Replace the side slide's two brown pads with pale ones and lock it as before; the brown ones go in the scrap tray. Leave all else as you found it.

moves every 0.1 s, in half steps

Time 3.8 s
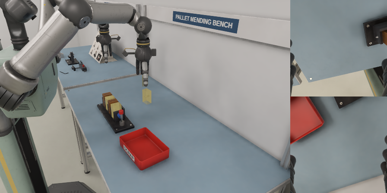C527 R500591489500600500488500599126t500425645i523574647m500574647r477574647e447514433 L441594587501600499512499401126t500576645i523426647m500426647r477426647e364507589

R497498496 L498498498
R497496496 L497494496
R498486498e501490504 L497486496e504488501
R498474498e503476504 L497474496e504474501
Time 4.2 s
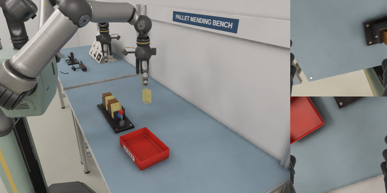C527 R500589489500600499488501599126t500425645i523574647m500574647r477574647e447513433 L441592587501600499512499401126t500576645i523426647m500426647r477426647e364506588

R497462496e503466504 L498462498e506462501
R497454496e499462506 L498454498e506458499
R499446496e496456509 L499446496e503454495
R499450496e497458507 L499448496e504454497
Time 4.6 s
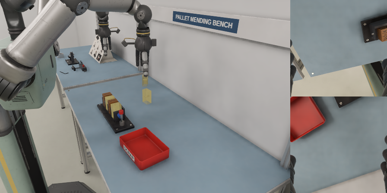C527 R501579489500600500488501599126t500425645i523574647m500574647r477574647e446503433 L441582587501600499512499401126t500576645i523426647m500426647r477426647e364497588

R497456496e501462506 L498454498e504458499
R496460499e503462504 L498458498e504460501
R496460499e501462504 L498460498e504460501
R497458496e501462504 L497458496e504460501
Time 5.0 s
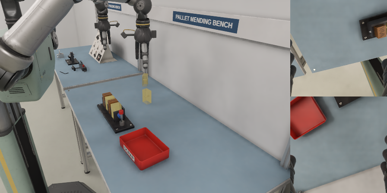C527 R500570489500600499488501599126t500425645i523574647m500574647r477574647e446494433 L441573587501600499512499401126t500576645i523426647m500426647r477426647e364488588

R497458496e501462504 L497456496e504458499
R497458496e501462506 L497456496e506458499
R497460496e501464506 L498458498e506460501
R498460498e501462504 L500458498e506460501
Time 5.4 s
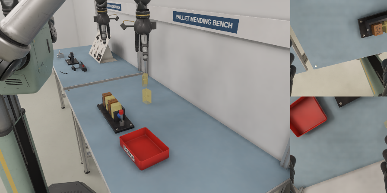C527 R500561489500600499488501599126t500425645i523574647m500574647r477574647e446485433 L441564587501600499512499401126t500576645i523426647m500426647r477426647e364479588

R498460498e501462504 L500460498e506460501
R497456496e501462504 L497458496e504458501
R497456496e501462504 L497456496e504458501
R497460496e503462504 L497460496e505460503
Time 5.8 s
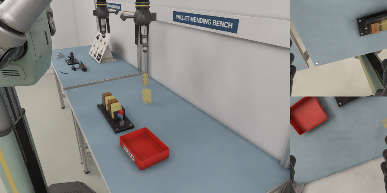C527 R500552489500600499488501599126t500425645i523574647m500574647r477574647e446476433 L441555587501600499512499401126t500576645i523426647m500426647r477426647e364470588

R497468496e506464501 L497468496e507462507
R497480496e506476501 L498480498e507474507
L498490498
hold
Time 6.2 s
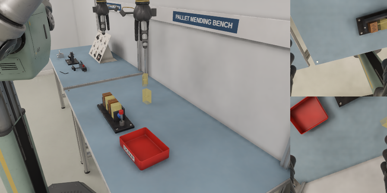C527 R500549489500600499488501599126t500425645i523574647m500574647r477574647e447471433 L441552587501600499512499401126t500576645i523426647m500426647r477426647e364465589

L497496496
hold
hold
B500499501
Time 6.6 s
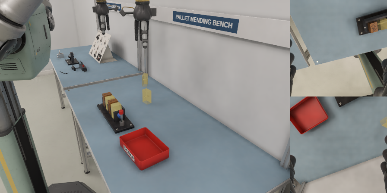C527 R500549489500600499488501599126t500425645i523574647m500574647r477574647e447471433 L441551587501600499512499401126t500576645i523426647m500426647r477426647e364465589

B502492507
B504480518
B507467530
B510456540
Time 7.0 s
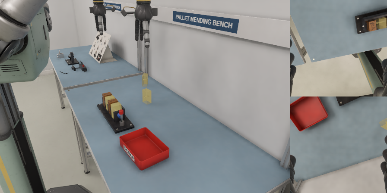C527 R502549490500600499481501598126t500425645i523574647m500574647r477574647e451471429 L436552583501600499519499402126t500576645i523426647m500426647r477426647e361464581

B512447548
B514442553
B515440555
B514442554
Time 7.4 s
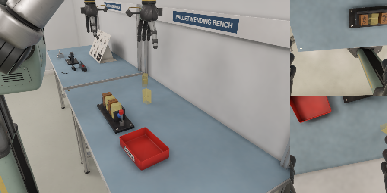C527 R508549486500600500466500594126t500425645i523574647m500574647r477574647e466471420 L427551568501600500534499406126t500576645i523426647m500426647r477426647e353465556

B513447550
R496498503 B511454543
B508463534
B505475523
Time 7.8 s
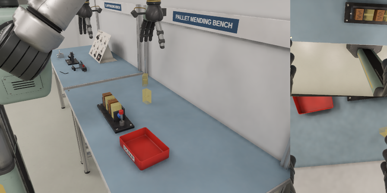C527 R512549486500600500455500589126t500425645i523574647m500574647r477574647e479471416 L422551557501600500545499411126t500576645i523426647m500426647r477426647e349465535

B503489510
hold
hold
hold
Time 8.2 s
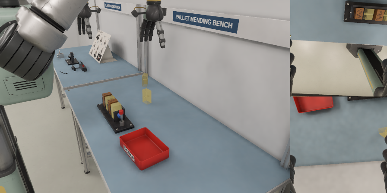C527 R512549487500600499454501589126t500425645i523574647m500574647r477574647e481471415 L422551557501600500546499411126t500576645i523426647m500426647r477426647e349465532

hold
hold
R502498489
Ri500504499r500504499 L499498496
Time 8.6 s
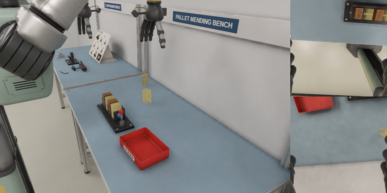C527 R512549486500600500454500589126t500425645i523574647m500574647r477574647e481471415 L422551557501600500546499411126t500576645i523426647m500426647r477426647e349465532

Ri500512494r500512494
Ri500518490r500518490
Ri500519489r500519489
Ri500514491r500514491
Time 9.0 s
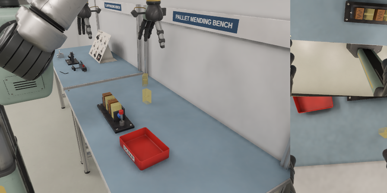C527 R512549487500600499454501589126t500425645i523593637m500574647r477593637e481471415 L421552558501600499546499411126t500576645i523426647m500426647r477426647e349465532

Ri500511492r500511492
Ri500508493r500508493
hold
hold
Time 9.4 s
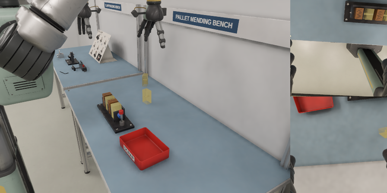C527 R512549486500600500454501589126t500424645i523601630m500574647r477601630e481471415 L422551557501600500546499411126t500576645i523426647m500426647r477426647e349465532

Li500497499r500497499
Li500488494r500488494
Li500482490r500486493
Li500481489r500481489
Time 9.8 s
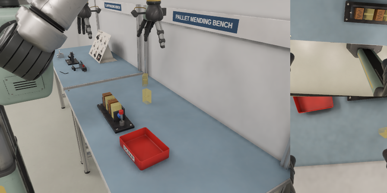C527 R512549487500600499454501589126t500424645i523602629m500574647r477602629e481471415 L422552557501600500546499411126t500576645i523414640m500426647r477415641e349465532

Li500486491r500484489
Li500489493r500487491
Li500492493r500491493
Li500494495
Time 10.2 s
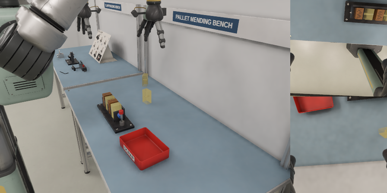C527 R512549487500600499454501589126t500424645i523602629m500574647r477602629e481471415 L422552557501600500546499411126t500576645i523400631m500426647r477400631e349465532

R497500496t500501500m500499500 Lt500499500m500501500r500497498
R489514498500490500500t500504500m500496500 L489514496500494500500t500495500m500505500e493516518
R479534498500478500500t500508500m500492500 L475534496500486500500t500492500m500508500e479532528
R464560501500462500500t500510500m500490500 L457558500500478500500t500490500m500510500
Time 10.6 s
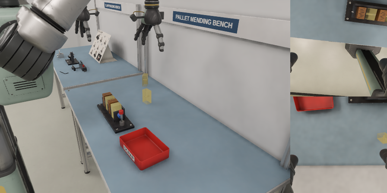C527 R509554487500600499444501583120t500430645i523602629m500568647r477602629e483472414 L418557558501600499552499415120t500570645i523398629m500432647r477397629e347468535

R451582501500450500500t500511500m500489500 L442578503500472500500t500489500m500510500
R443596500500442500500t500509500m500489500 L433590502502466500500t500491500m500511500
R443596502502440500500t500508499m500489499 L435592500502464500500t500492500m500511500
R443600500502440502500t500506499m500489499e514528520 L435596498500464502500t500494500m500511500
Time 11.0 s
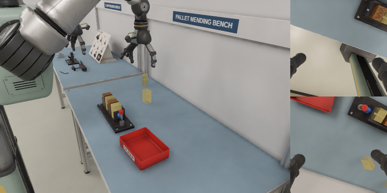C527 R497575488501600499414501551096t500440645i523602629m500554647r477602629e488477415 L404577559501600499572498431097t500560646i523398629m500445647r477397629e335481540

R443598500502440502500t500506500m500489500 L435594498500466502500t500494500m500511500
R443598500500440500500t500507500m500489500 L433594500502466500500t500494499m500511500
R443596502500440500500t500508500m500489500 L433592500502466500500t500493499m500511500
R443598502502438500500t500509500m500488500 L433594498502464502500t500492499m500512500
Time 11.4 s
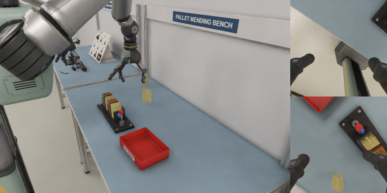C527 R485597489500600499400500508077t500447645i523602629m500542646r477602629e489484422 L390599560501600499588499452077t500553645i523398629m500458647r477397629e328488540

R445598502502440500500t500509500m500488500 L437594499502462502500t500491500m500512500
R445596502500442502500t500509500m500489500e498558547 L453594497500458500500t500491500m500512500
R447592502500444502500t500509500m500495500e510576541 L474592491500452500500t500491500m500505500
R458574502502454500500t500509500m500496500e514574530 L515574481502452502500t500491500m500505500
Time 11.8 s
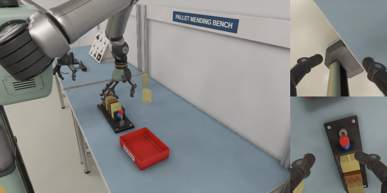C527 R473618490500600499406499465057t500456645i523602629m500531647r477602629e489497432 L382620559501600499599499484057t500544645i523398629m500469647r477397629e327496544

R471550499502468500500t500509500e510554519 L560550473502456502500t500491500
R483528497502482500500t500510500m500498500e504534511 L592524467502462500500t500490500
Rt500501500m500497500 L606504466502470500500t500499500m500503499
R497498496500500500500t500509498i500498502m500485496r500498502 L612494465502472500500t500492498i500503502m500514496r500502502
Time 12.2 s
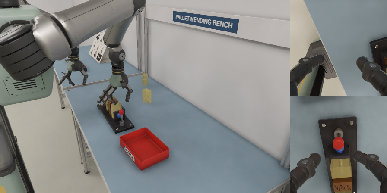C527 R470623491500600500411500454047t500464645i523602629m500529646r477602629e491505434 L403624552501600500599499511047t500536645i523398629m500472646r477397629e335515557

Rt500502499i500501500m500499500r500501500 L610494468500472500500t500498500i500499500m500500499r500500499
Rt500505500m500502501 L579496477500480500500t500495500m500497501e565610531
L540498486500490502500t500497501m500493502e544546518
Rm500504501 L519496492502494502500r500498498e527506511
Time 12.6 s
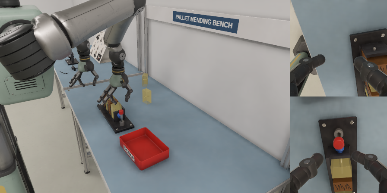C527 R470623491500600500411500454042t500468645i523603629m500528647r477603629e490504434 L417624548500600500597500523042t500532645i523397629m500472647r477401632e348537563

R497498494 L515496491t500498500r500498498e524500510
L515496491500496500500e518502507
L515498493500496500500e518500507
L515498493500496500500r500498498e521500506
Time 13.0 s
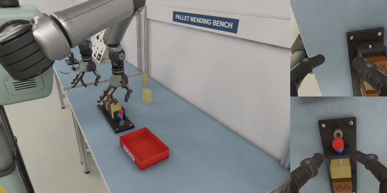C527 R470623491500600500411500455042t500469645i523603629m500529647r477603629e491504434 L420623547500600500596500526041t500531645i523397629m500472647r477402633e352537565

L517496493500496500500e520500507
L515498493500496500500e521500506
L515496493500496500500r500498498
L515496493500496500500
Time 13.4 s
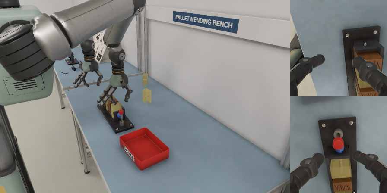C527 R470623491500600500411500455042t500469645i523603629m500529647r477603629e491504434 L424623546500600500596500529041t500531645i523397629m500472647r477404635e356536566

L515498491500496500500r500497497
L515498493500496498500e521496504
L523496492500494498500r500495496e527494505
L556494482502486500500e563500511
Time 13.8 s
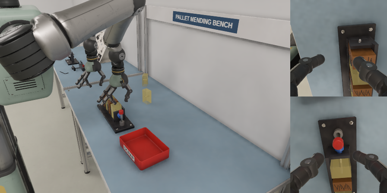C527 R470623491500600500411500455042t500469645i523603629m500529647r477603629e491504434 L429623545500600500594500534041t500531645i523397629m500471647r477404635e361536567

L584494472502480500500e600494512
L581496475500480500500r500496496e595486507
L556496484500486500500r500496497e564486503
L526496489500492500500e533492500
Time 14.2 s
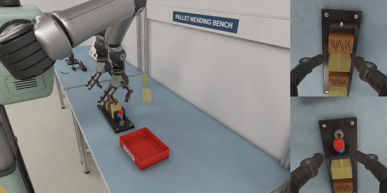C527 R471623491500600500411500455042t500469645i523603629m500529647r477603629e491504434 L445623540500600500589500545041t500531645i523397629m500471647r477400632e379534568

Lr500496496e510496500
Lr500498498
hold
hold
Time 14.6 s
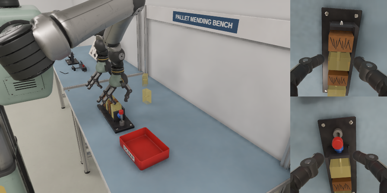C527 R470623491500600500411500454042t500469645i523603629m500529647r477603629e490504434 L444622540500600500589500546041t500531645i523397629m500471647r477397629e380533568

L502498498
R501500496 L502496498
hold
R499498496
hold
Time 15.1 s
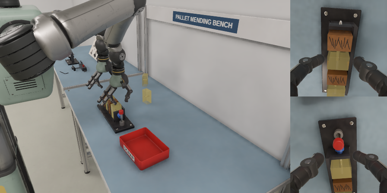C527 R470623490500600500411500455042t500469645i523603629m500529647r477603629e491504434 L445622540500600500589500546041t500531645i523397629m500471647r477397629e381533568

hold
hold
R498516500e507526505
R498536502500498500500e512550508
R499550504e516570507
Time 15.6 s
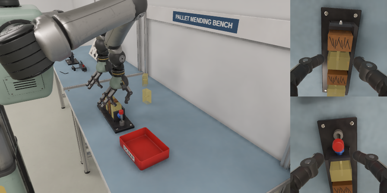C527 R470627491500600500411500454042t500469645i523603629m500529647r477603629e492510435 L445622540500600500589500546041t500531645i523397629m500471647r477397629e381533568

R498554502e510568508
R498550500
R498538498
R498518498
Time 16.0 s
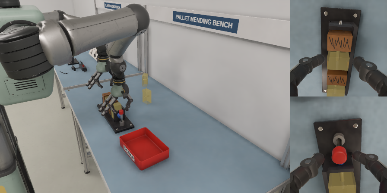C527 R470638492500600500411500454042t500469645i523603629m500529647r477603629e493521436 L445622541500600500589500546041t500531645i523397629m500471647r477397629e380533568

R499504496
hold
hold
hold
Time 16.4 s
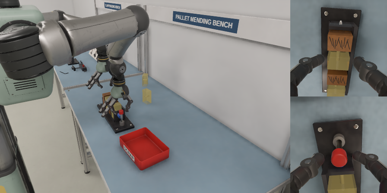C527 R470638492500600500411500454042t500469645i523603629m500529647r477603629e493521436 L445622540500600500589500546041t500531645i523397629m500471647r477397629e381533568

hold
R498498498
R496498499
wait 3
Rt500504500m500496500
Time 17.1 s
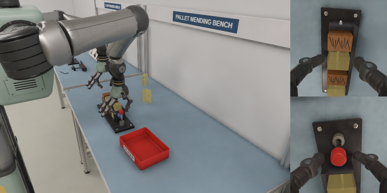C527 R470638492500600500411500454042t500469645i523603629m500529647r477603629e493521437 L445622540500600500589500546041t500531645i523397629m500471647r477397629e381533568

Rt500507500m500492500
Rt500511500m500489500
Rt500512500m500488500
Rt500503499i500499501m500496499r500499501
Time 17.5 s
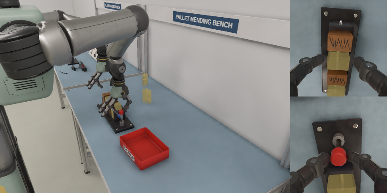C527 R470638492500600500411500454021t500479645i523603629m500518647r477603629e493521437 L445622540500600500589500546041t500531645i523397629m500471647r477397629e381533568

Rt500508498i500497502m500489496r500497502
Rt500511495i500494505m500482492r500494505
Rt500514495i500494505m500479491r500494505
R499484496t500514495i500494505m500481492r500494505
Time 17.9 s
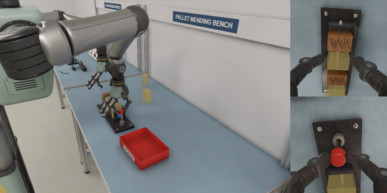C527 R470638492500600500411500454018t500480644i523598633m500516646r477598633e493521437 L445622540500600500589500546041t500531645i523397629m500471647r477397629e381533568

R499460496i500494505r500494505
R502428498i500494505r500494505
R499398496i500493505r500493505
R507394480 L505498485
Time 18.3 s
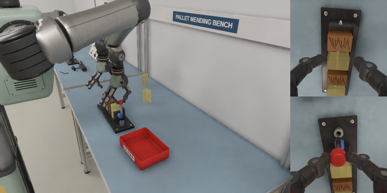C527 R470624492500600500411500454018t500481644i523592638m500516646r477592638e494512433 L445622540500600500589500546041t500531645i523397629m500471647r477397629e381533568

R523408459e519434450 L516500465e536490497
R541438434i500497502r500497502e532446431 L533504439e568476494
R556472408e544470417 L548508416e599462486
R564494395e548484406 L555508402e617456472
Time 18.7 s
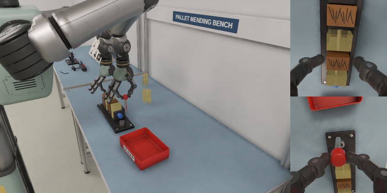C527 R478610479500600500411500454018t500481644i523588641m500516646r477588641e501500418 L451623529500600500589500546041t500531645i523397629m500471647r477397629e395529567

R567498390e545488400 L558508396e619472462
R564498395e536490398 L556508396e616498458
R562498395e529492395 L554510396500498498500e612500445
R562498393e523494392 L545522414e597496443
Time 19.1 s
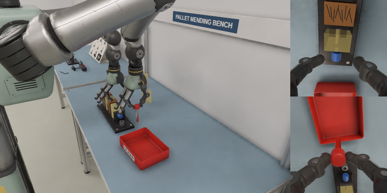C527 R494610452500600500411500454018t500481644i523587641m500516646r477587641e509498395 L465626504500600500588500547041t500531645i523397629m500471647r477397629e420525557

R562498393e516496389 L533540439e571512454
R562500395e510508390 L518556464
R564500395e508526379 L505566485e520556486
R562498397e503542375 L500566498e507556495
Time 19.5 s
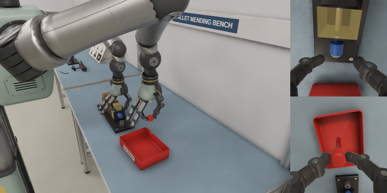C527 R508610429500600500411500454018t500481644i523587641m500516646r477587641e512500369 L469639497500600500588500547041t500531645i523397629m500471647r477397629e431531549

R562498395e492538381 L496558501
R562498393 L496540501
R562498395
R562498397500502500500 L498502500
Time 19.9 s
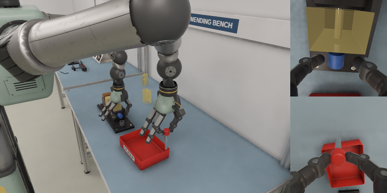C527 R522610406500600500411500454018t500481644i523587641m500516646r477587641e507507343 L469646497500600500588500547041t500531645i523397629m500471647r477397629e432537549

R561498399 L498498500500500500500
R553498413
R539498434
R521498461e489516476
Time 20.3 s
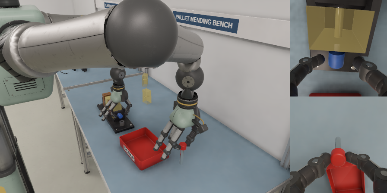C527 R532611388499600501411499454018t500481644i523587641m500516646r477587641e501511329 L469646497500600500588500547041t500531645i523397629m500471647r477397629e432537549

R506496487
hold
hold
hold
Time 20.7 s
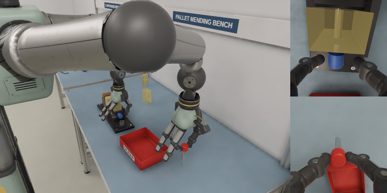C527 R533610388499600500411500454018t500481644i523587641m500516646r477587641e500513327 L469646497500600500588500547041t500531645i523397629m500471647r477397629e432537549

hold
hold
R496498503 L494498501
R497498505
hold
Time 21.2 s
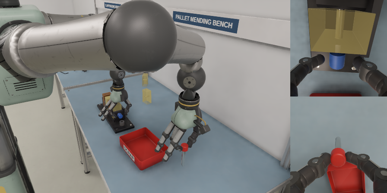C527 R533611388499600500411500454018t500481644i523587641m500516646r477587641e500513328 L469646497500600500588500547041t500531645i523397629m500471647r477397629e431537549

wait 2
L496498501t500498500m500502500
L494498503t500495500m500505500
R496496501 Lt500491500m500509500
Lt500489500m500511500
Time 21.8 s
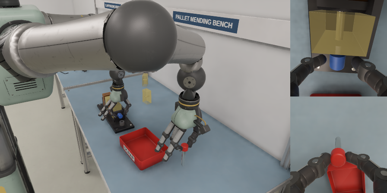C527 R533611388499600500411500454018t500481644i523587641m500516646r477587641e500513328 L468646497500600500588500547034t500527645i523397629m500475647r477397629e431537549

Lt500491500m500508500
Lt500495499i500502502m500507498r500502501
Lt500491497i500506505m500514495r500506505
Lt500487494m500522490r500506505
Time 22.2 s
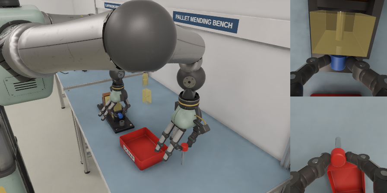C527 R533610388499600500411500454018t500481644i523587641m500516646r477587641e500513328 L468646497500600500588500547019t500519644i523398630m500482646r477399630e431537549

Lt500487494i500506505m500522490r500506505
L500498498t500486495i500506505m500523490r500506505
L509496480i500506505r500507505
L519496460i500507505r500507504
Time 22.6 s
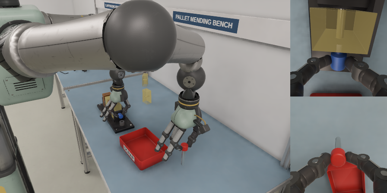C527 R533610388499600500411500454018t500481644i523587641m500516646r477587641e500513328 L469646496500600500588500547017t500518644i523405636m500483646r477406636e432538548

L529496446m500523490r500507504
L533496437r500507504
L533496435i500504502r500507504
L535494435i500505503r500507504
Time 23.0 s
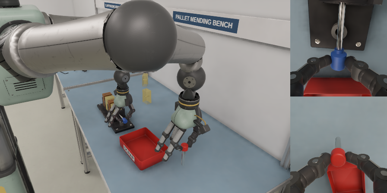C527 R533611388499600500411500454018t500481644i523587641m500516646r477587641e500513328 L476646482500600500588500547016t500518644i523411640m500483646r477415641e442540538

L533494437i500505503r500506503
L531496437i500505503r500506503
L526494444
L522496453
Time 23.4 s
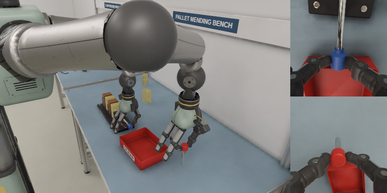C527 R533611388499600500411500454018t500481644i523587641m500516646r477587641e500513328 L483645469500600500588500547016t500518644i523417643m500483646r477421645e451541526

L521496458
L519498462e523500457
L512504475e517500468
L504510489
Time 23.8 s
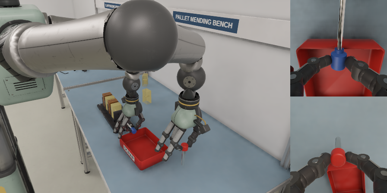C527 R533611388499600500411500454018t500481644i523587641m500516646r477587641e500513328 L488645461499600500588500547016t500518644i523418644m500483646r477422645e455541518

L500506498
L498500500
hold
hold
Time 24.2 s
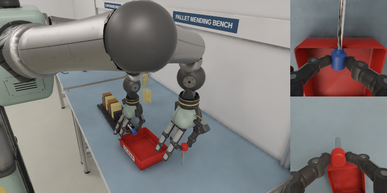C527 R533610388499600500411500454018t500481644i523587641m500516646r477587641e500513328 L488646460500600500588500547016t500518644i523418644m500483646r477422645e455542518

Lt500490496m500518493
Lt500497499m500506498
L496496501t500501500m500499500
L496490501
L498472502t500501500
L496450503t500502500i500496498m500498500r500495498
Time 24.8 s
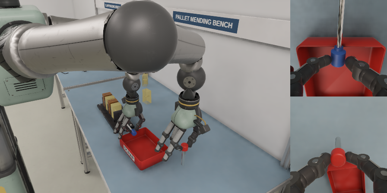C527 R533611388499600500411500454018t500481644i523587641m500516646r477587641e500513328 L488644460500600500588500547019t500519644i523418644m500482646r477422645e455541518

L492424510t500507500i500489493m500494500r500487493e500440512
Re503498504 L486412525t500510500i500485490m500490500r500486492e493404518
L471432552t500512500i500487490m500488500r500486492e477410539
Rm500482493 L454462580500500500500t500513500i500491493m500487500r500487491e457448565
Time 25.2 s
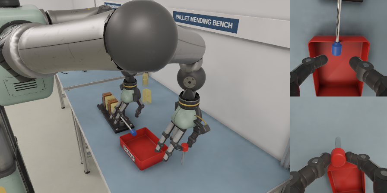C527 R533611388499600500411500454018t500481644i523587641m500516646r477587641e500513328 L485628466500600500588500547035t500527644i523405635m500474646r477409638e452524524

L445482598t500513500i500493494m500487500r500489492e440476584
L442494604t500513500m500489500r500495495e431488588
L440500605r500496496e427492579
L442498602r500496496e417498578
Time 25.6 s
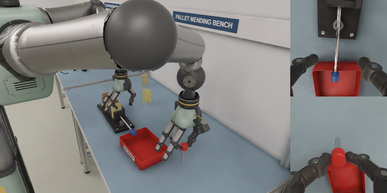C527 R533610388499600500411500454018t500481644i523587641m500516646r477587641e500512328 L473626488501600500588499547061t500540645i523399630m500461646r477402633e437520543

L439498601i500499499r500498498e407508578
L442498602e406506566
L445500598
L449506587r500495495
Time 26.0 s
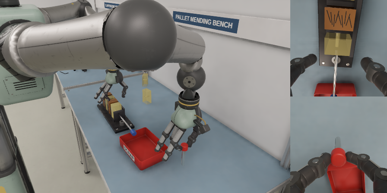C527 R533610388499600500411500454018t500481644i523587641m500516646r477587641e500512328 L461626510500600500588500547065t500543644i523398629m500460646r477403634e416520558

L463524564
L477542539
L491546516
L496544503
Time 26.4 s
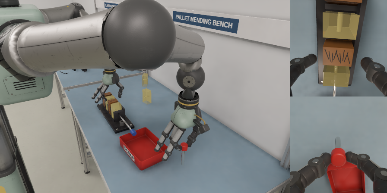C527 R533610388499600500411500454018t500481644i523587641m500516646r477587641e500512328 L456634520500600500588500547065t500543644i523398629m500460646r477402633e408525563

L498526498
hold
hold
hold
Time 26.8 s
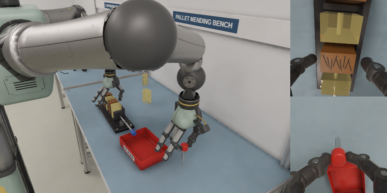C527 R533610388499600500411500454018t500481644i523587641m500516646r477587641e500512328 L456637520500600500588500547065t500543644i523398629m500460646r477402633e409527562

hold
L500502500t500496500m500504500
L502504498t500493500m500507500
Lt500490500m500510500
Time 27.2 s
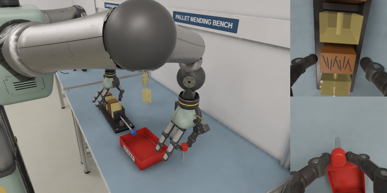C527 R533610388499600500411500454018t500481644i523587641m500516646r477587641e500512328 L456638520500600500588500547060t500541645i523398629m500462646r477402633e409528562

Lt500488500m500511500
Lt500496500i500501501m500506500r500496496
Lt500493499i500505504m500512498r500498498
Lt500489497i500506505m500521494r500501501
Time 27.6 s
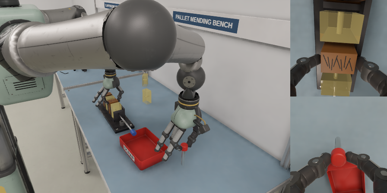C527 R533610388499600500411500454018t500481644i523587641m500516646r477587641e500512328 L456638520500600500588500547047t500533645i523399630m500468647r477403634e409528562

L500496500t500487497i500506505m500523493r500504503
L500478500t500484496i500506505m500526492r500505504
L500452500t500484496i500506505r500505504e494466501
L500420500i500507505r500505504
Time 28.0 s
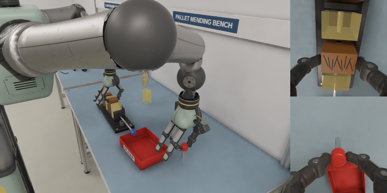C527 R533610388499600500411499454018t500481644i523587641m500516646r477587641e500512328 L456633520500600500588500547044t500532644i523406636m500470646r477407638e408524562

L500400500500500500500i500507504r500503502
L503400493i500507504
L509412480i500507504r500501500
L522444453i500507504
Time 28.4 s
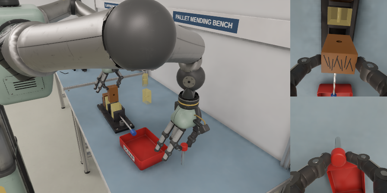C527 R533610388499600500411500454018t500481644i523587641m500516646r477587641e500512328 L457613518500600500589500547044t500532644i523414641m500470646r477413641e405514562

L538474428500498500500e574478462
L548492410500496500500e596486448
L553498401500496500500i500503501e601488439
L551502399e598480427
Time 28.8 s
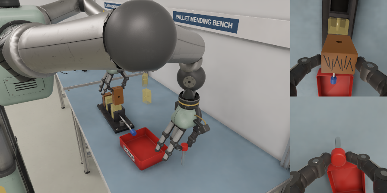C527 R533611388499600500411499454018t500481644i523587641m500516646r477587641e500513328 L467610499500600500588500548044t500532644i523419644m500470646r477416643e424510552

L549502402500498500500i500503501e591482422
L549500402500496498500e584496417
L549502402e575508421
L551502401498498498500e570512416
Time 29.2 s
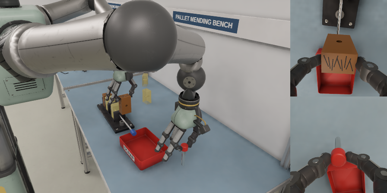C527 R533611388499600500411500454018t500481644i523587641m500516646r477587641e500513328 L479611477500600501587500550044t500532644i523422645m500470646r477416643e443508534

L551502403500496500500e563512413
L553504401e558516408
L549508403500498498500e550518407
L538530422500498498500e540528419
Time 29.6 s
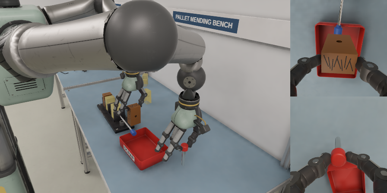C527 R533611388499600500411500454018t500481644i523587641m500516646r477587641e500513328 L491613455500600501585500552044t500532644i523422645m500470646r477416643e456512513

L526552444e531540435
L513556471
L502546491
L496524503
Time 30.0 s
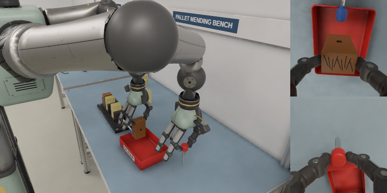C527 R533611388499600500411500454018t500481644i523587641m500516646r477587641e500512328 L495624447500600501585500553044t500532644i523422645m500470646r477416643e460519504

L496508503
hold
hold
L496520501
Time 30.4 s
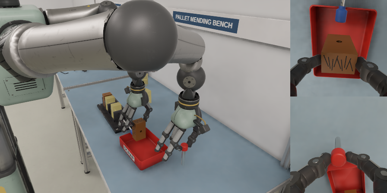C527 R533610388499600500411500454018t500481644i523587641m500516646r477587641e500513328 L495625447500600500585500552044t500532644i523422645m500470646r477416643e460520504

L496546501
L496560501
L498558502
L496544501
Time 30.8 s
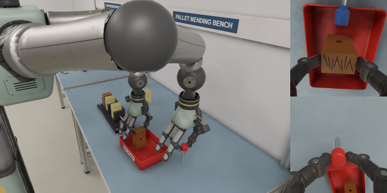C527 R533611388499600500411500454018t500481644i523587641m500516646r477587641e500512328 L495637447500600500585500552044t500532644i523422645m500470646r477416643e461528502

L496524501
L496510501
L496502501
hold
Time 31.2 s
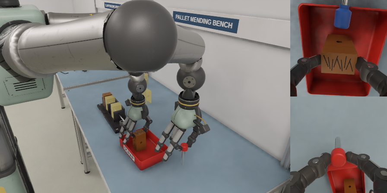C527 R533610388500600500411500454018t500481644i523587641m500516646r477587641e500512328 L495641447500600501585499553044t500532644i523422645m500470646r477416643e461531502

hold
Lt500492498m500513497r500497498
Lt500501500m500501500r500499500
L498498500m500499500
L498494500t500501500
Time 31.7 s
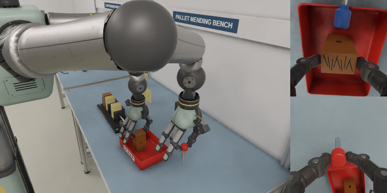C527 R533611388499600500411500454018t500481644i523587641m500516646r477587641e500513328 L495641447500600500585500553047t500533644i523422645m500468646r477416643e461531501

L496476501m500499500
L495454505t500501500i500498499
L487440519t500505500i500494497m500495500r500496497e492454522
L476438537t500509500i500485492m500492500r500489493
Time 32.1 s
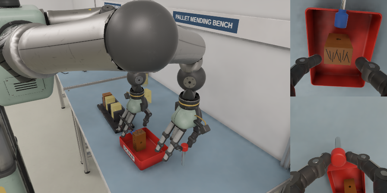C527 R533611388499600500411500454018t500481644i523587641m500516646r477587641e500513328 L493631450500600500585499552052t500535644i523419643m500466646r477415642e460525504

L461458566i500483490m500492500
L449484589500502502500i500484490r500489492
L445496600i500489492r500491493
L444498602500502500500i500493494r500492494
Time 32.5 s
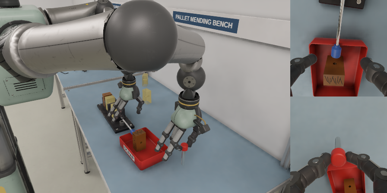C527 R533610388499600500411500454018t500481644i523587641m500516646r477587641e500513328 L483627469500600501586500552064t500542644i523401632m500460646r477402633e453519522

L440498603500502500500i500496496e441486588
L439498601500504500500r500497497e436484581
L441496600i500498498e427486580
L443498600498502502500i500498498e422492575
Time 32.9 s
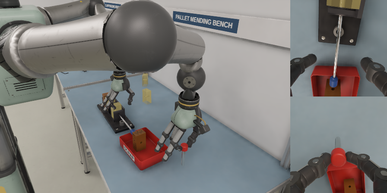C527 R533611388499600500411500454018t500481644i523587641m500516646r477587641e500513328 L471627491501600500587499550065t500542644i523402633m500459646r477400632e438516541

L442498604r500496497e414490573
L442498602500502500500
L443498598i500498498r500497497e399514567
L443498598500502500500r500499499e393522560
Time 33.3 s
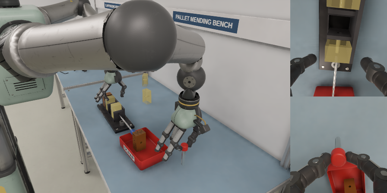C527 R533610388499600500411500454018t500481644i523587641m500516646r477587641e500513328 L459627514500600500587500549065t500542644i523404635m500459646r477397629e417516557

L443498600e389528551
L443498600500502502500i500496497e390528541
L446500593e400518529
L452504582502502500500e416508518
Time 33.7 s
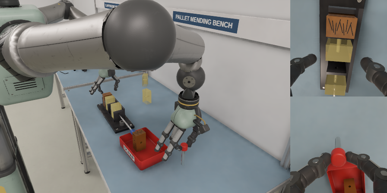C527 R533610388499600500411500454018t500481644i523587641m500516646r477587641e500513328 L448627535500600499588500547065t500542644i523402633m500459646r477397629e393521567

L466522559502502500500i500496496e449518509
L480542534i500496496e475534507
L490548514e500534502
L496542503
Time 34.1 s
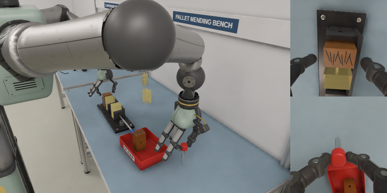C527 R533610388499600500411500454018t500481644i523587641m500516646r477587641e500513328 L444635542500600500589500547065t500542644i523401633m500459646r477397629e385527568

L500526500
hold
hold
L496498499
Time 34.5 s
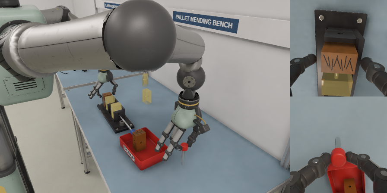C527 R533610388499600500411500454018t500481644i523587641m500516646r477587641e500513328 L444638542500600500589500547065t500542644i523401633m500459646r477397629e386528568

Lt500498500m500502500
L500498500t500495500m500505500
Lt500491500m500509500
L500498500t500489500m500511500
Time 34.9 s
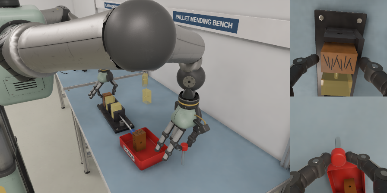C527 R533610388499600500411500454018t500481644i523587641m500516646r477587641e500513328 L445638542500600500588500547055t500537644i523401633m500465646r477397629e386528568

Lt500498500m500503500r500501501
Lt500493499i500498498m500511498r500504503
L498498500t500489498i500501501m500518496r500506505
Lt500484497i500504503m500524493r500506505
L498494500i500505504r500506505
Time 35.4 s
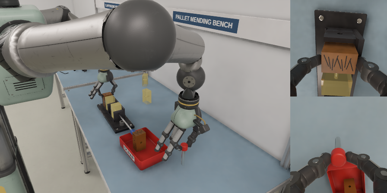C527 R533610388499600500411500454018t500481644i523587641m500516646r477587641e500513328 L445638542500600500588500547045t500533644i523403634m500470646r477402633e386528568

L498476500t500483496i500506504m500524493r500506505
L500450498i500506504r500507505
L500418498m500525493r500507504
L500396498i500506504r500507504
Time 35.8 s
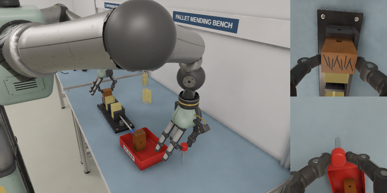C527 R533610388499600500411499454018t500481644i523587641m500516646r477587641e500513328 L445628542500600500588500547044t500532644i523410639m500470646r477410639e383525568

L502398489i500506504r500507504
L510416476i500505503r500507504e511450494
L527448450i500502501r500507504e551448489
L543476423500498502500e585462484
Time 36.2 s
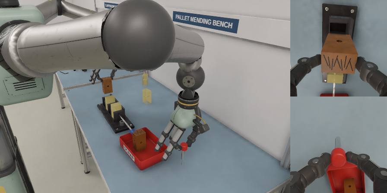C527 R532610388500600500411500454018t500481644i523587641m500516646r477587641e500513328 L447610537501600500588499547044t500532644i523416643m500470646r477417643e385515567

L552494405i500501500r500504502e607474476
L555500400500498500500
L554500396i500502501
L552500397500498498500i500503502r500502500
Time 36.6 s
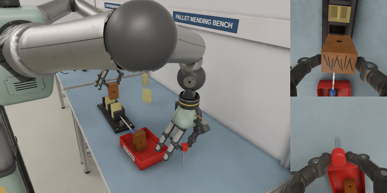C527 R533611388499600500411499454018t500481644i523587641m500516646r477587641e500513328 L460610515500600500588500548044t500532644i523417643m500470646r477421645e409511560

L553500399e606496446
L553500401498498500500e601496439
L553500401498498500500i500500499e595502432
L553500401500498498500e588504427
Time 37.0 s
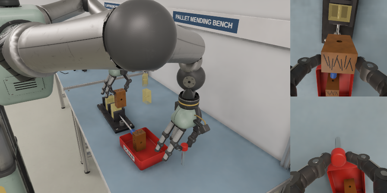C527 R533611388500600500411500454018t500481644i523587641m500516646r477587641e500512328 L472610492499600500587501549044t500532644i523420645m500470646r477423645e431510547

L553500401500498498500e581504422
L553498401i500503501e575492411
L553498401500498500500e569484402
L553498399500498498500e561492401
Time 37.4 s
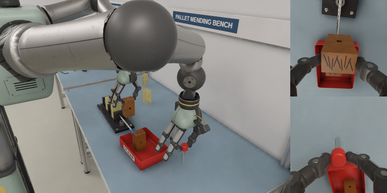C527 R533610388499600500411500454018t500481644i523587641m500516646r477587641e500512328 L484611470499600500586500551044t500532644i523421644m500470646r477423645e448509527

L553500399500498498500e555506400
L553502401e547512402
L555502400500498498500
L551506403
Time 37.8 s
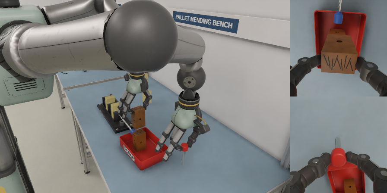C527 R533611388499600500411500454018t500481644i523587641m500516646r477587641e500513328 L494612450499600500586500552044t500532644i523422645m500470646r477423645e458511505

L542528419500498498500
L530550440
L515556469
L502548491
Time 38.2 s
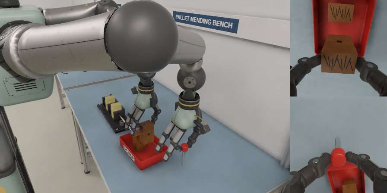C527 R533611388499600500411500454018t500481644i523587641m500516646r477587641e500512328 L503621433500600501585500553044t500532644i523422645m500470646r477423645e463519488

L496526503
L496506503
hold
hold
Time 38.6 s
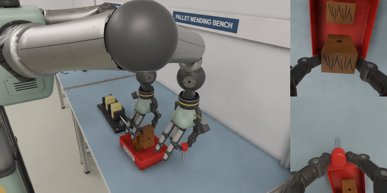C527 R533610388499600500411500454018t500481644i523587641m500516646r477587641e500512328 L503625434500600500585500553044t500532644i523422645m500470646r477423645e463521488

L498522500
L498548500500500502500
L498560500501500504500
L500558500
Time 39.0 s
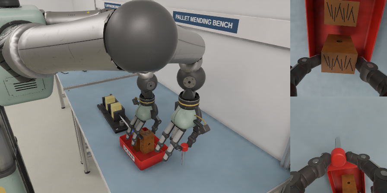C527 R533610388499600500411500454018t500481644i523587641m500516646r477587641e500512328 L504634433498600501585501553044t500532644i523422645m500470646r477423645e464527485

L498546500
L496526501500500500500
L496510501
hold
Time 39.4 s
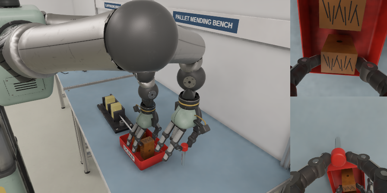C527 R533610388499600500411500454018t500481644i523587641m500516646r477587641e500512328 L504641433498600501585501553044t500532644i523422645m500470646r477423645e464532483

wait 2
Lt500492498m500513497
Lt500501500m500501500
L496498503m500499500
L496494503t500501500
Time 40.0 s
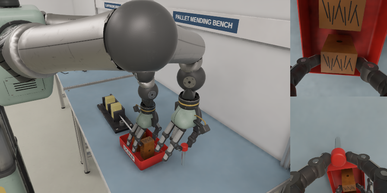C527 R533611388499600500411500454018t500481644i523587641m500516646r477587641e500513328 L504641433498600501585501553047t500533644i523422645m500468647r477423645e464532484

L498472500t500501500m500499500
L497450505t500501500i500498499r500498499
L496438523500506500500t500505500i500495498m500495500r500495498
L497442547500514500500t500508500i500486492m500492500r500486493
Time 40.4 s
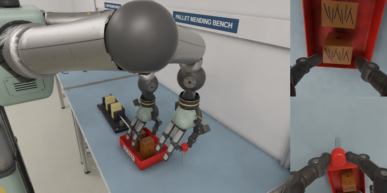C527 R533611388499600500411500454018t500481644i523587641m500516646r477587641e500512328 L504632435498600501586501551049t500534644i523421644m500467647r477421644e463526487

L497464582500524500500t500508500i500483490m500492500r500485492
L496488611498534500500i500484490r500486492
L496498623498540500500i500487491r500488491
L498498622498538500500i500492494r500491493
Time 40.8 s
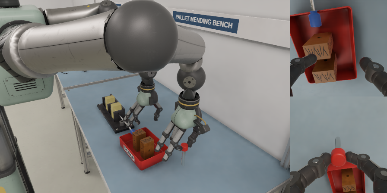C527 R533610388499600500411500454018t500481644i523587641m500516646r477587641e500512328 L504628457499600501596501529064t500541644i523402633m500460647r477403634e460519504

L497496618500538500500i500496496
L495496619500538500500i500498498r500497498
L496498621500538500500r500496496e470476556
L498498622500538500500e468486557
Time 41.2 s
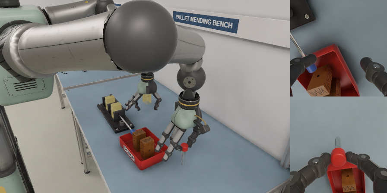C527 R533611388499600500411500454018t500481644i523587641m500516646r477587641e500513328 L504627483499600501600501501065t500542644i523400632m500459647r477400632e453514520

L498498620500538500500i500496496e467506561
L496500623498538500500e465516561
L498498622498538500500e464522558
L498498620500536500500i500497498e466520549
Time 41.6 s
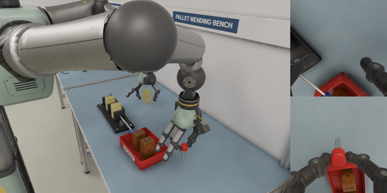C527 R533611388499600500411500454018t500481644i523587641m500516646r477587641e500513328 L505627510499600500596501472065t500542644i523400632m500459647r477398629e445516533

L497498618500536500500e469522542
L498498620500538498500i500497497e474528535
L498498620500540498500i500499499e477524529
L496498621500540500500i500499499e485524519
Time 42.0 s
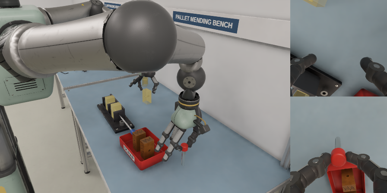C527 R533611388499600500411500454018t500481644i523587641m500516646r477587641e500513327 L505627536500600500584500446065t500542644i523398629m500459647r477398629e438520542

L497498616500542500500e496530509
L497504604500542500500e506532499
L497514582500528500500e513536495
L497520549e514536489
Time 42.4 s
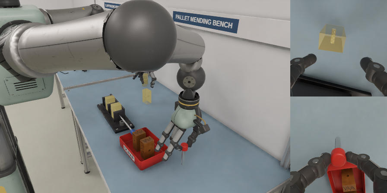C527 R533611388499600500411500454018t500481644i523587641m500516646r477587641e500513327 L505629559499600499567500426065t500542644i523397629m500459647r477398629e438527543

Re505498505 L498512523e512522490
L499502504502500498500
L498498498
hold
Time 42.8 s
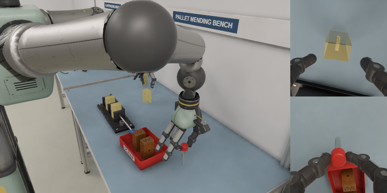C527 R533610388499600500411500454018t500481644i523587641m500516646r477587641e500513327 L506630562500600500566500425065t500542644i523397629m500459647r477398629e438529543

hold
hold
L493522497500508500500m500501500
L491544494500516500500
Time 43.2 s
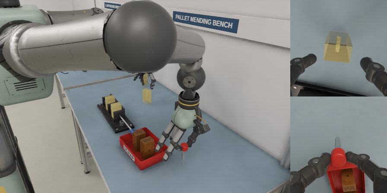C527 R533610388499600500411500454018t500481644i523587641m500516646r477587641e500513327 L505634562500600500563500422065t500542644i523397629m500459647r477398629e438530543

L491552494
L493544497
L496528499
hold
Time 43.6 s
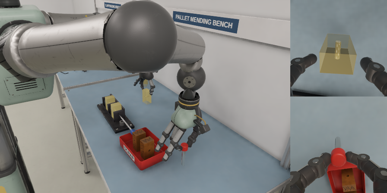C527 R533610388499600500411500454018t500481644i523587641m500516646r477587641e500513327 L505642561500600500561500421064t500542644i523397629m500460647r477398629e439535542

L496498501
hold
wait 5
Lt500496501m500503500
L494498501t500493501m500507500
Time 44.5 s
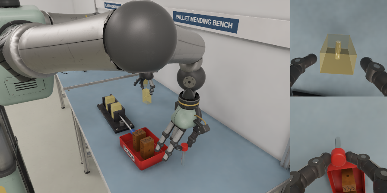C527 R533610388499600500411500454018t500481644i523587641m500516646r477587641e500513327 L505642561500600500561500421064t500542644i523397629m500460647r477398629e439535542

Lt500490500m500510500
Lt500492500m500507500
Lt500495499i500501501m500507499r500501501
Lt500499500i500500501m500501500r500499500
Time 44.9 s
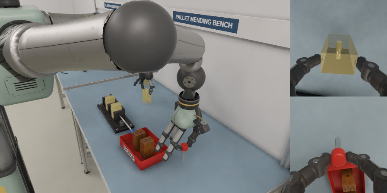C527 R533610388499600500411500454018t500481644i523587641m500516646r477587641e500513327 L504642561500600500561500421047t500533645i523397629m500468647r477398629e439535542

Lt500496499i500501501m500508498r500501501
Lt500489498i500505504m500517496r500505504
Lt500483496i500507506m500526492r500506505
Li500507506m500524493r500506505
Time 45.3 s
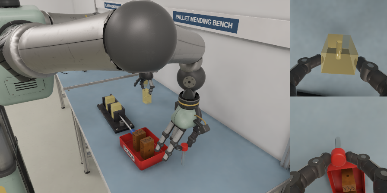C527 R533610388499600500411500454018t500481644i523587641m500516646r477587641e500513327 L504642561500600500561500421044t500532645i523405635m500470646r477402633e439535542

L498484498t500483496i500505504m500525493r500506505
L498462498i500504503r500506505
L494430499i500504503r500507505
L485400497500502500500r500507504
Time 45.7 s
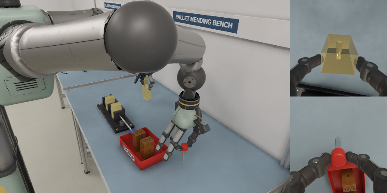C527 R533611388499600500411499454018t500481644i523587641m500516646r477587641e500513327 L504631561500600500561500421044t500532645i523409639m500470646r477409638e437530544

L468390492500498500500i500502501r500506504
L446400483500490500500r500507504
L429424479498468502500r500507504
L420450476498436502500i500503502r500505502
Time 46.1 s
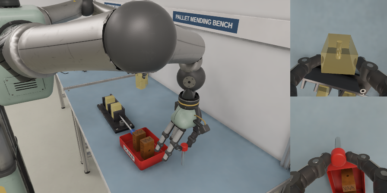C527 R533610388499600500411500454018t500481644i523587641m500516646r477587641e500513327 L492612557500600500574500433044t500532645i523411640m500470646r477417643e424516553

L409472470500416500500i500505503r500504502
L396488466500416500500e410492541
L383494463498418500500i500502501r500504502e410492533
L379498459498420502500i500501500r500503501e408500529
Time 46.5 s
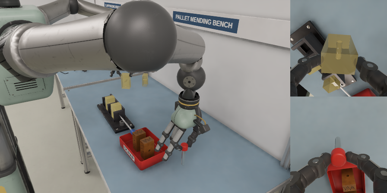C527 R533611388499600500411499454018t500481644i523587641m500516646r477587641e500513328 L469610550501600500599499489044t500532645i523416643m500470646r477421645e403514563

L383498461500422502500e413500522
L390498463500422500500i500502501r500501500e415502516
L407506468498434500500i500504502e427512511
L435516477498456502500
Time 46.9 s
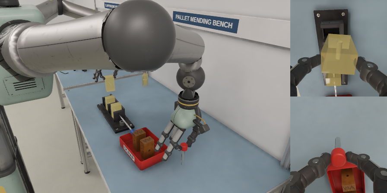C527 R533610388499600500411500454018t500481644i523587641m500516646r477587641e500513328 L448611543501600500592499540044t500532645i523418644m500470646r477422645e383516567

L463526486498476502500
L482536493
L491532498
L496514499500500500500
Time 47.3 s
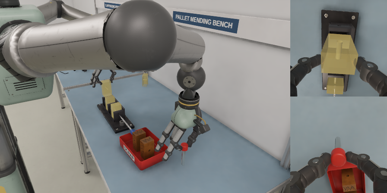C527 R533611388499600500411499454018t500481644i523587641m500516646r477587641e500513328 L444618542500600500589500546044t500532645i523420644m500470646r477422645e381519568

hold
hold
hold
hold
hold
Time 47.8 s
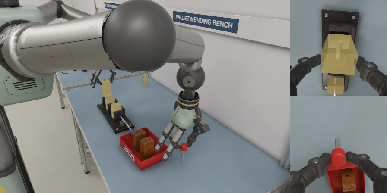C527 R533610388500600500411500454018t500481644i523587641m500516646r477587641e500513328 L444618542500600500589500546044t500532645i523420644m500470646r477422645e381519568

L500498500
L500498498
L500498498
hold
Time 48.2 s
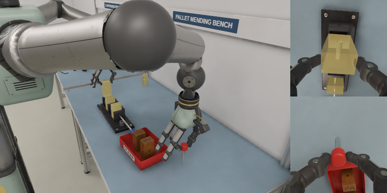C527 R533610388499600500411500454018t500481644i523587641m500516646r477587641e500513328 L445618542500600500589500546044t500532645i523420644m500470646r477422645e381519568

hold
L498510498
L498522498498498502500
L498528500
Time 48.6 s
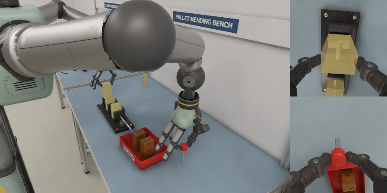C527 R533610388499600500411500454018t500481644i523587641m500516646r477587641e500513328 L445620542499600499588501547044t500532645i523420644m500470646r477422645e382520568

L498530500
L498540500
L498548498
L498550498500500498500
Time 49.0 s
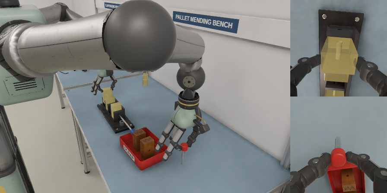C527 R533610388499600500411500454018t500481644i523587641m500516646r477587641e500513328 L445631542499600499588502547044t500532645i523420644m500470646r477422645e385524568

L498544500
L498532500
L498522498e510518498
L500510498e506514499
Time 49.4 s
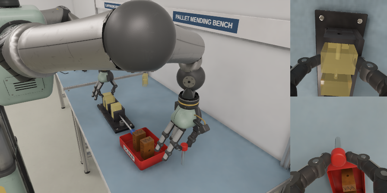C527 R533610388499600500411500454018t500481644i523587641m500516646r477587641e500513328 L445638542499600499588502547044t500532645i523420644m500470646r477422645e387528568

hold
L498500500
hold
Lt500488497i500501500m500519495
Lt500496499m500507499
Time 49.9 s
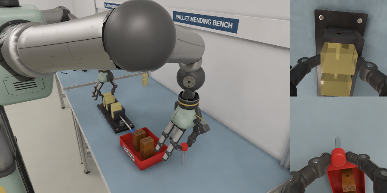C527 R533610388499600500411500454018t500481644i523587641m500516646r477587641e500513328 L445638542499600499588501547044t500532645i523421645m500470647r477422645e386529568

L498498500t500501500i500499500m500500501
Li500499500m500499500
L498492500t500501500
L498474498t500501500m500500499
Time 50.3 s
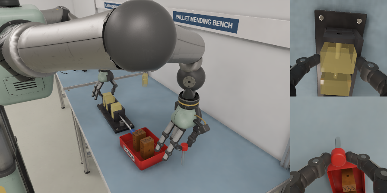C527 R533610388499600500411500454018t500481644i523587641m500516646r477587641e500513328 L445637542499600499588501547048t500533645i523420644m500467647r477422645e386529568

L498456498502500500500t500503500m500498499
L498448498t500507500i500493496m500494499r500492496
L498450498502500500500t500509500i500488493m500491500r500486492
L498472500i500483489m500493500r500486492
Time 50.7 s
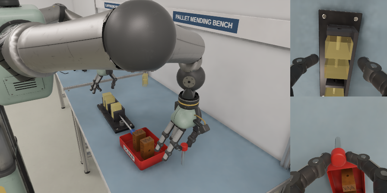C527 R533610388499600500411500454018t500481644i523587641m500516646r477587641e500513328 L445627542500600500588500547060t500539645i523412640m500461646r477414641e383525568

L500490500i500485489r500487491
Lm500499500r500490493
Li500493494r500492494
B500501500
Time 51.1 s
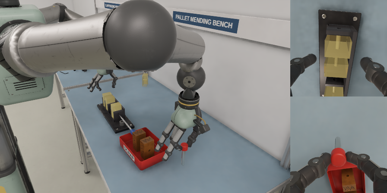C527 R533610388499600500411499454018t500481644i523587641m500516646r477587641e500513328 L445626542500600500588500547065t500542645i523399631m500459646r477402633e383525568

Lr500496497 B501508494
Lr500497498 B503520482
B506533469
Lr500498499 B509545459
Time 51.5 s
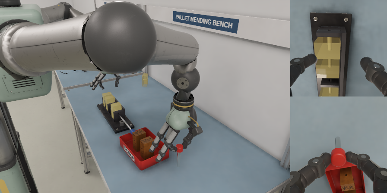C527 R527611388499600501408500460018t500481644i523587641m500516646r477587641e493513330 L450626547499600501591500541065t500542645i523398630m500459646r477398630e388525576

B510553451
B511558447
B512560445
B512557447
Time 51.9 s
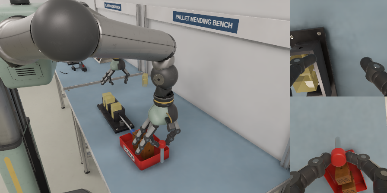C527 R513610392500600500403500476018t500481644i523587641m500516646r477587641e471513339 L463627562500600500597500526065t500542645i523398630m500459646r477397629e406525598

B510550453
B508542460
B505531471
B503517484
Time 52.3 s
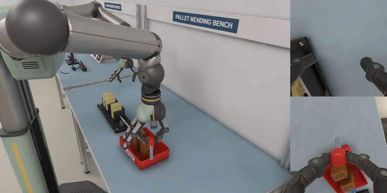C527 R506610396500600500401500486018t500481644i523587641m500516646r477587641e455513348 L473627570499600500599501515065t500542645i523398630m500459646r477397629e423525613

hold
hold
hold
hold
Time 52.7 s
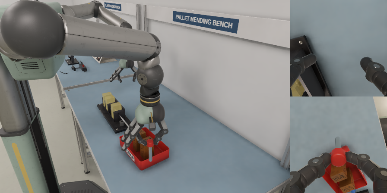C527 R505611394500600500401500487018t500481644i523587641m500516646r477587641e454513348 L474626568500600500599500515065t500542645i523398630m500459646r477397629e424525614

hold
hold
hold
hold
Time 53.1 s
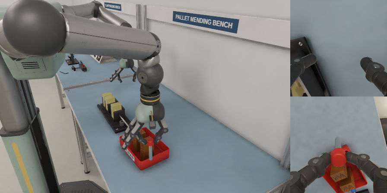C527 R505610395500600500401500486018t500481644i523587641m500516646r477587641e455513348 L474627569500600500599500515065t500542645i523398630m500459646r477397629e424525614

hold
L508498519500490500500
L519500545500478500500
L529500572500464500500
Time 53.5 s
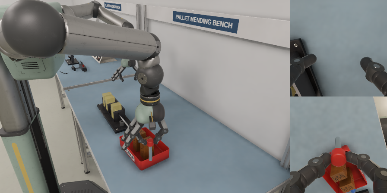C527 R505610394500600500401500486018t500481644i523587641m500516646r477587641e454513348 L477626576499600500597501526065t500542645i523398630m500459646r477397629e423525615

L539500590500452500500
L543500602500448500500
L545500603502446500500
L545498602502446498500e515500493
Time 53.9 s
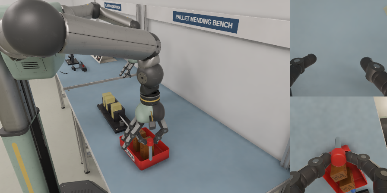C527 R505610395500600500401500486018t500481644i523587641m500516646r477587641e454513348 L487627598499600499579501562065t500542645i523398630m500459646r477397629e421526615

L547498603502446498500e526496489
L548498605502448500500
L545500603502446500500
L542502594502444500500
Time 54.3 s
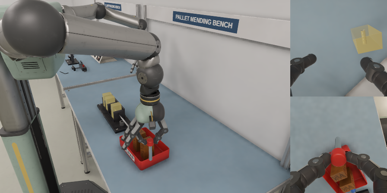C527 R505610395500600500401500486018t500481644i523587641m500516646r477587641e454513348 L498627620499600499548501588065t500542645i523398630m500459646r477397629e428527612

L536504585502444500500
L526512564504464497500
L515518540
L505512517
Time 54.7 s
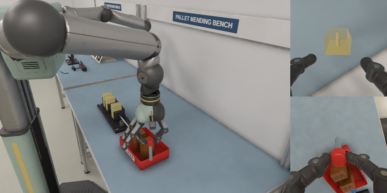C527 R505610395500600500401500486018t500481644i523587641m500516646r477587641e454513348 L503630632500600500528500596065t500542645i523398630m500459646r477397629e438531607

L499502504
hold
L498498498500500500500
hold
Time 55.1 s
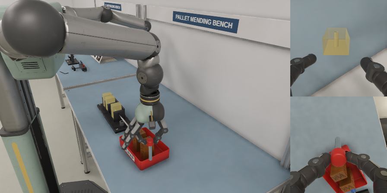C527 R505610395500600500401500486018t500481644i523587641m500516646r477587641e454513348 L503630633500600500528500596065t500542645i523398629m500459646r477397629e438531606

L498498498
hold
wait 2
L495498497
hold
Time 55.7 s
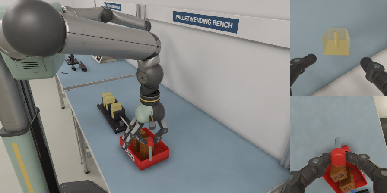C527 R505610395500600500401500486018t500481644i523587641m500516646r477587641e454513348 L503630632500600500528500596065t500542645i523398630m500459646r477397629e438531606

hold
hold
L493520497500494500500t500499500m500501500
L489542496500490500500
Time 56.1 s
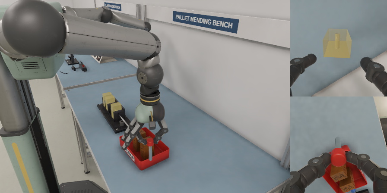C527 R505610395500600500401500486018t500481644i523587641m500516646r477587641e454513348 L502634632500600500525500597065t500542645i523398629m500459646r477397629e438532606

L489552498500492500500
L496546499
L498526498
L498506498
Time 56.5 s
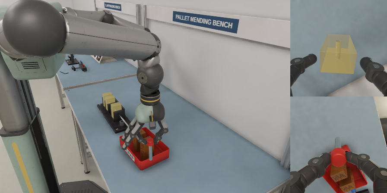C527 R505610395499600500401500486018t500481644i523587641m500516646r477587641e454513348 L502642632500600500523500597064t500542645i523398629m500460646r477397629e439538605

hold
hold
Lt500497500m500504500
Lt500493500m500507500
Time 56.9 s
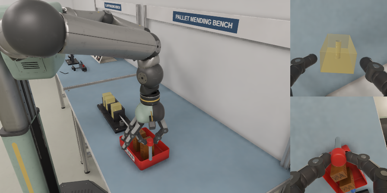C527 R505610395500600500401500486018t500481644i523587641m500516646r477587641e454513348 L502642632500600500523500597062t500541645i523398629m500461646r477397629e439538605

Lt500490500m500510500
Lt500492500m500507500
Li500501501m500507499r500501501
Lt500492498i500505505m500514497r500503503
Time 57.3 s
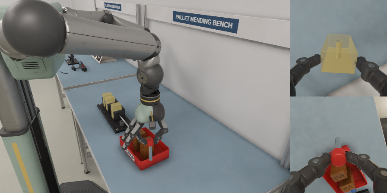C527 R505610395500600500401500486018t500481644i523587641m500516646r477587641e454513348 L502642632500600500523500597047t500533645i523398630m500468646r477398630e439538605

Lt500487497i500506505m500522494r500507505
Lt500486496i500506505m500522493r500508506
L496484499t500483496i500506505m500524493r500506505
L496462499i500506505m500524493r500507505
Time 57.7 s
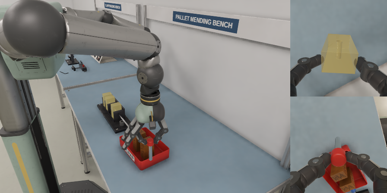C527 R505610395499600500401499486018t500481644i523587641m500516646r477587641e454513348 L502640632500600500523500597044t500532644i523405635m500470646r477405635e439537606

L497432494t500483496i500507505r500507504
L494400489r500507504
L487390472r500507504e469442520
L478396447i500503502r500507504e461442519
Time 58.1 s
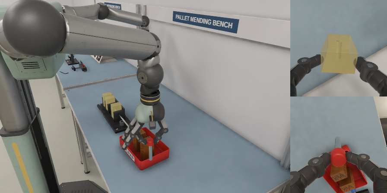C527 R505610395499600500401500486018t500481644i523587641m500516646r477587641e454513348 L500620628501600500523500597044t500532644i523411640m500470646r477414641e432527610

L467418423500510502500i500504502r500507504e457448518
L460446402500526502500r500506503e460466515
L455472390498534502500r500505502e462484515
L455488388498532500500i500503502e475490509
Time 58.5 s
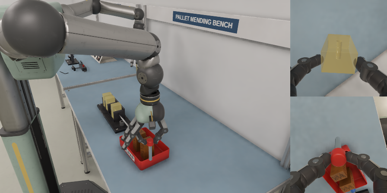C527 R505610395499600500401500486018t500481644i523587641m500516646r477587641e454513348 L492610607500600500541499591044t500532644i523415642m500470646r477421644e422520614

L455496386498526500500i500504502e488486502
L455500386498524500500e498488498
L453498387498524500500i500501500
L455498386498524500500i500501500
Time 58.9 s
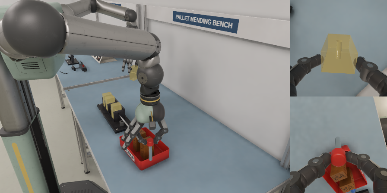C527 R505610395499600500401499486018t500481644i523587641m500516646r477587641e454513348 L482610583501600501557499582044t500532644i523419644m500470646r477422645e419517615

L454498384498526502500i500502501
L455498388498526502500
L455498390498524500500i500503501e545486478
L453498387498524500500e555480469
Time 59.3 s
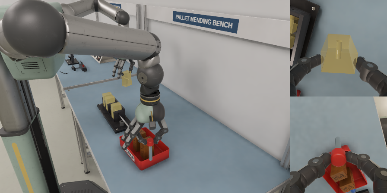C527 R505610395499600500401500486018t500481644i523587641m500516646r477587641e454513348 L472610558500600501571499570044t500532644i523422645m500470646r477422645e426516612

L455498388500524500500
L455498388498524500500
L455498390498524500500
L456498394498524500500
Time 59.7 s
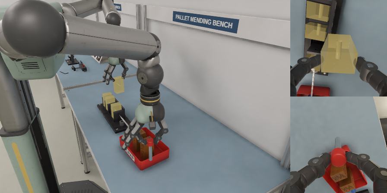C527 R505610395499600500401500486018t500481644i523587641m500516646r477587641e454513348 L462610534500600501583499556044t500532644i523422645m500470646r477422645e442512601

L461504410498522500500e574492427
L471514432498516500500e558498439
L480526459500510500500
L489536482
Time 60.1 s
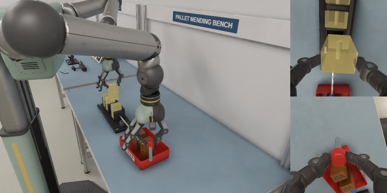C527 R505611394500600500401500486018t500481644i523587641m500516646r477587641e454513348 L457615520500600501588499547044t500532644i523422645m500470646r477422645e456512587

L493532497
L496514503498500500500
L498500502
hold
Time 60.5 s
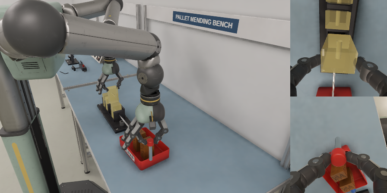C527 R505610395499600500401500486018t500481644i523587641m500516646r477587641e454513348 L457618520500600500588500547044t500532644i523422645m500470646r477422645e457516586

hold
hold
hold
L501500504
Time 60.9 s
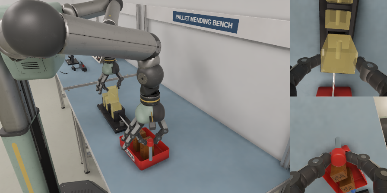C527 R505610394499600500401500486018t500481644i523587641m500516646r477587641e454513348 L457618520500600500589500547044t500532644i523422645m500470646r477422645e457516586

hold
hold
hold
L493506495500500502500
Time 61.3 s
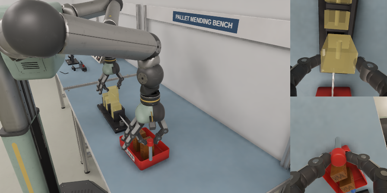C527 R505610394499600500401500486018t500481644i523587641m500516646r477587641e454513348 L457618520500600500588500547044t500532644i523422645m500470646r477422645e457516587

L490518492501502504500
L493526495
L498530498
L498540500
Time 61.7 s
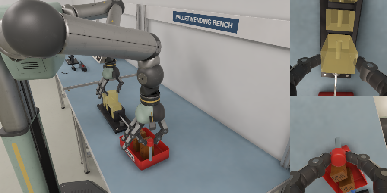C527 R505611394499600500401500486018t500481644i523587641m500516646r477587641e454513348 L456625519498600501589501546044t500532644i523422645m500470646r477422645e460520585

L498550502
L496550503
L496546503
L498534500e505522495
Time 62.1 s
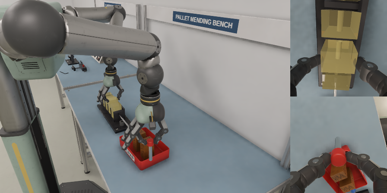C527 R505610394500600500401500486018t500481644i523587641m500516646r477587641e454513348 L456636519498600501589502546044t500532644i523422645m500470646r477422645e461529584

L498522502e504510497
L498510502
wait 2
Lt500488497m500519495
Lt500496499m500507499
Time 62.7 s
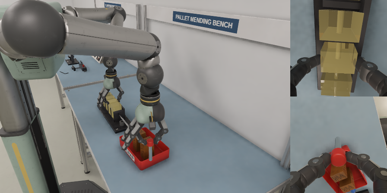C527 R505610394500600500401500486018t500481644i523587641m500516646r477587641e454513348 L456638519498600500589501546044t500531644i523422645m500470646r477422645e461531583

L498496500t500501500m500500501
L498492500m500499500
L498470500500500498500t500501500
L499450496t500501500m500500499
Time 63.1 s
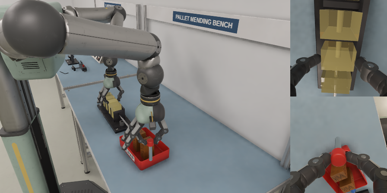C527 R505611394499600500401499486018t500481644i523587641m500516646r477587641e454513348 L456635519499600500589501546048t500533645i523422645m500467647r477422645e461529583

L512448475500498498500t500503500m500498499
L527458450500498498500i500488494r500488494
L544476421t500503500i500486492m500498500r500486492
L555492400i500486492r500483490e549496400
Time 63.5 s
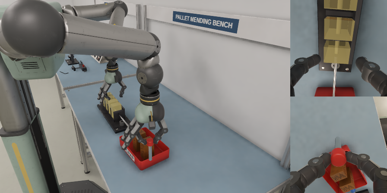C527 R505610395500600500401500486018t500481644i523587641m500516646r477587641e454513348 L462626508500600500588500547051t500535645i523414641m500466646r477414641e466523574

L557500392i500487491r500485490e545502390
L559498389i500490493r500488492e536504396
L557498392i500491493r500493494e527504395
L556498396i500494495
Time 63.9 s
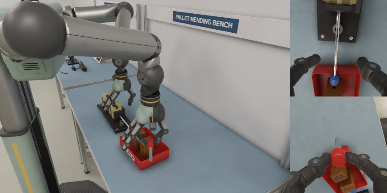C527 R505611394499600500401499487018t500481644i523587641m500516646r477587641e454513348 L474627487499600500588500547053t500536645i523402633m500465646r477399631e474524550

L556500396r500497497
L553508401r500496496
L541526425500500498500r500496496
L525546451r500496496
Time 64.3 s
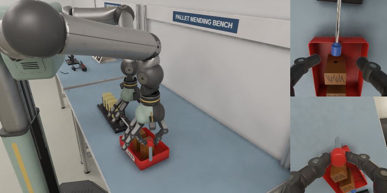C527 R505611394500600500401500486018t500481644i523587641m500516646r477587641e455513348 L487629463499600501588500547053t500536645i523398629m500465646r477401632e476527529

L510564478
L502572498r500496496
L499566504
L497554505
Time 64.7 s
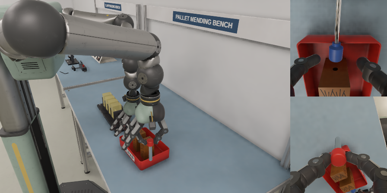C527 R505610395500600500401500486018t500481644i523587641m500516646r477587641e455512348 L488644460499600501588500547053t500536645i523398629m500465646r477401633e475537523

L496530501
Lr500496496
hold
hold
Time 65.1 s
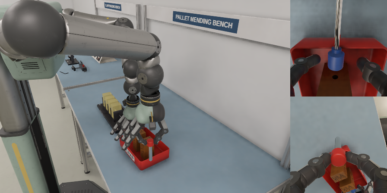C527 R505611394500600500401500486018t500481644i523587641m500516646r477587641e455513348 L488648460500600500588500547053t500536645i523398629m500465646r477402633e475540523

Lr500496496
L498498502
Lt500497500m500503500
L494496501t500493500m500507500
L492496501t500490500m500510500
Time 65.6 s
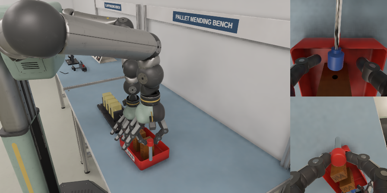C527 R505611394499600500401500486018t500481644i523587641m500516646r477587641e455513348 L488648460500600500588500547051t500535645i523398629m500466646r477402633e475539523

L494496503t500489500m500511500
Lt500489500m500511500
Lt500489500m500511500
Lt500499500m500502500
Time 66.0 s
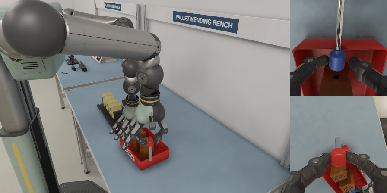C527 R505610394499600500401500486018t500481644i523587641m500516646r477587641e455513348 L488647460500600500588500547025t500523645i523398629m500480646r477402633e475539523

Lt500494498i500502502m500510497r500497498
Lt500489496i500505504m500518493r500501500
Lt500484494i500506505m500524490r500504503
Li500506505m500521491r500506505
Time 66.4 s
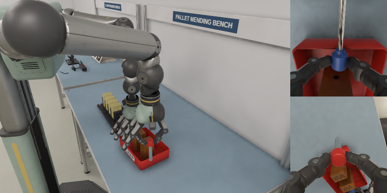C527 R505611394499600500401500486018t500481644i523587641m500516646r477587641e455513348 L488648460500600500588500547018t500520644i523402632m500484645r477403634e475539523

Lt500484494i500506505r500507505
Li500507505r500507505
Li500507505r500506504
L498494502i500507504r500506504
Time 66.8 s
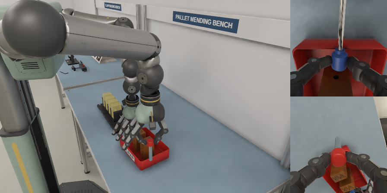C527 R505610394499600500401500486018t500481644i523587641m500516646r477587641e455513348 L488647460500600500588500547017t500519644i523409638m500484645r477410639e475539523

L499488504i500507504r500506503
L494486513i500507504e502486510
L485492529i500507504e504490522
L477498541i500507503r500504502e503494538
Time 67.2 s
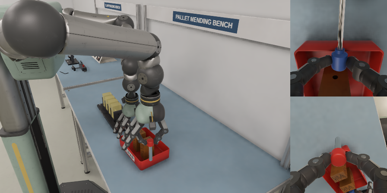C527 R505611394499600500401500486018t500481644i523587641m500516646r477587641e455513348 L487646462500600500588500547017t500519644i523416642m500484645r477416642e475537526

L475498543r500505502
L476498547
L473500552
L468502557
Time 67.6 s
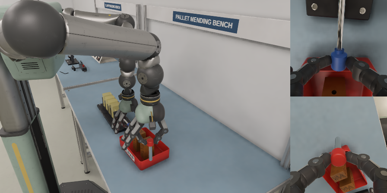C527 R505610394500600500401500486018t500481644i523587641m500516646r477587641e454513348 L481646472500600500588500547012t500516643i523422645m500487645r477421645e476536536

L469502563
L469508565t500496500i500499500m500512496r500499500
L468504557t500497500i500497499r500498499
L467504555t500508504i500491496m500489506r500491496e493494542
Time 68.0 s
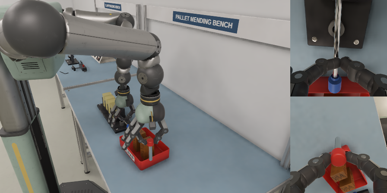C527 R505610395499600500401500486018t500481644i523587641m500516646r477587641e455513348 L476646485501600500588500547000t500510641i523421644m500497641r477421644e475536548

L476504535t500506504i500482489r500482489
Lt500505503i500483489m500487507r500482489
Li500487491m500485507r500485489
L498500502500500500500i500490492m500482508r500491493
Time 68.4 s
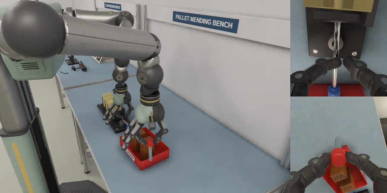C527 R505610394500600500401500487018t500481644i523587641m500516646r477587641e454513348 L473646489501600500588499547001t500516645i523403634m500496641r477402633e474535552

Li500494495m500480508
L496502501m500480508r500496496
Lm500480507r500498498
Lm500480507
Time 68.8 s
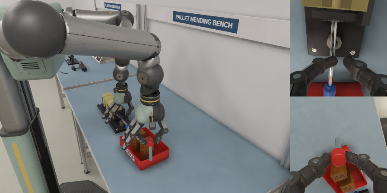C527 R505610394499600500401500486018t500481644i523587641m500516646r477587641e454513348 L474645489501600500588499547007t500516645i523398629m500491645r477399631e474534552

Lm500479506r500497497
L493500497t500504500m500474506r500497497
L495492495500502502500t500507500m500469505
L499492482t500510500m500464503
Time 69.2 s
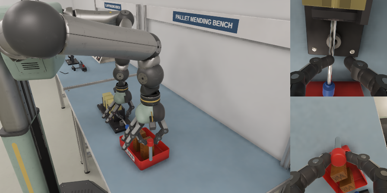C527 R505611394499600500401500486018t500481644i523587641m500516646r477587641e454513348 L474644489500600500589500547024t500518645i523398629m500477649r477399631e474533552

L507496470t500512500m500483499
L511498461t500510500m500503497
L515498461m500512497
L515500461
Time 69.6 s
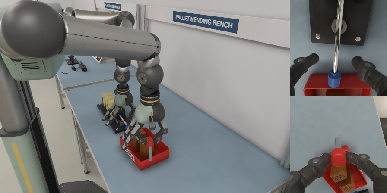C527 R505610394500600500401500486018t500481644i523587641m500516646r477587641e454513348 L476644481500600500589500546046t500529645i523398629m500465648r477400631e475534544

L513500461m500506499
L514506463
L512512467
L511518472
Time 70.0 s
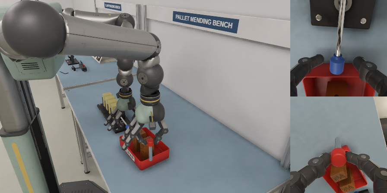C527 R505610394500600500401500486018t500481644i523587641m500516646r477587641e454513348 L480645473500600500589500546042t500531645i523398629m500471647r477400631e476536536

L508524478
L504518489
hold
hold
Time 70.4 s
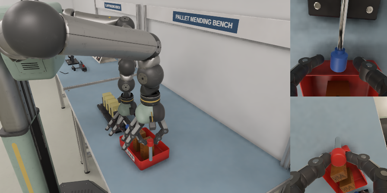C527 R505611394499600500401500486018t500481644i523587641m500516646r477587641e454513348 L481649469500600500589500546042t500531645i523398629m500471647r477400631e476539533

L499498504
hold
hold
hold
L498498502
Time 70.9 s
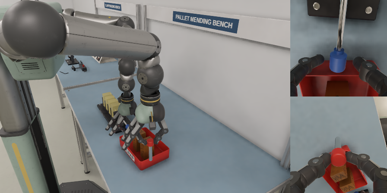C527 R505610394499600500401500486018t500481644i523587641m500516646r477587641e454513348 L481649470500600500589500546042t500531645i523398629m500471647r477400631e476539533

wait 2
Lt500499500r500498498
L496496503t500496500m500504500
L497492505t500492500m500508500
L497490505t500489500m500511500
Lt500488500m500512500
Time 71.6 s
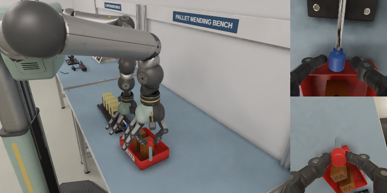C527 R505610394499600500401500486018t500481644i523587641m500516646r477587641e454513348 L481648470500600500589500546030t500525645i523398629m500477647r477400632e476538534

Lt500497499m500504499
Lt500492497i500504503m500511496r500499499
Lt500488495i500506505m500519492r500502502
Lt500484494i500506505m500523490r500505504
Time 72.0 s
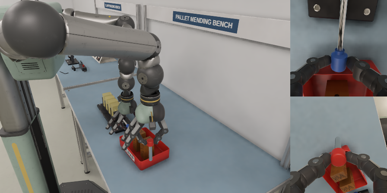C527 R505611394499600500401500486018t500481644i523587641m500516646r477587641e454513348 L481648470500600500589500546019t500520644i523400631m500483646r477401633e476538534

Li500506505r500507505
Li500506505r500507505
L498498502i500507505r500506504
L502498502i500507504r500507504
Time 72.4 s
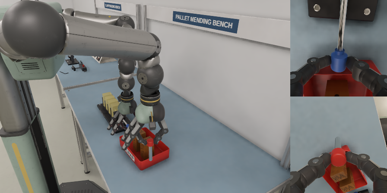C527 R505610394499600500401500486018t500481644i523587641m500516646r477587641e454513348 L481648470500600500589500546018t500519644i523407637m500483646r477409638e476538534

L503496504i500507504r500507504
L501496506i500507504r500506504
L498498509i500507504r500506503
L494498509i500507504
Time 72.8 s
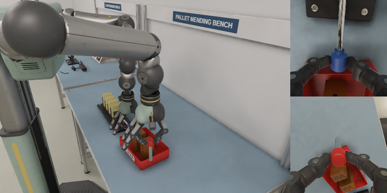C527 R505611394499600500401500486018t500481644i523587641m500516646r477587641e454513348 L482648471500600500589500546018t500519644i523415642m500483646r477416643e476538534

L494498511i500506503r500502501
L494498511i500505502r500503501e499496508
L492498512e500494510
L492498512e500496510
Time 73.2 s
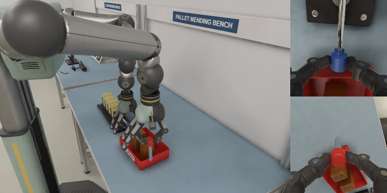C527 R505611394500600500401500486018t500481644i523587641m500516646r477587641e454513348 L481648473500600500589500546018t500519644i523422645m500483646r477421644e476537536

L492500512500500500500e499498508
L494498511
L494500511
hold
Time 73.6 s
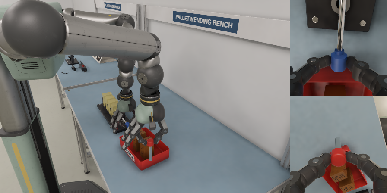C527 R505611394500600500401500486018t500481644i523587641m500516646r477587641e455513348 L480648475500600500588500547018t500519644i523423645m500483646r477422645e476537538

hold
hold
L488498523
L477498541
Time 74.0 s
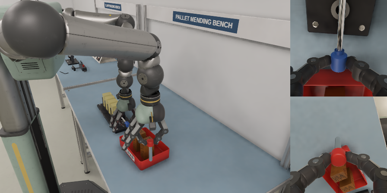C527 R505611394499600500401500486018t500481644i523587641m500516646r477587641e455513348 L478648478500600500589500547018t500519644i523423645m500483646r477422645e476537540

L471498552
L469498554
L470500556
L470500556
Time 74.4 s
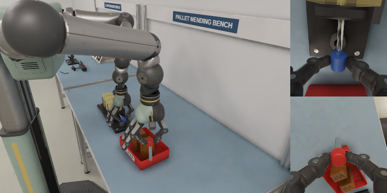C527 R505610394500600500401500486018t500481644i523587641m500516646r477587641e455513348 L472647489500600500588500547017t500518644i523423645m500483646r477422645e474536551

L472500548
L479500539e493494530
L483500530500500500500e494496523
L488500523e495498517
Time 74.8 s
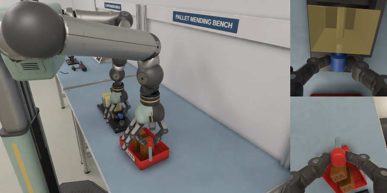C527 R505610394499600500401500486018t500481644i523587641m500516646r477587641e454513348 L468647496500600500588500547017t500518644i523423645m500483646r477422645e473535558

L492502514e498498511
hold
hold
hold
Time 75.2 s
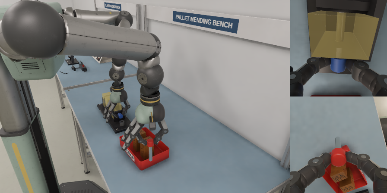C527 R505611394499600500401500487018t500481644i523587641m500516646r477587641e454513348 L468647497500600500588500547017t500518644i523423645m500483646r477422645e472535559

R488496525500498500500 L499500504t500489496m500517494r500501500
R479496553500494500500 Lt500496499m500506498r500501500
R468498581500492500500 L499498504t500501500m500500501r500499500
R460498601500490500500 L497494505m500499500r500499500
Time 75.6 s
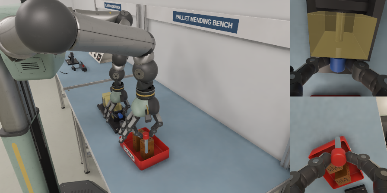C527 R501611407499600500402500482018t500481644i523587641m500516646r477587641e458512352 L468647497500600500588500547020t500519644i523423645m500481647r477421645e472535559

R456496614500488500500e556478561 L497476505t500501500
R454496616500488500500e560476572 L498452500t500501500m500500499
R454498614500488500500e562480580 L500422500t500503500m500498499
R454498612500488500500 L500402502t500508500i500488494m500493500r500489494
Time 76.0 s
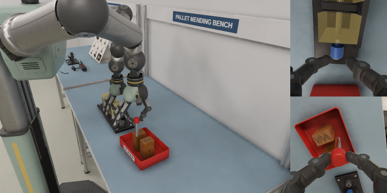C527 R492610432500600500404500473018t500481644i523587641m500516646r477587641e471507366 L468634498500600500588500547023t500521644i523423645m500480646r477421645e472528561

R454496612500488500500 L506406521t500511500i500486492m500490500r500486492
R454498614500488500500 L512424545i500482490m500491501r500486492
R454498616500488500500e547492609 L524450575i500485489r500487491
R454498614500488500500e537492613 L530472598i500489492r500489492
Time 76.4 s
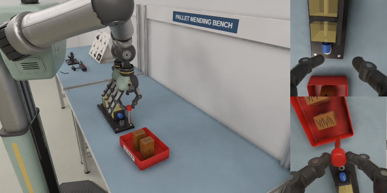C527 R482610456500600499406500465018t500481644i523587641m500516646r477587641e483505389 L472620509500600500589500546041t500530644i523402633m500471647r477405635e466516572

R454498614500488502500e529498615 L526480609i500494495r500491493
R454498616502488502500e522502618 L516482611t500501501i500497498e433484588
R457500608502488500500 L506484609i500496496e428488584
R457506599502488500500 L498482608e423494579
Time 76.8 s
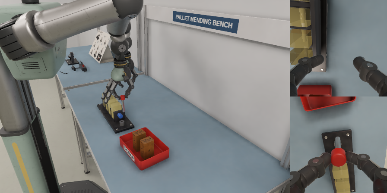C527 R474610478499600499410499457018t500481644i523587641m500516646r477587641e488504415 L476617531500600499589500546043t500531645i523400631m500470647r477398630e452513592

R466524580500490500500 L489482608e418498574
R477542553 L488484598e422500561
R489560527 L489488575e437500544
R495568507 L493492548
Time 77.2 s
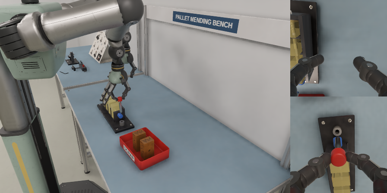C527 R469619492499600498412499453018t500481644i523587641m500516646r477587641e489511431 L474614553501600499589500546043t500531645i523398629m500470647r477398630e434512607

R500562498 L498494521
R499548496
R497528496 L498498498
hold
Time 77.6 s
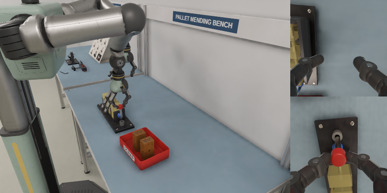C527 R469631492499600499412499453018t500481644i523587641m500516646r477587641e490519434 L474613556500600500589500546043t500531645i523398629m500470647r477398630e432513608

hold
hold
R500498498
hold
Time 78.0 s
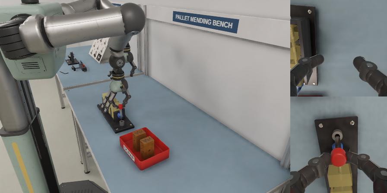C527 R469630492499600499412499453018t500481644i523587641m500516646r477587641e490519434 L474613556500600500589500546043t500531645i523398629m500470647r477398630e432513608

L499498494
L499498492
hold
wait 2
R497500496
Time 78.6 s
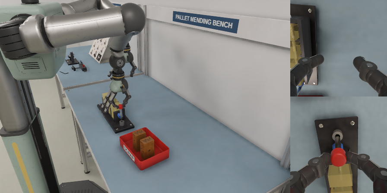C527 R469630492499600499412499453018t500481644i523587641m500516646r477587641e490519434 L474614555500600500589500546043t500531645i523398629m500470647r477398630e432512608

R499506496
R499508496
R500508498
R498506498
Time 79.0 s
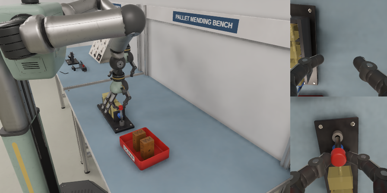C527 R469632492499600499412499453018t500481644i523587641m500516646r477587641e490520434 L474614555500600500589500546043t500531645i523398629m500470647r477398630e432512608

R498504498
R497504496
R497504496
R498504498
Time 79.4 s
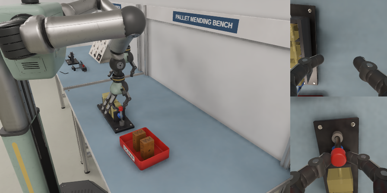C527 R469634492499600499412499453018t500481644i523587641m500516646r477587641e490521434 L474614555500600500589500546043t500531645i523398629m500470647r477398630e432512608

R500502498
R500504498
R498506498
R498508498
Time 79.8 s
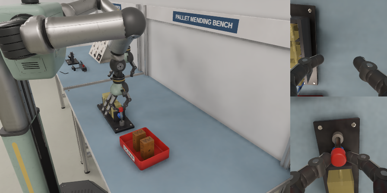C527 R469635492499600499412499453018t500481644i523587641m500516646r477587641e490522434 L474614555500600500589500546043t500531645i523398629m500470647r477398630e432512608

R497508496
R497510496
R498510498 L497498496
R500510498
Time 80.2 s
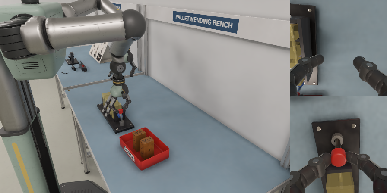C527 R469637492499600499412499453018t500481644i523587641m500516646r477587641e490524435 L474614555500600500589500547043t500531645i523398629m500470647r477398630e432512608

R500508498
R498506498
hold
R498498498
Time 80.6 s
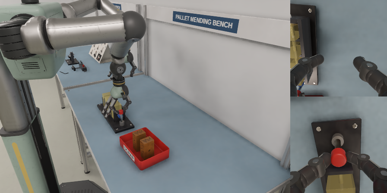C527 R469639492499600499412499453018t500481644i523587641m500516646r477587641e490525435 L474613555500600500589500546043t500531645i523398629m500470647r477398630e432512608

R499498496
hold
hold
hold
hold
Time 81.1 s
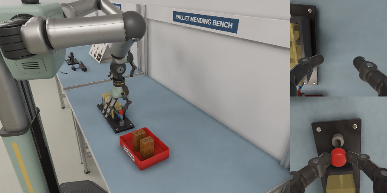C527 R469638492499600499412499453018t500481644i523587641m500516646r477587641e490525435 L474614555500600500589500546043t500531645i523398629m500470647r477398630e432512608

Rt500513495m500483494
Rt500506498m500492498
R498498498t500499500m500499500
R498496498m500500499
R498492498t500499500m500500499
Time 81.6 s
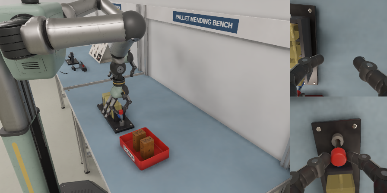C527 R469638492499600499412499453021t500480645i523587641m500518647r477587641e490525435 L474614555500600500589500546043t500531645i523398629m500470647r477398630e432512608

R497478496t500499500m500501500
R499460496t500499500m500501500
R500436498502500500500t500495500i500502499m500506500r500502499
R497418496t500491500i500508494m500509500r500508494
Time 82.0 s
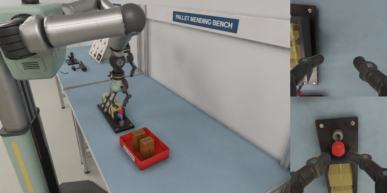C527 R469628492500600500412500453026t500478645i523588641m500521646r477588641e490519432 L474614555500600500589500546043t500531645i523398629m500470647r477398630e432512608

R497410496t500489500i500511492m500511500r500511492
R497412496500500498500
R498432498m500505500e490452490
R498454498500500500500e492466491
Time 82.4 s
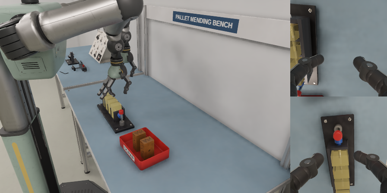C527 R469611491501600500412501453044t500468645i523596635m500530647r477596635e488507428 L474613555500600500589500546043t500531645i523398629m500470647r477398630e432512608

R498478498i500504497r500504497
Ri500504497r500504497
Ri500504496r500504496
Ri500504496r500504496
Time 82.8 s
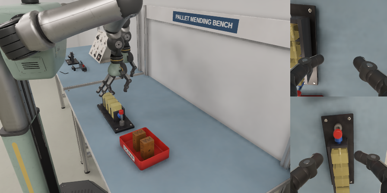C527 R469610491500600500412500453045t500468645i523599632m500531647r477599632e488505428 L474614555500600500589500547043t500531645i523398629m500470647r477398630e432512608

R498498498
Ri500502498r500502498
hold
hold
Ri500505496r500505496
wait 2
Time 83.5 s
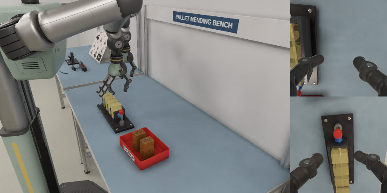C527 R469609492500600500412500453045t500468645i523599632m500531647r477599632e488505428 L474614555500600500589500546043t500531645i523398629m500470647r477398630e432512608

hold
Ri500502498r500502498
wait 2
Ri500503498r500503498
hold
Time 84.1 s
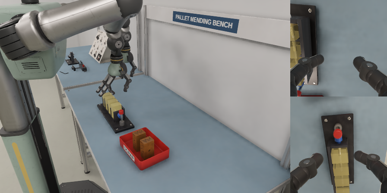C527 R469609492500600500412500453045t500468645i523601631m500531647r477601631e488505428 L474614555500600500589500546043t500531645i523398629m500470647r477398630e432512608

Ri500502498r500502498
done
